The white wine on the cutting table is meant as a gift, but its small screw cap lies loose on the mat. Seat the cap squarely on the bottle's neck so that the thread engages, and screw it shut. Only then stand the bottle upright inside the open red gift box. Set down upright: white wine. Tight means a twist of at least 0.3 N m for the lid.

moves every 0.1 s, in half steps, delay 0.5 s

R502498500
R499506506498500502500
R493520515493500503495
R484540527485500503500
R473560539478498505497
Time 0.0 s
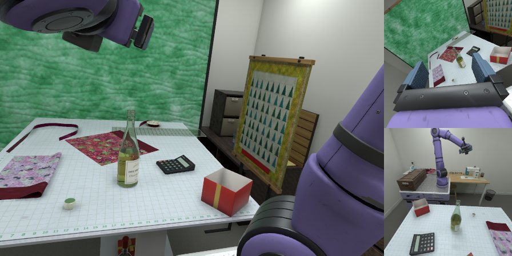C516 R469491347495507600596528503094e570451301

R466574550474498506500
R463582553472498508496
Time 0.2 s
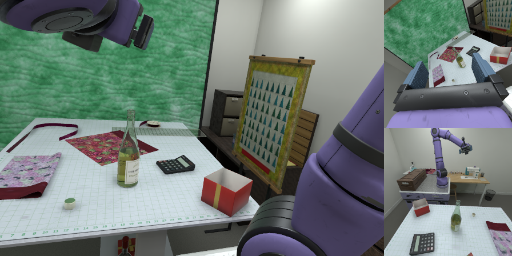C516 R469492347495507600596529503094e570451301

R461584555472498508500
R461584553472498508496
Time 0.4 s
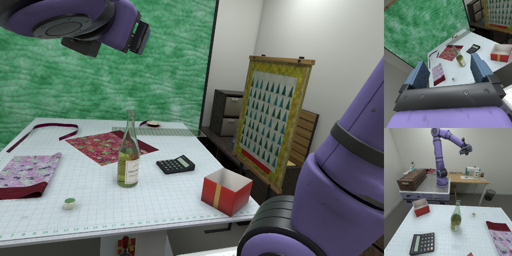C516 R468495349495511599595530502089e568450302

R461584553470496508500
R461584553470496508496
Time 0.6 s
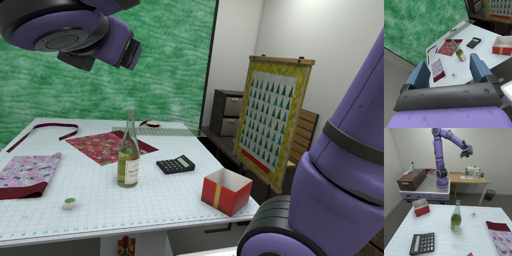C516 R464502354494519598595532500086e564449305

R461582553471498510500
R459584554469498509496
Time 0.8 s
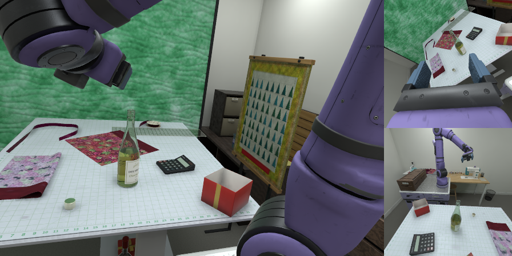C516 R460512360493530595594535496082e557448309

R461582553470498508500
R461582553470498508497
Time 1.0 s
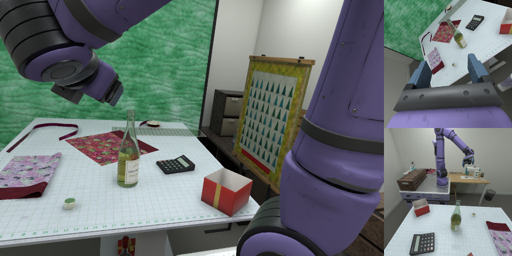C516 R455522366491540591593537493078e550447313

R461584553470498508500
R462582551470498506500e435518569
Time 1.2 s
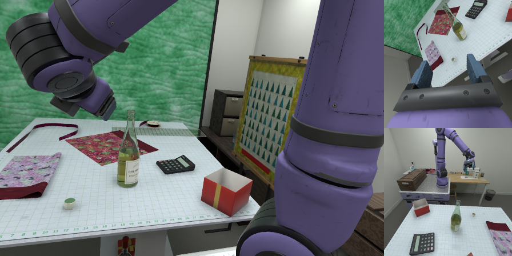C516 R451531372489550586592538490074e544446318

R462582551469500503500
R461582553467500503496
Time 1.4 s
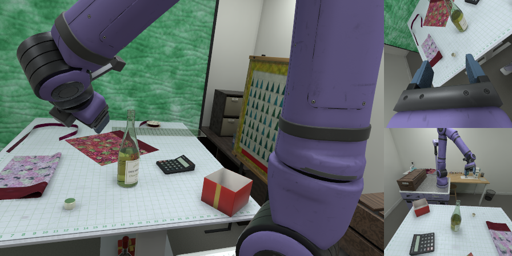C516 R446541378487559580591540485070e536446324

R462582551465500500500
R464582549466502498500
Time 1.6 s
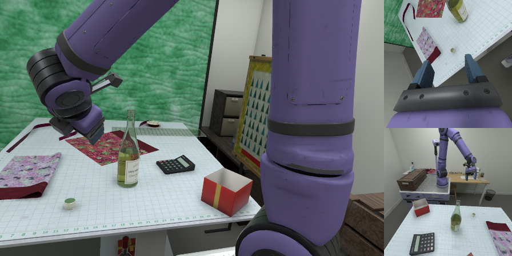C516 R442550384485568572590540481067e529447330

R465578547466504494500e452552606
R467576548465504492500
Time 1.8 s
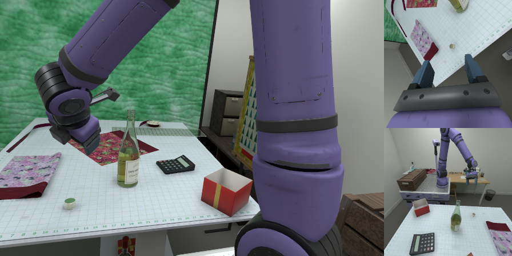C516 R437560389484575564589539477067e521449337

R469574546463504492500
R470572542463504490500
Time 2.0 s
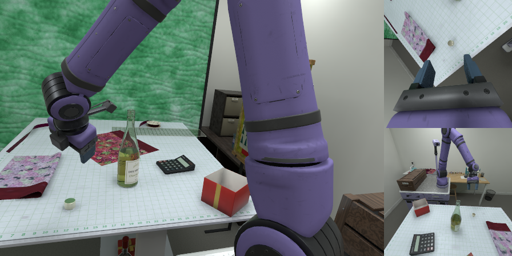C516 R433569395484583553589536471063e514452346

R473568539468504489500
R476558534471504491500
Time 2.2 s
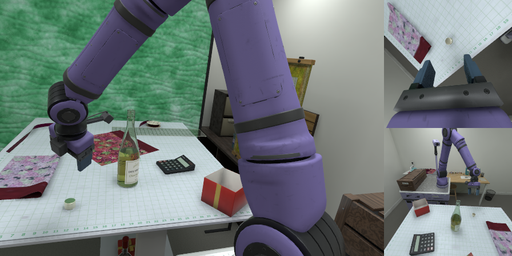C516 R428579401486590542589531465063e507457356

R482544527477502493500
R490528518483502494500
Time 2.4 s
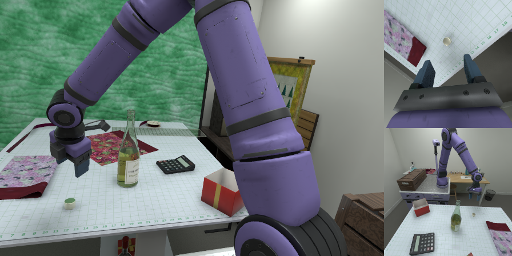C516 R425587406489595530589522460063e503464369

R494514507490502498500
R500504502
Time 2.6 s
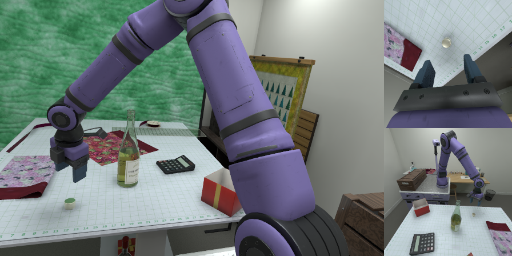C516 R421596411494598516589512456063e500473382

R502498500500500500500
hold
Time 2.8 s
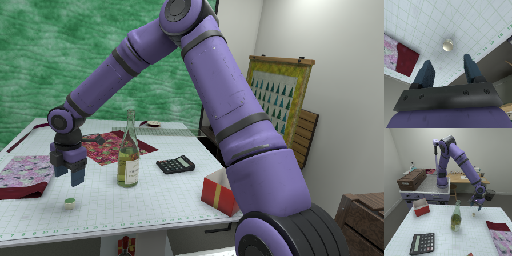C516 R418602414498600506589505454063e497481392

R502498498
R503506497
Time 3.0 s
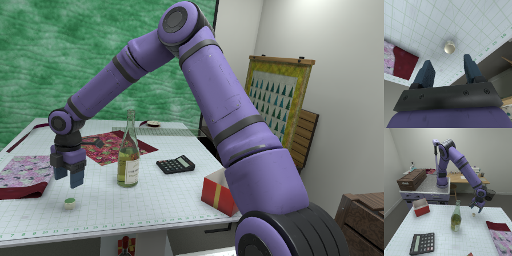C516 R417605416500600500588500453063e496487398

R505520497e496514509
R507538495e491522514
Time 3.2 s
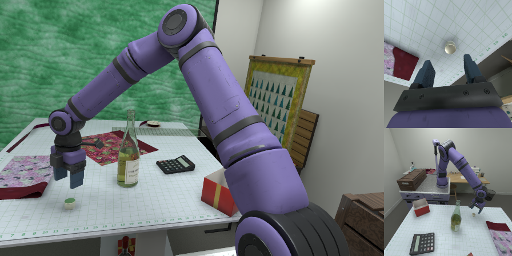C516 R417605416500600500588500453063e496488399

R507554495
R505560495
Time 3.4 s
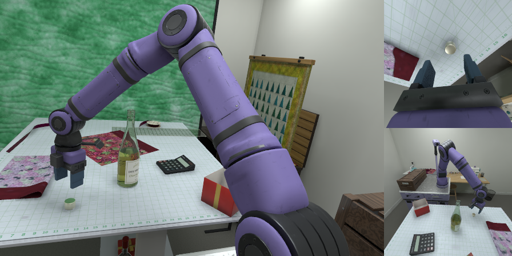C516 R417605417500600500588500453063e496488399

R505556495
R505544497
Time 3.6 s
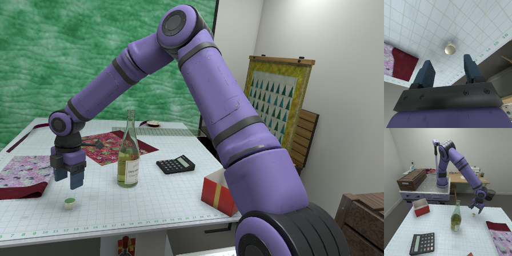C516 R417607416500600500588500453063e495488399

R502534498
R502520500
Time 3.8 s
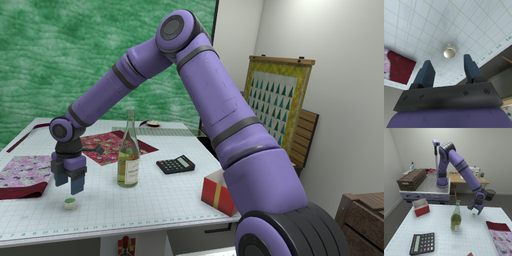C516 R417612416500600500588500453063e495491401

R502506498
hold
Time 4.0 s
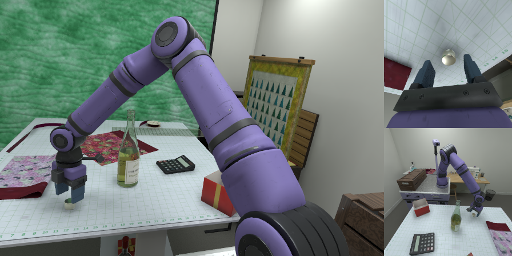C516 R418619416500600500588500453063e492494402

R502496498502500500460
R502498498500500500460
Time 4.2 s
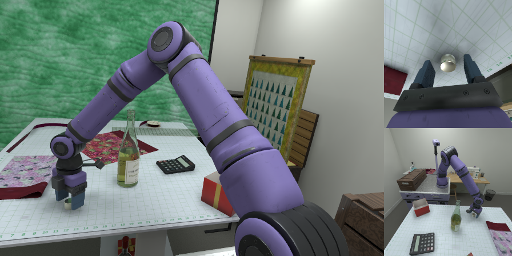C516 R418624415500600500588500453063e490497403

R502498498500500500460
R502496500500500500466
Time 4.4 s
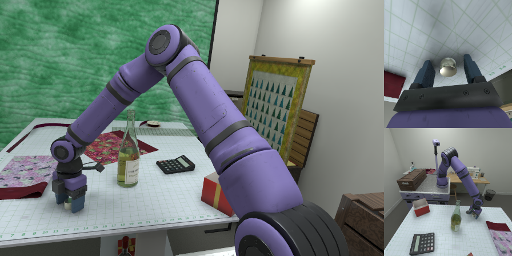C516 R418626415500600500588500453063e489499403

hold
hold
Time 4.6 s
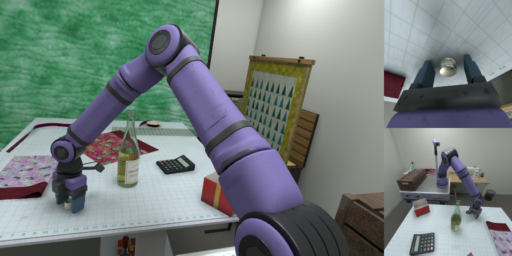C516 R418626415500600500588500453063e489499403

hold
hold
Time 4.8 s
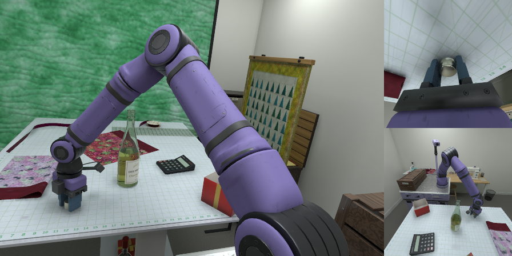C516 R418626415500600500588500453032e488499403

hold
R505494497
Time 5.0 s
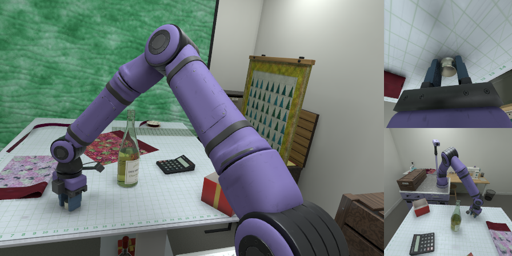C516 R418626415500600500588500453032e488499403

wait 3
R502482500
R500464500
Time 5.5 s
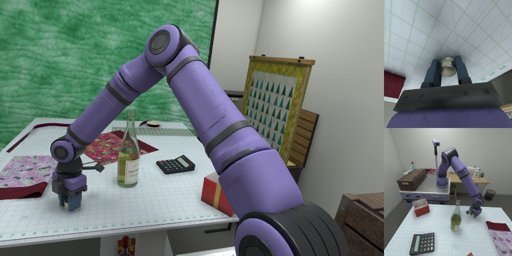C516 R418626415500600500588500453032e488499403

R502438500
R504418499
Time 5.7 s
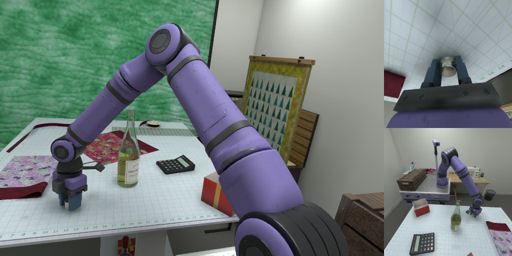C516 R418625415500600500588500453032e489498403

R504402499e541452483
R502394498e542452479
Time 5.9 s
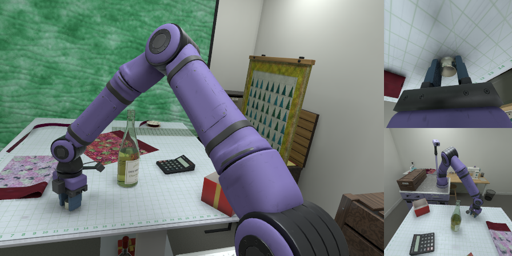C516 R418625415500600500588500453032e489498403

R504392501502500498500e537450471
R504392499
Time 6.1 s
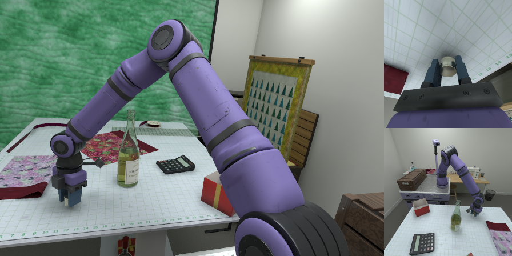C516 R418620415500600500588500453032e490496402

R506394501505500497500
R507392504507500497500
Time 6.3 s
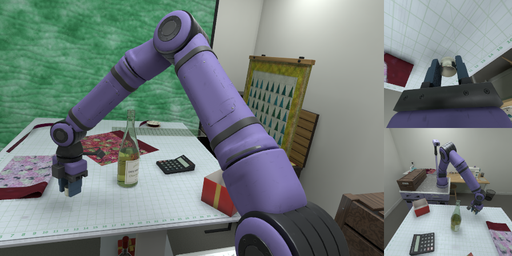C516 R418610415500600500588500453032e493491400

R507392504507500497500
R510396508507500495500
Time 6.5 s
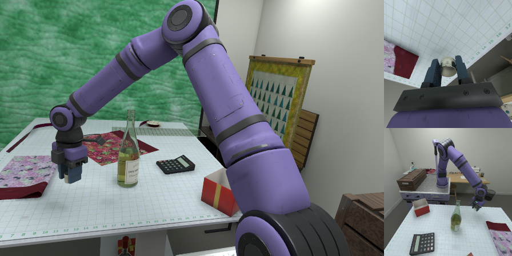C516 R418599416500600500588500453032e498486398

R520398521509500496500e529470472
R532406538509500496500
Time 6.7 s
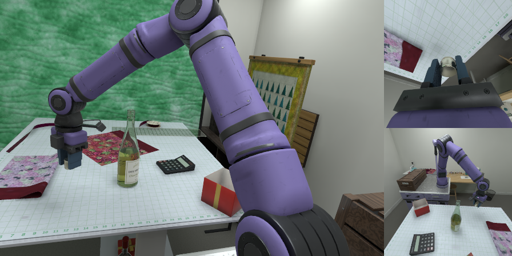C516 R418587416501600502588500453032e502480394

R547424556507500495500
R555440566507500495500
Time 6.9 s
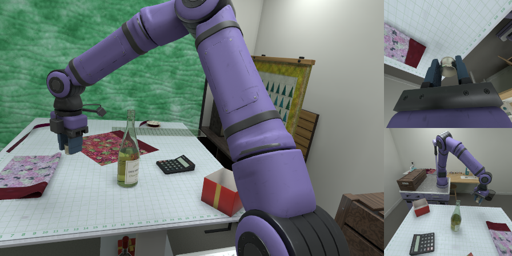C516 R419575416502600505588500453032e505475389

R561458575509500496500
R566472582509500496500
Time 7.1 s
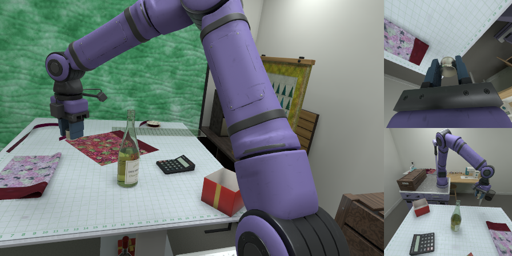C516 R420564418504600507588500453032e507471385

R567484585507500497500
R566490582505500497500
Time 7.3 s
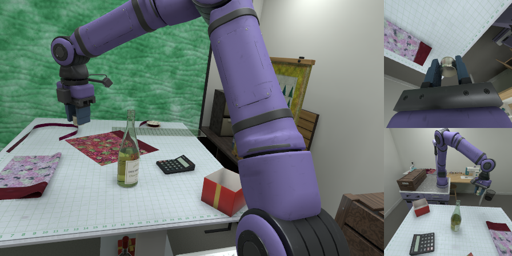C516 R424554423505599511588500453032e511468383

R561496573505500497500e526508522
R555498568505500497500
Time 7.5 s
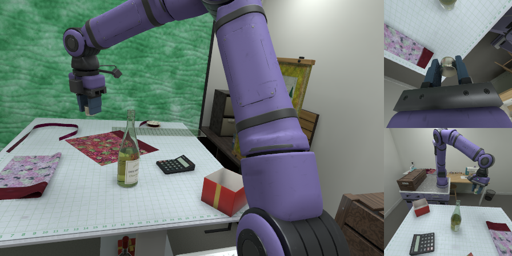C516 R430549431507599513588500453032e515466381

R542498550504500499500
R528498531
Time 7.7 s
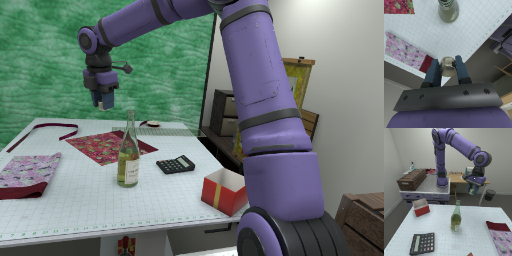C516 R437547441508598516588500453032e518465382

R515498514
hold
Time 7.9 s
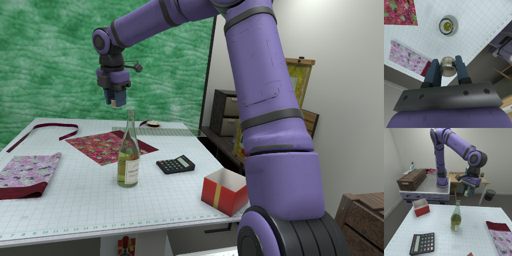C516 R443546449510598518588500453032e521466383

hold
hold
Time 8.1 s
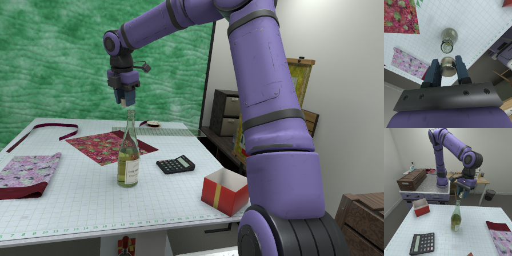C516 R449546457510598519588500453032e523467386

hold
hold
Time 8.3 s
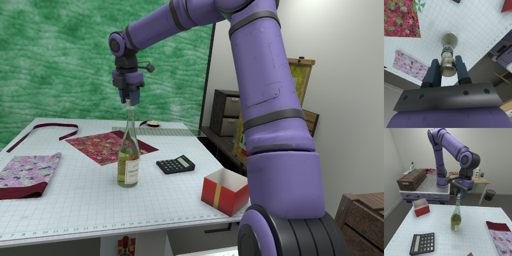C516 R451546460510597520588500453032e525467387

hold
hold
R501500496
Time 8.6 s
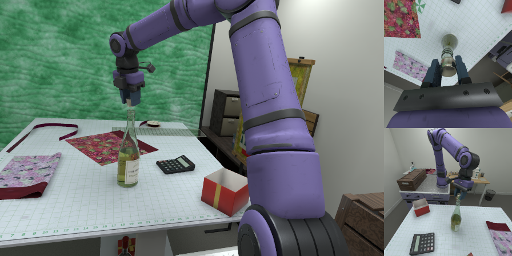C516 R451547460510597520588500453032e525467387

R500504498
R502506500
R502506500
R502508500
R502508500
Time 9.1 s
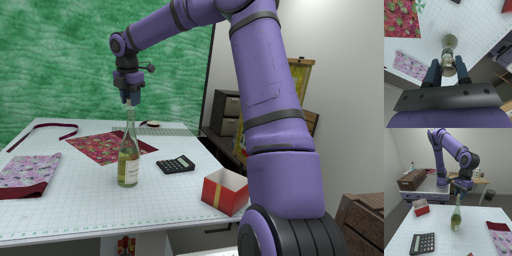C516 R451547460510597520588500453032e525467387

R502508500
R502508498
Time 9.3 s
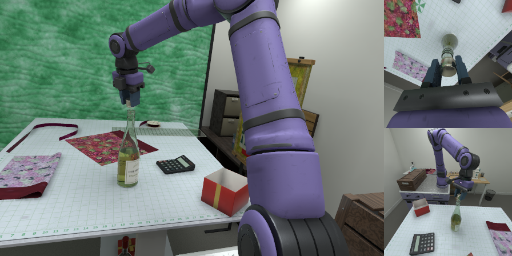C516 R451548460510597520588500453032e525467387

R504506501
R505502503
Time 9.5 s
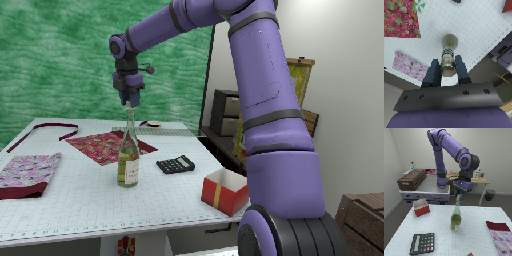C516 R451548460510597520588500453032e524468388

R507498506
R508496508
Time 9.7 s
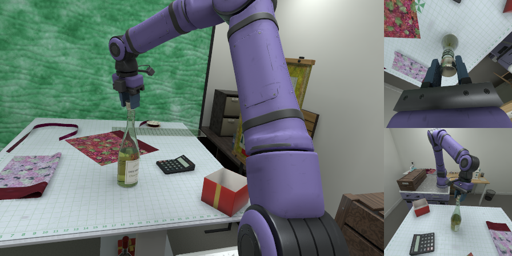C516 R451550460510597520588500453032e524468388

R507498506
R504500501
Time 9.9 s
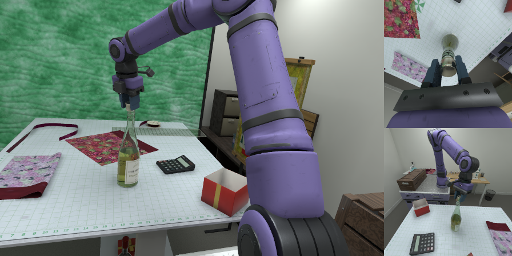C516 R451551460510597520588500453032e524468389

R502504498498500502500
R502506498490500506500
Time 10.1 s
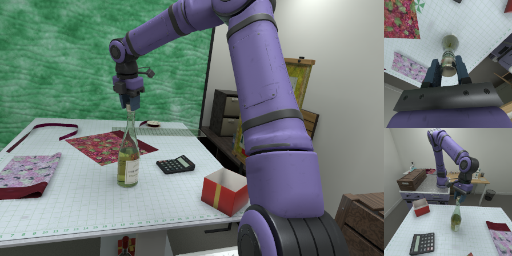C516 R451551461510597520588500453032e524469389

R503510497484500509500
R503514497481500510500
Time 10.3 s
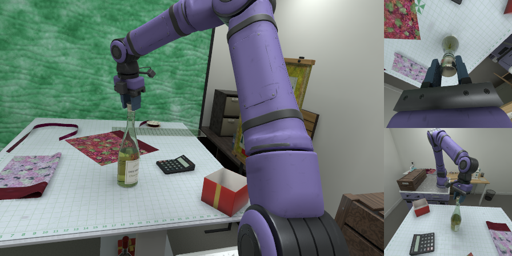C516 R452551462510597520588500453032e524469389

R501516496482500508500
R502498498502500498500
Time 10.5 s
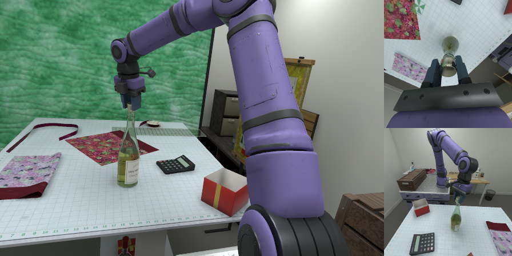C516 R452551462510598520588500453032e524469390

hold
hold
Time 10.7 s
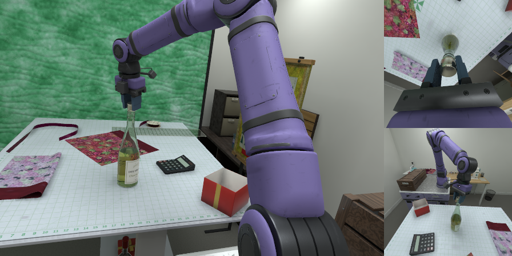C516 R452551462507599515588501453032e525469391

hold
hold
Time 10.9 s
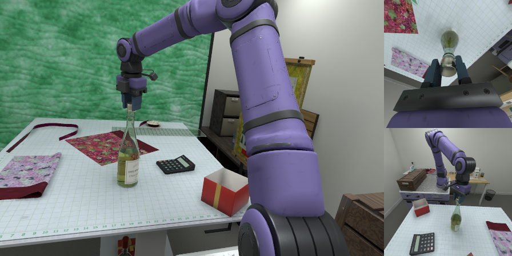C516 R452552462503600508588501453032e527471393

hold
hold
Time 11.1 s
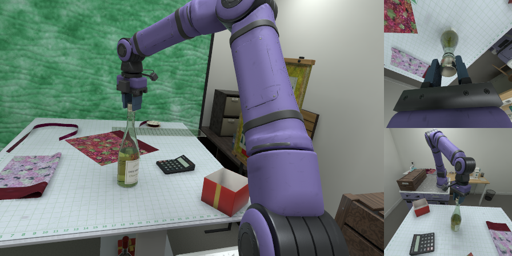C516 R451551462505599510588501453032e527471393

R505494497505500497500
R503492495510500494500
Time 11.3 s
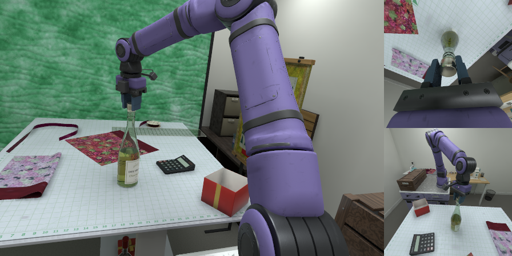C516 R451552462505599511588501453032e526471393

R500492492514500493500
R498496489513500495500
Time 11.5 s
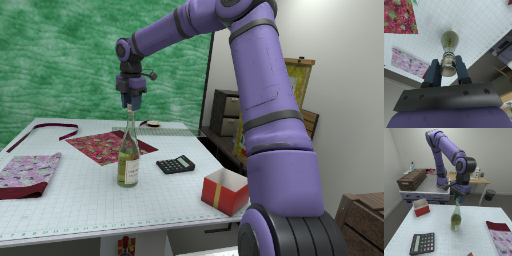C516 R451552462505599511588501453032e526471393

R499498494509500496500
R503502497
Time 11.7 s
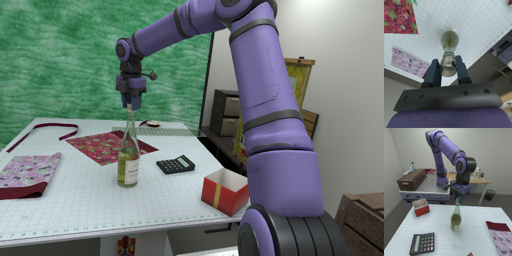C516 R451552462505599511588500453032e526471393

R504504501
R507500506
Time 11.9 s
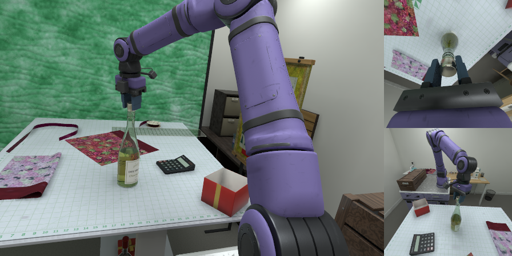C516 R451551461508599515588500453032e525470391

R506498508
R507498506
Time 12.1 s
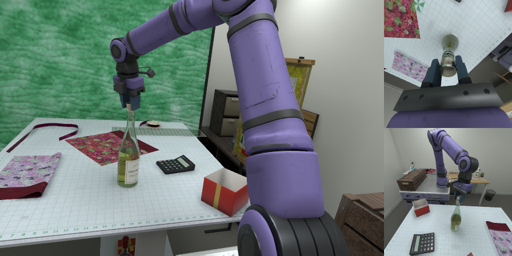C516 R451551460510597520588501453032e524468389

R507498504498500502500
R504498501495500503500
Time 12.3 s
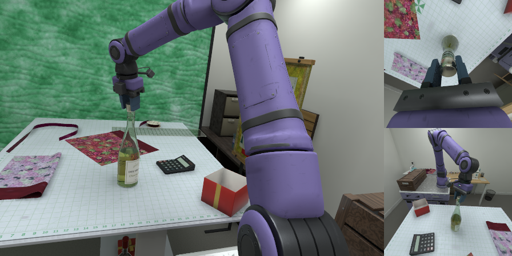C516 R451552460511597521588500453032e523468388

R502500498491500504500
R502502498488500506500
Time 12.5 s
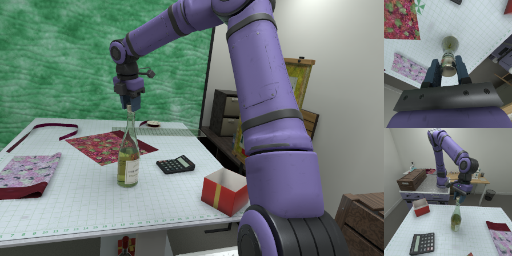C516 R451552461511597521588500453032e524468389

R504502501488500508500
R504504499488500508500
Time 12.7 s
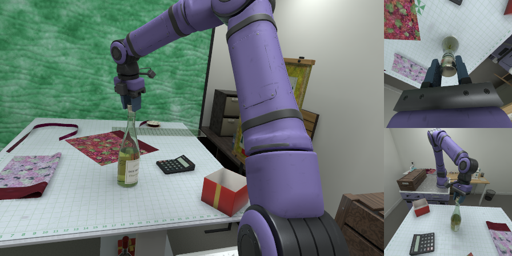C516 R452552462510597520588500453032e524469389

R503506497488500508500
R501504496488500508500
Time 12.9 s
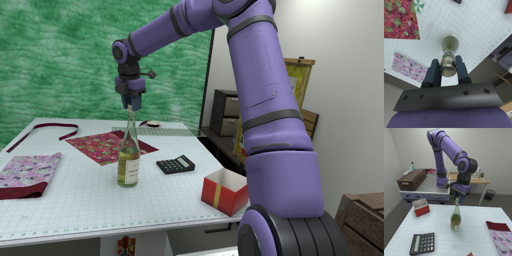C516 R452552462509598518588500453032e524469390

R503504497488500506500
R503506497491500504500
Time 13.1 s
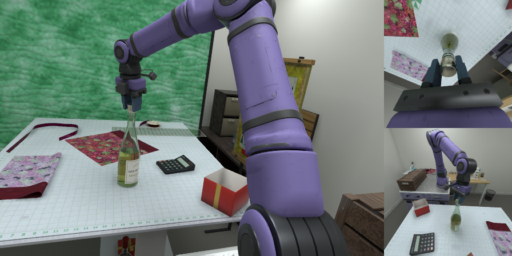C516 R452553462507599513588500453032e525470392

R502506498
R502506498
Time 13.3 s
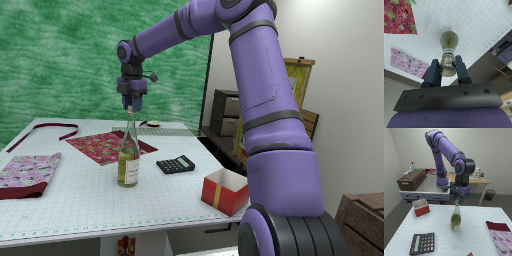C516 R452553462504600508588500453032e526471393

hold
hold
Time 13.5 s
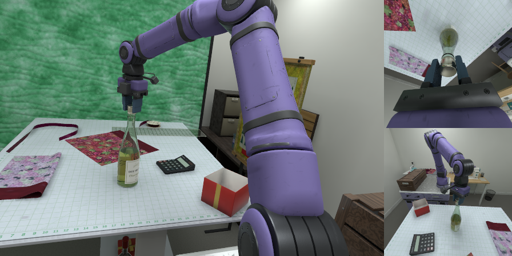C516 R452554462501600503588500453032e527472395

hold
hold
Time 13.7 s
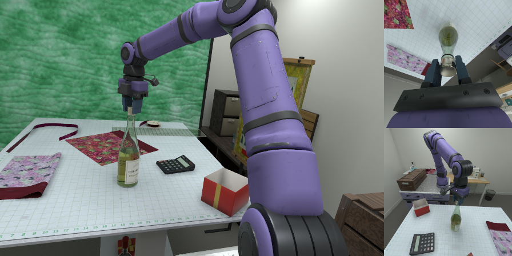C516 R452555461500600500588500453032e528473396

hold
R504496501
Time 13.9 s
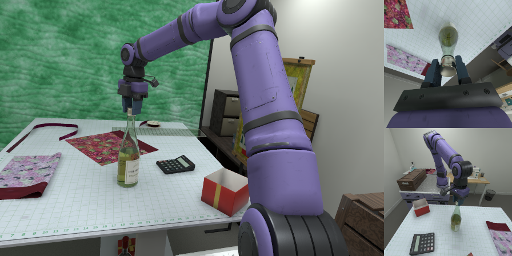C516 R452556461500600500588500453032e528473397

hold
hold
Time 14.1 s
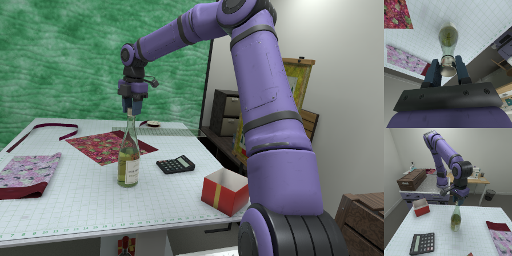C516 R452556461500600501588500453032e528473397

hold
R502500498500508500500
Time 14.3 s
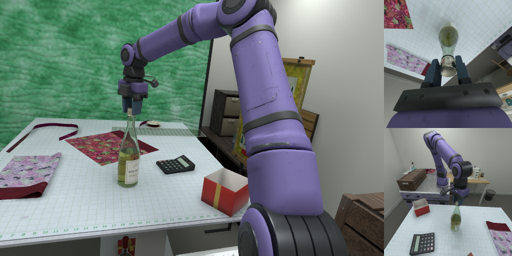C516 R452556461500600501588500453032e528473397

R503506497500526502500
R503510497500544502500
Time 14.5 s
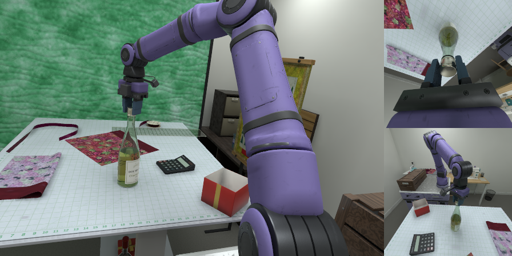C516 R452556462500600501588500453032e528473397

R502512498500564502500
R502518498500576502500
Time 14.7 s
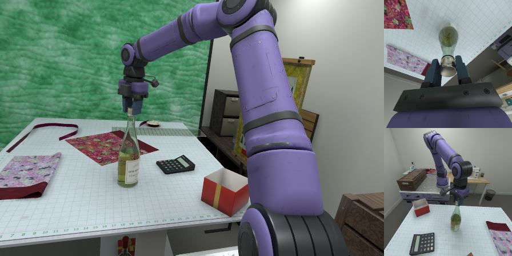C516 R452556462500600501588500453032e528474397

R502524498500580502500
R504526499500580502500
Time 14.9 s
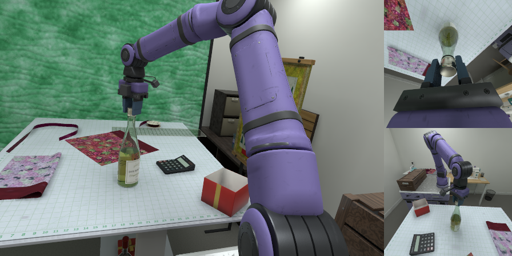C516 R452556462500600500586500449032e528474397

R504528499500582502500
R504530499500582502500
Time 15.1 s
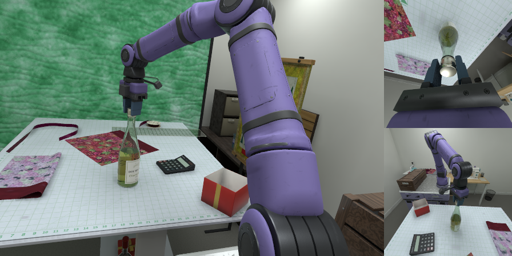C516 R452556461500600500574500433032e526473396

R504530499500582502500
R504532499500580500500
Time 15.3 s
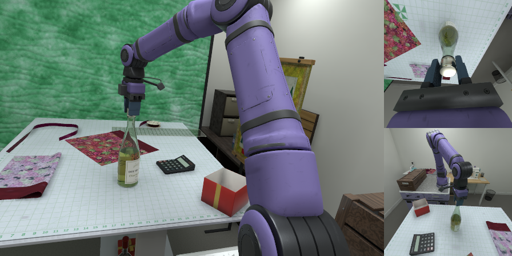C516 R452557461500600500551500414032e524472394

R504532499500582500500
R504532499500582500500
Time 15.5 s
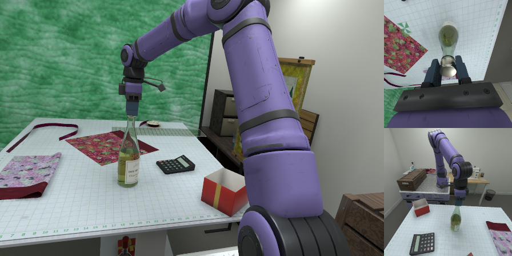C516 R452557461500600500523500403032e521471392

R503532497500580500500
R503532497500580502500
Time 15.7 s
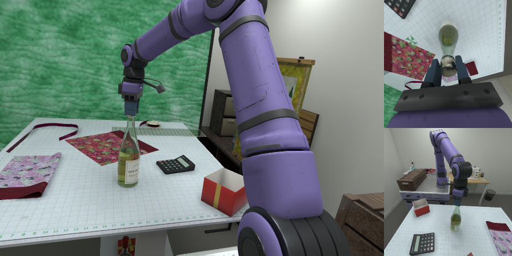C516 R452557461500600500493500400032e519470390

R503532497498580502500
R503532497498582500500
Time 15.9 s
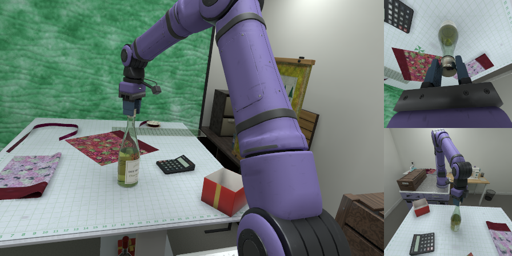C516 R452557461500600500463500407032e517470388

R503532497498582502500
R503532497498582502500
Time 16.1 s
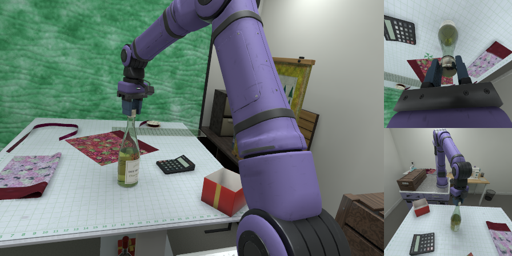C516 R452557461500600501437501423032e514469386

R503532497498580502500
R503532497498580502500
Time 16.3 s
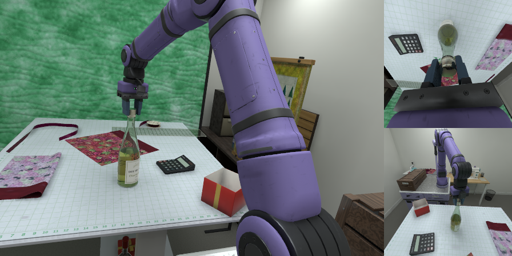C516 R452557461499600501417500445032e512469384

R500530498498582502500
R500530498497580503500
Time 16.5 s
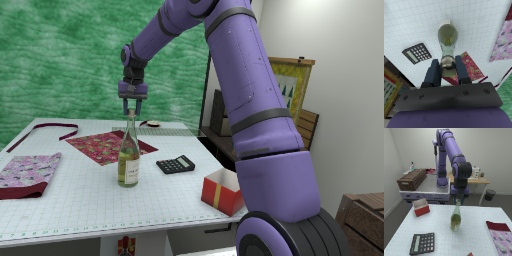C516 R452557461500600501404500473032e510468383

R500532498497580503500
R500530498497580503500
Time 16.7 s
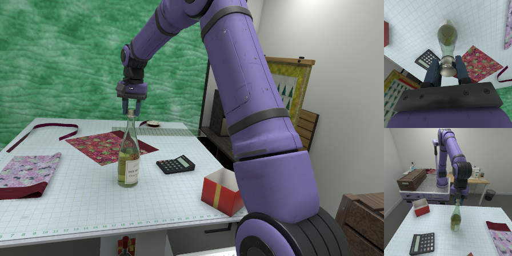C516 R452557461500600501400500503032e507468381

R500532498499582504500
R500530498499580504500
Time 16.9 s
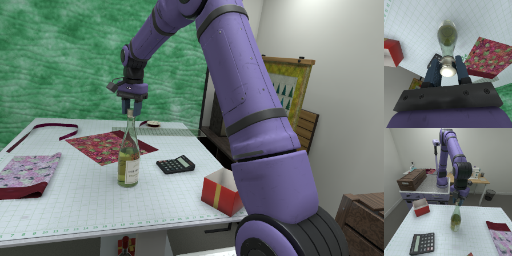C516 R452557461501600501406500533032e505468379

R500530498499576504500
R500532498500572502500
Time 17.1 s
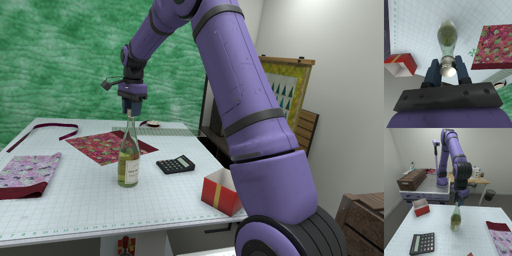C516 R452557461501600501420500560032e502469378

R500530498500564502500
R500530498500556502500
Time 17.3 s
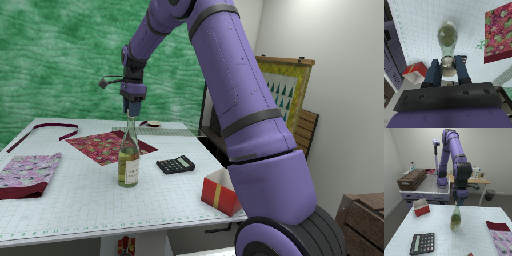C516 R452557461501600501441500581032e500469377

R500530498500548502500
R500530498500544500500
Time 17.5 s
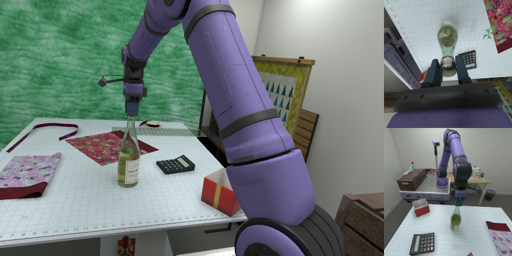C516 R452557461500600500468500595032e498469375

R500532498500542500500
R500532498500538502500
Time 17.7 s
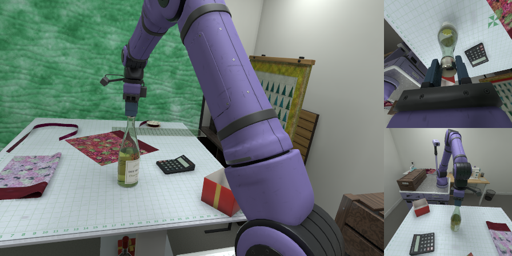C516 R452557461500600500493500600032e495470374

R500530498500530502500
R502498500500492500500
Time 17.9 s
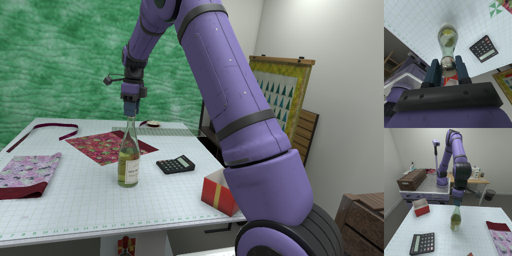C516 R452557461500600500513500599032e494470373

hold
hold
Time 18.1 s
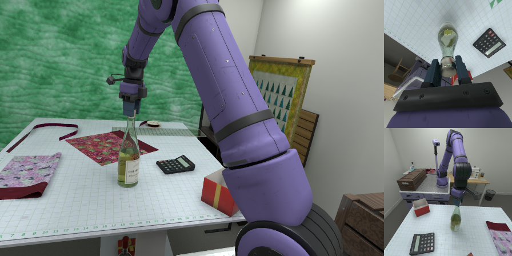C516 R452557461500600500528500596032e492471372

hold
hold
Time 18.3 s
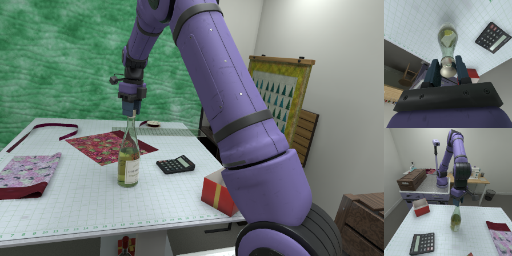C516 R451557462500600501540499592032e491471371

R503498497500500500522
hold
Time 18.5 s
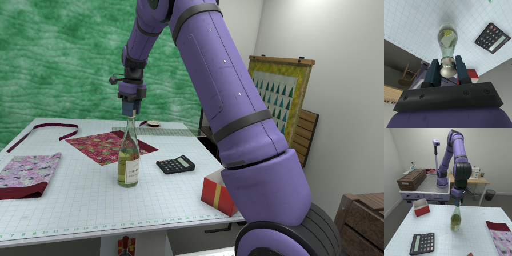C516 R451557462500600501535499594032e491471371

R502500498
hold
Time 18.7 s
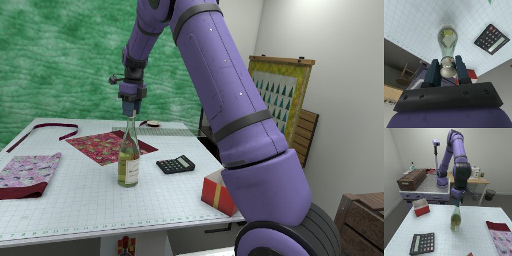C516 R451557462500600501535499594032e492471371

hold
R502498498501500506500
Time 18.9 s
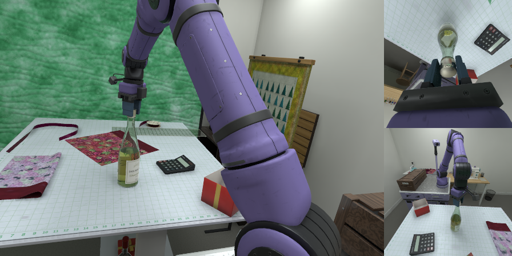C516 R451557462500600501535499594032e491471371

R500500498503500513500
R500504500508500520500
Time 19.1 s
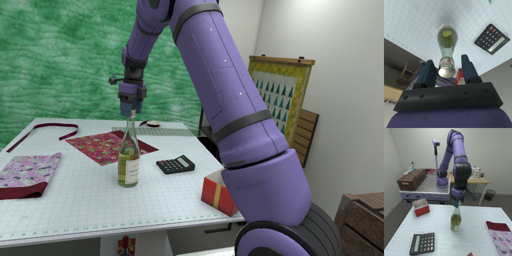C516 R451558462500600501535499594054e491470371

R500506502510500527500
R500508502511500531500
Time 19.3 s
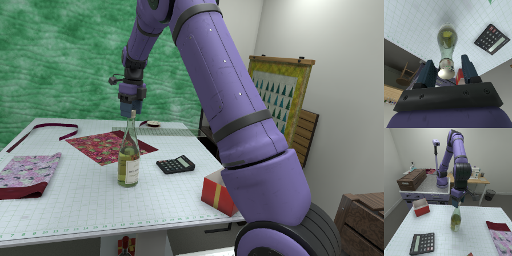C516 R451558462500600501535499594054e491471371

R496510499511500533500
R496508499511500533500
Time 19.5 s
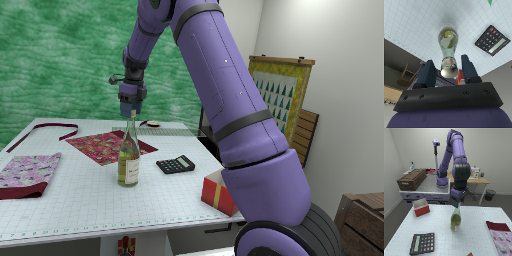C516 R451558462497600502535500594054e492470371

R498508502511502533500
R500506502511502531500
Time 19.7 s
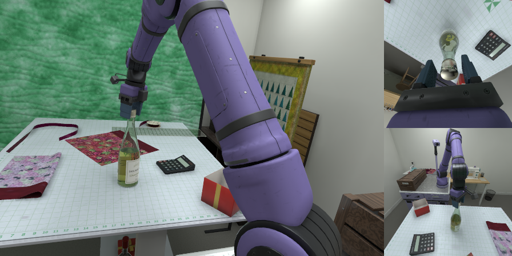C516 R451559462488599505535499594054e494469371

R500504500511500525500
R502500498506500518500
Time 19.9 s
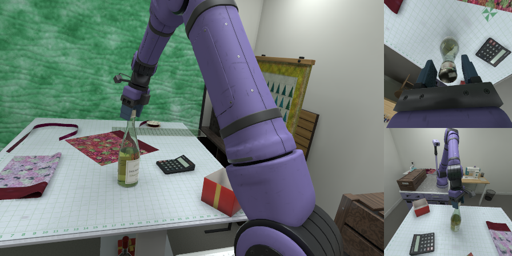C516 R450560462476597509535500594054e498467371

R502500498504500511500
hold
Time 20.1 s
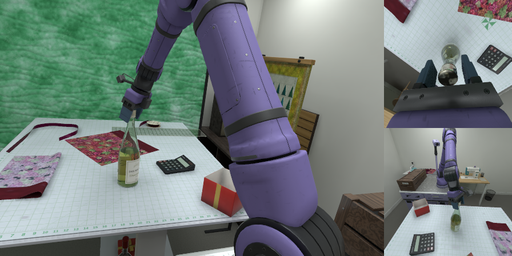C516 R449562462464593513535500594054e502465371

R502498498502500502500
R502498498500500500460
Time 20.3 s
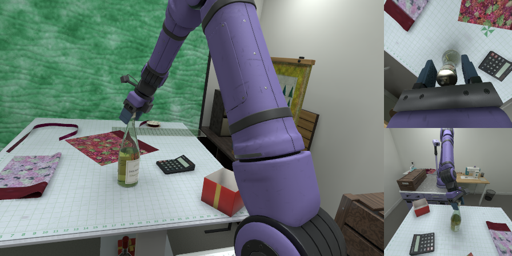C516 R449563463455587517536500593054e507464372

R502498498500500500460
R503498497500500500460
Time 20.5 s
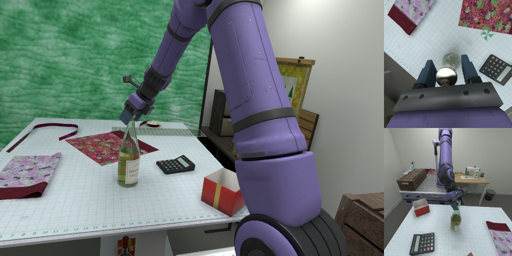C516 R449563463450584519536500593054e510463373

R505496497500500500490
R504496499500500500490
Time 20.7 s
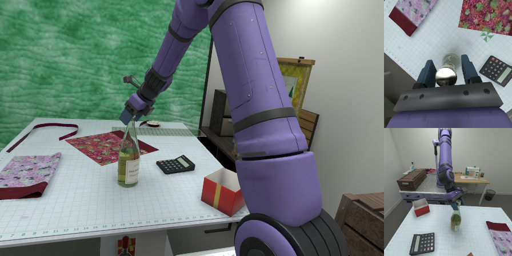C516 R449563463449584520536500593054e511463374

R504496499500500500490
hold
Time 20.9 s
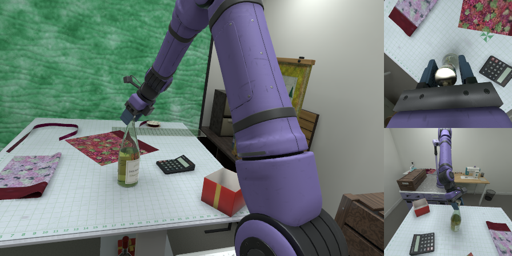C516 R449563463449584520536500593034e511463374

hold
hold
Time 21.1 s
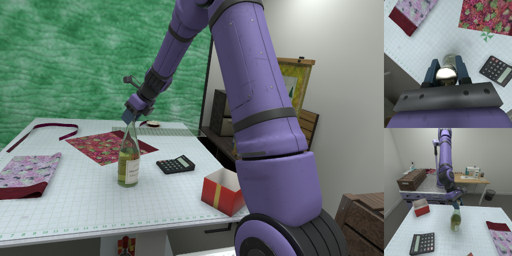C516 R449563463449584520536500593032e511463374

hold
R502484498500502502500
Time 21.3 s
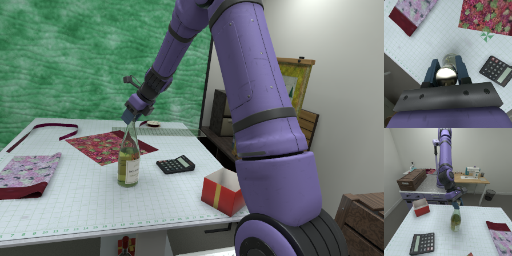C516 R449563463449584520536500593032e511463374

R502466498500504502500
R505440497502504502500
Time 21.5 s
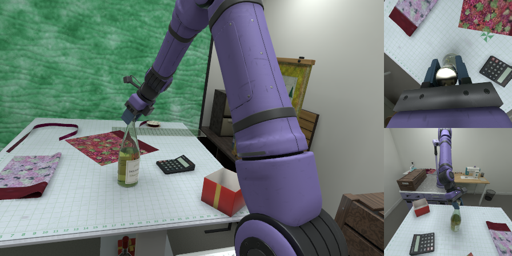C516 R449563463449584520536500593032e511463374

R509422498502506500500
R517404498500510500500
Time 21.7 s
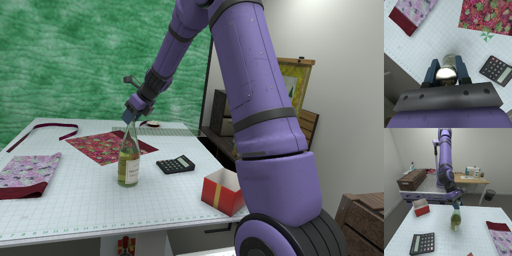C516 R449563463449584520536500593032e511463374

R528400496500512500500
R547408492500514502500
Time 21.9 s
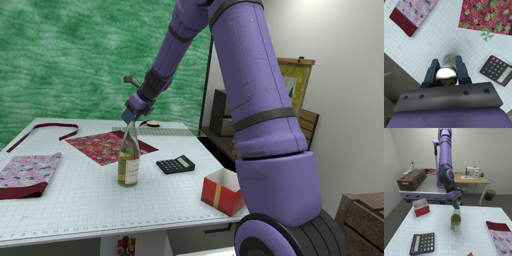C516 R449562463449584520537501593032e511463374

R563420492500518500500
R580442489500518500500
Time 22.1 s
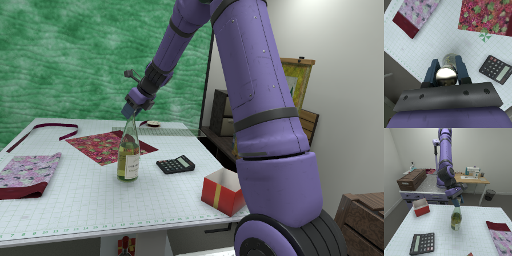C516 R449556463449583521538500592032e512461371

R593460486500518500500
R602476486500518500500
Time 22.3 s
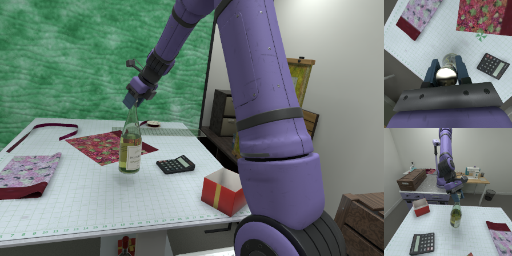C516 R450546463450583523542500591032e513459366

R602488486500516500500
R601494488500516500500
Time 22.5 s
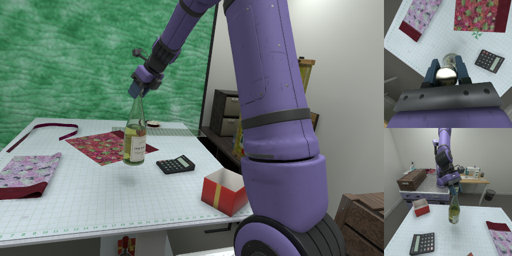C516 R456538462451583526547501588032e516456361

R604494486500516500500
R602494484500516498500
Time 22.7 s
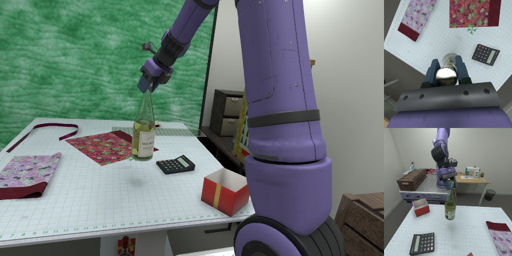C516 R465533461453583529553501585032e521453356

R604494484500516500500
R604494486500516500500
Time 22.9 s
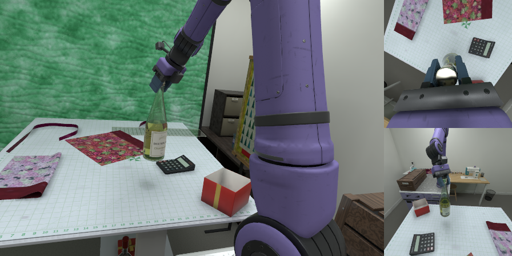C516 R475531460455583533559500581032e526451351

R602494484500516500500
R604494484500516500500
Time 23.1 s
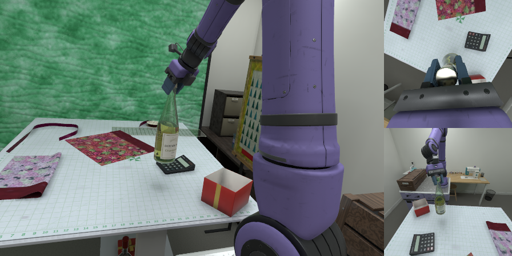C516 R486532459457583535564501577032e530450348

R606494485500516500500
R602494486500516500500
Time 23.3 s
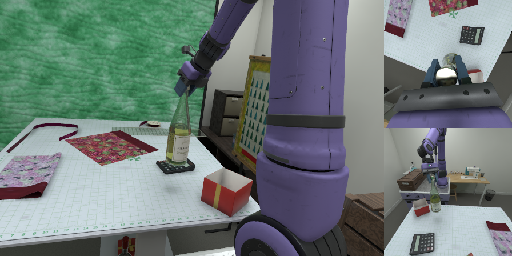C516 R497532457460583538569500573032e534448344

R598494485500516500500
R587494487500514500500
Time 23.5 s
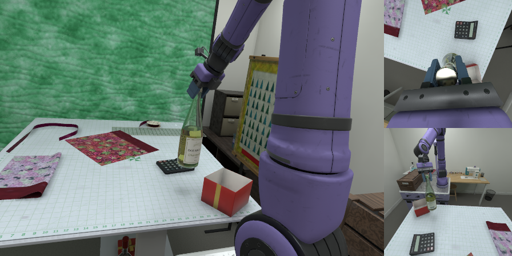C516 R508532456462583540573500568032e537448341

R572496488500512500500
R553494491500508500500
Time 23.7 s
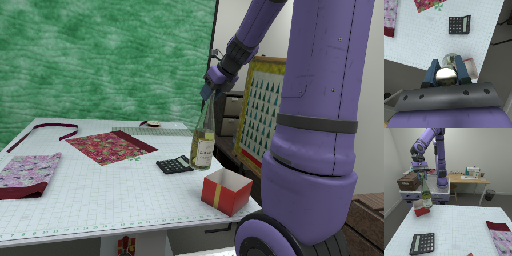C516 R519532454464583542577500564032e541447338

R536492494500506500500
R519492496
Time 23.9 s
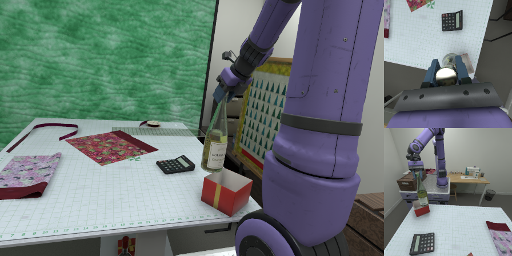C516 R530532453467583545581500559032e543447336

hold
hold
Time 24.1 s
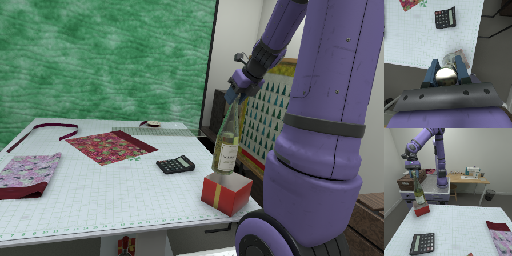C516 R539532452469583546584500555032e545447334

hold
hold
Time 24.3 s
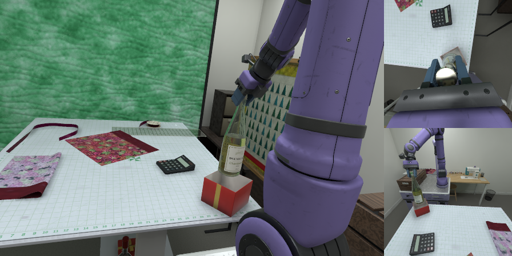C516 R544532451471583547585500553032e546446334

R503494497
hold
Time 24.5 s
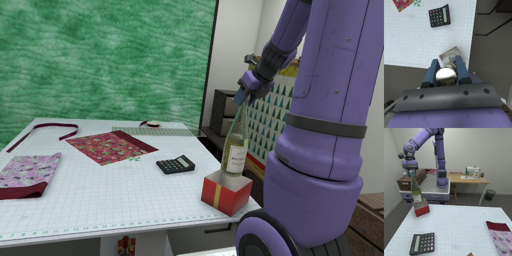C516 R545532451471583547586500552032e546446333

hold
R502494498
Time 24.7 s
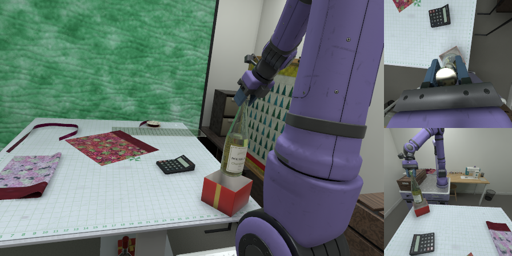C516 R545532451471583547586500552032e546446333

hold
hold
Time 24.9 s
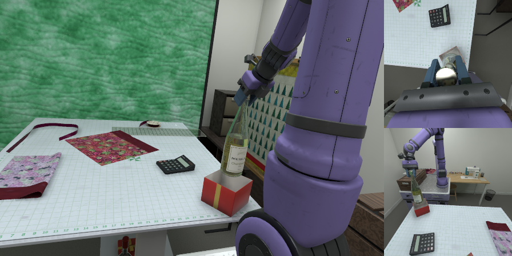C516 R545532451471583547586500552032e546446333

hold
R505506497
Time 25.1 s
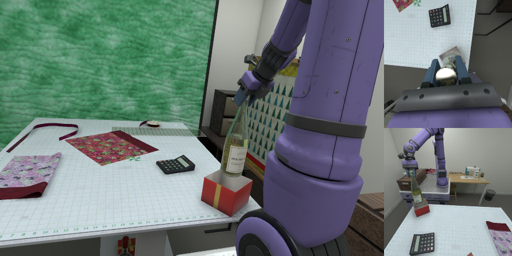C516 R545533451471583547586500552032e546446333

R503520497502500500500
R502538498
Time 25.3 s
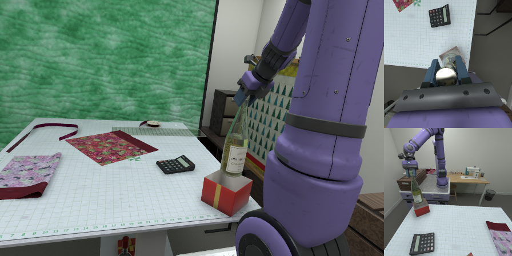C516 R545533451471583547586500552032e546446333

R502550498
R502556498
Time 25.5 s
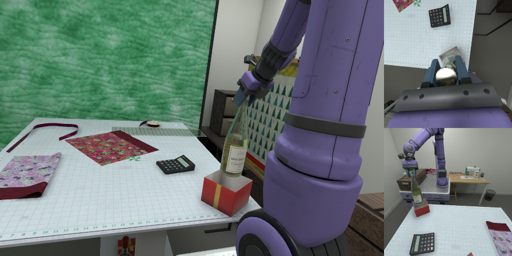C516 R545533451471583547586500552032e546446334

R503554497e489506539
R503554497e493506539
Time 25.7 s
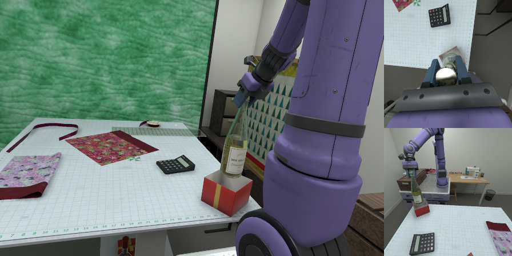C516 R545535451471583547586500552032e546447334

R503550497e493508539
R501544496e492508535
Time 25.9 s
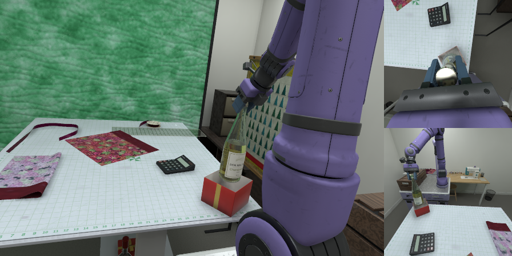C516 R545540451471583548586500552032e545447336

R502536498e493508531
R503526497e497506524
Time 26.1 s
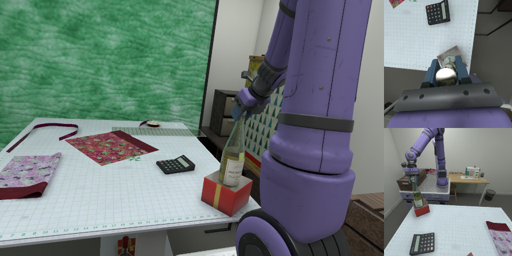C516 R545547451471583548586500552032e543447341

R503512497e499504514
Re501502506
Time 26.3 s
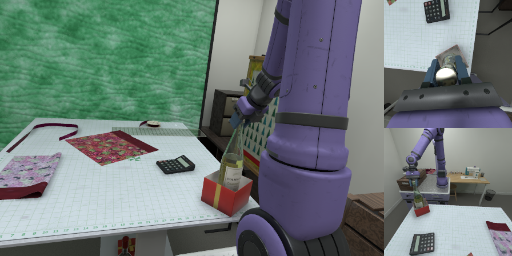C516 R545554451471583548586500552032e542448345

R503504497
hold
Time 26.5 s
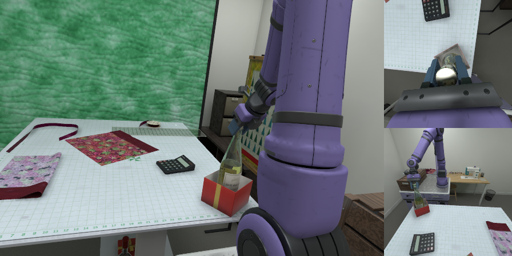C516 R545559451471583548586500552032e540449349

hold
R502494498
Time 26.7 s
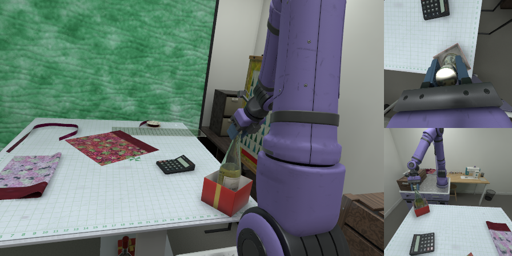C516 R545562451471583548586500552032e540450352

hold
hold
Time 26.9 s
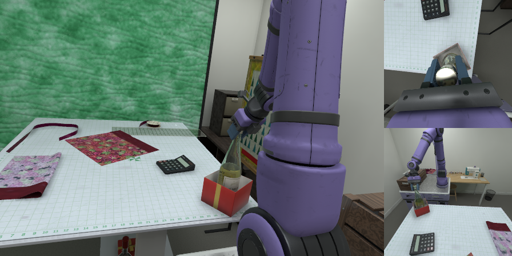C516 R545562451471583548586500552032e540450352

hold
hold
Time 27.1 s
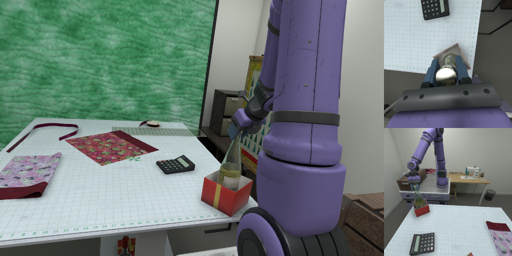C516 R545562451471583548586500552032e540450352

hold
hold
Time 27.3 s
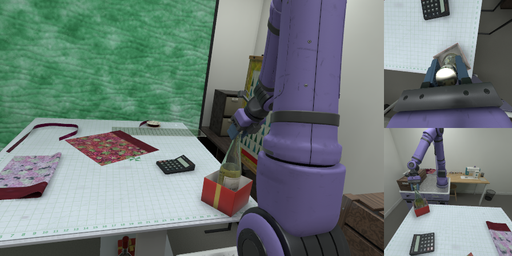C516 R545562451471583548586500552032e540450352

hold
hold
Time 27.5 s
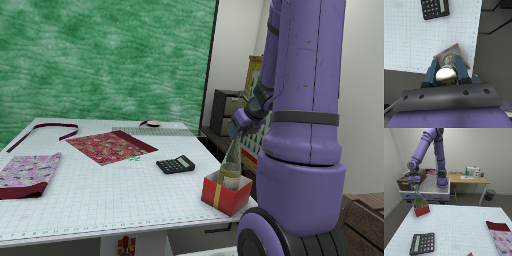C516 R545562451471583547586500552032e540450352

R502498498500500500526
hold
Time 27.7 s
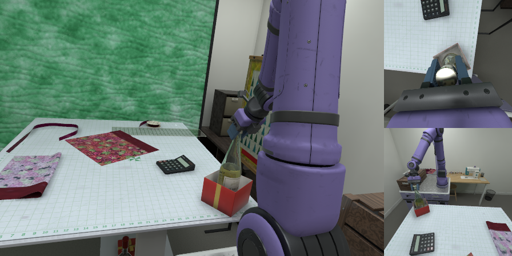C516 R545562451471583547586500552032e540450352

hold
hold
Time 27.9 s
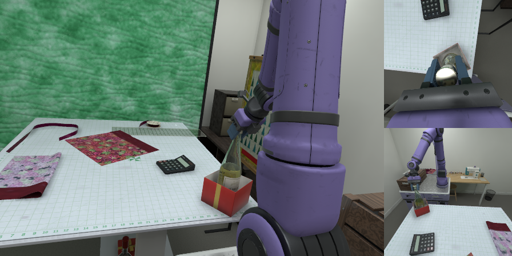C516 R545562451471583548586500552032e540450352

R503496497500500500503
R503488495
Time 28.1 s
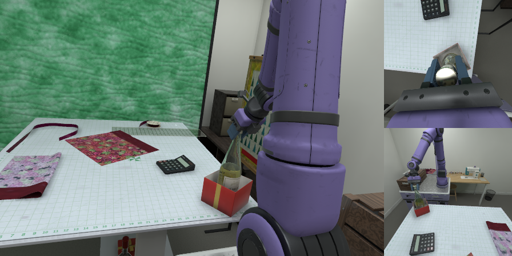C516 R545562451471583548586500552032e540450352

R506472491500500500507
R507452489
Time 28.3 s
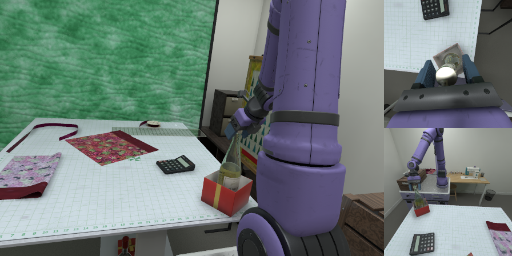C516 R545562451471583548586500552058e540450352

R507434487500500500508
R509426486
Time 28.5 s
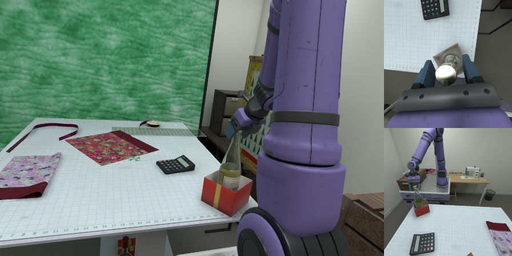C516 R545562451471583547586500552061e540450352

R509426486500500500506
R509430486
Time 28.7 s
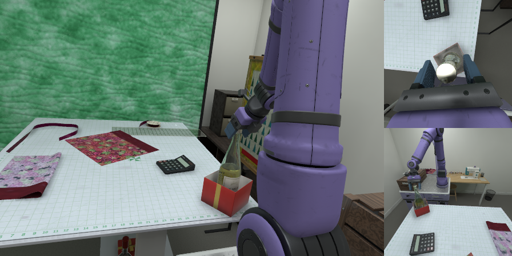C516 R545560450471583547586500552068e540449351

R508446490500500500503
R506462493
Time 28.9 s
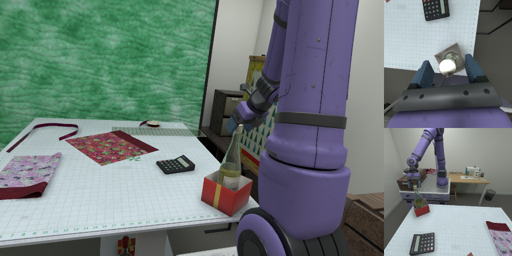C516 R546554449471583548586500552076e541448347

R503480497
hold
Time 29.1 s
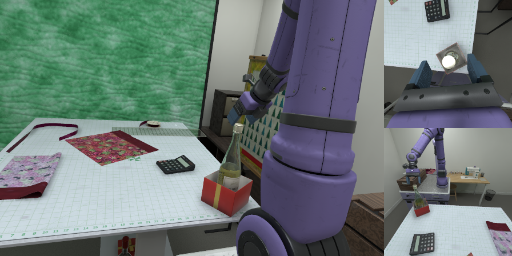C516 R546546448471583548586500552082e544447340

R502496498
R502498498
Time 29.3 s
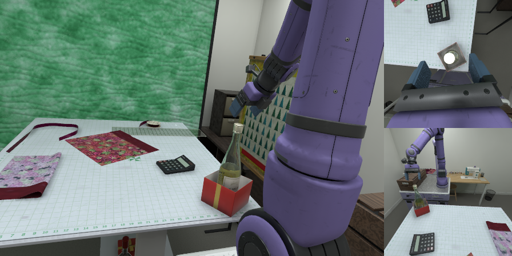C516 R547539447472583548586500552085e546446334

hold
hold
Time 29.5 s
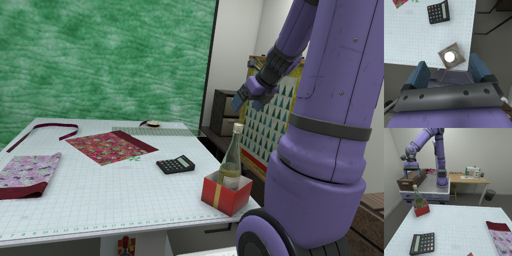C516 R548536446472583548586500552085e548446330

hold
hold
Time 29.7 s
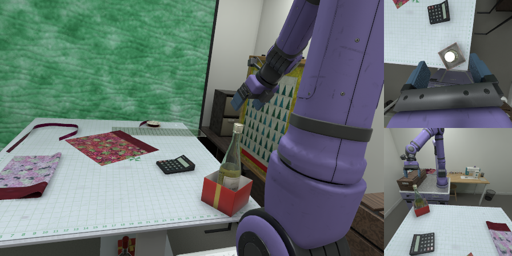C516 R548535446472583548586500552085e548446330

hold
hold
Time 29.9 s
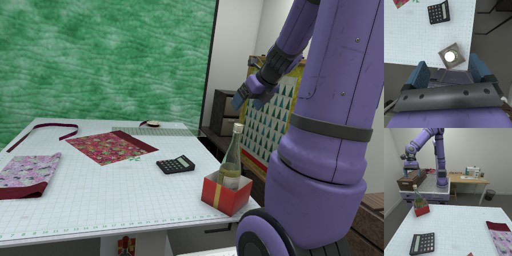C516 R548535446472583548586500552085e548446330

hold
hold
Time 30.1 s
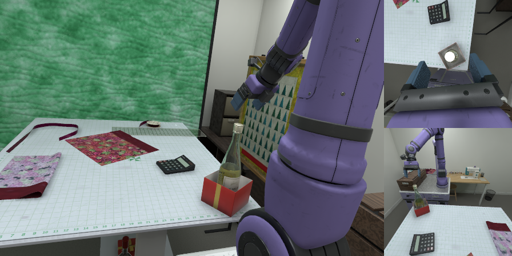C516 R548535446472583548586500552085e548446330

hold
hold
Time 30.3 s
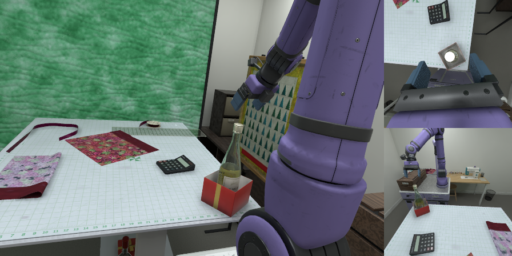C516 R548535446472583548586500552085e548446330

hold
hold
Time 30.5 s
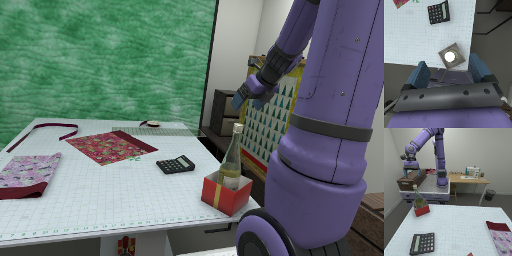C516 R548535446472583548586500552085e548446330

done
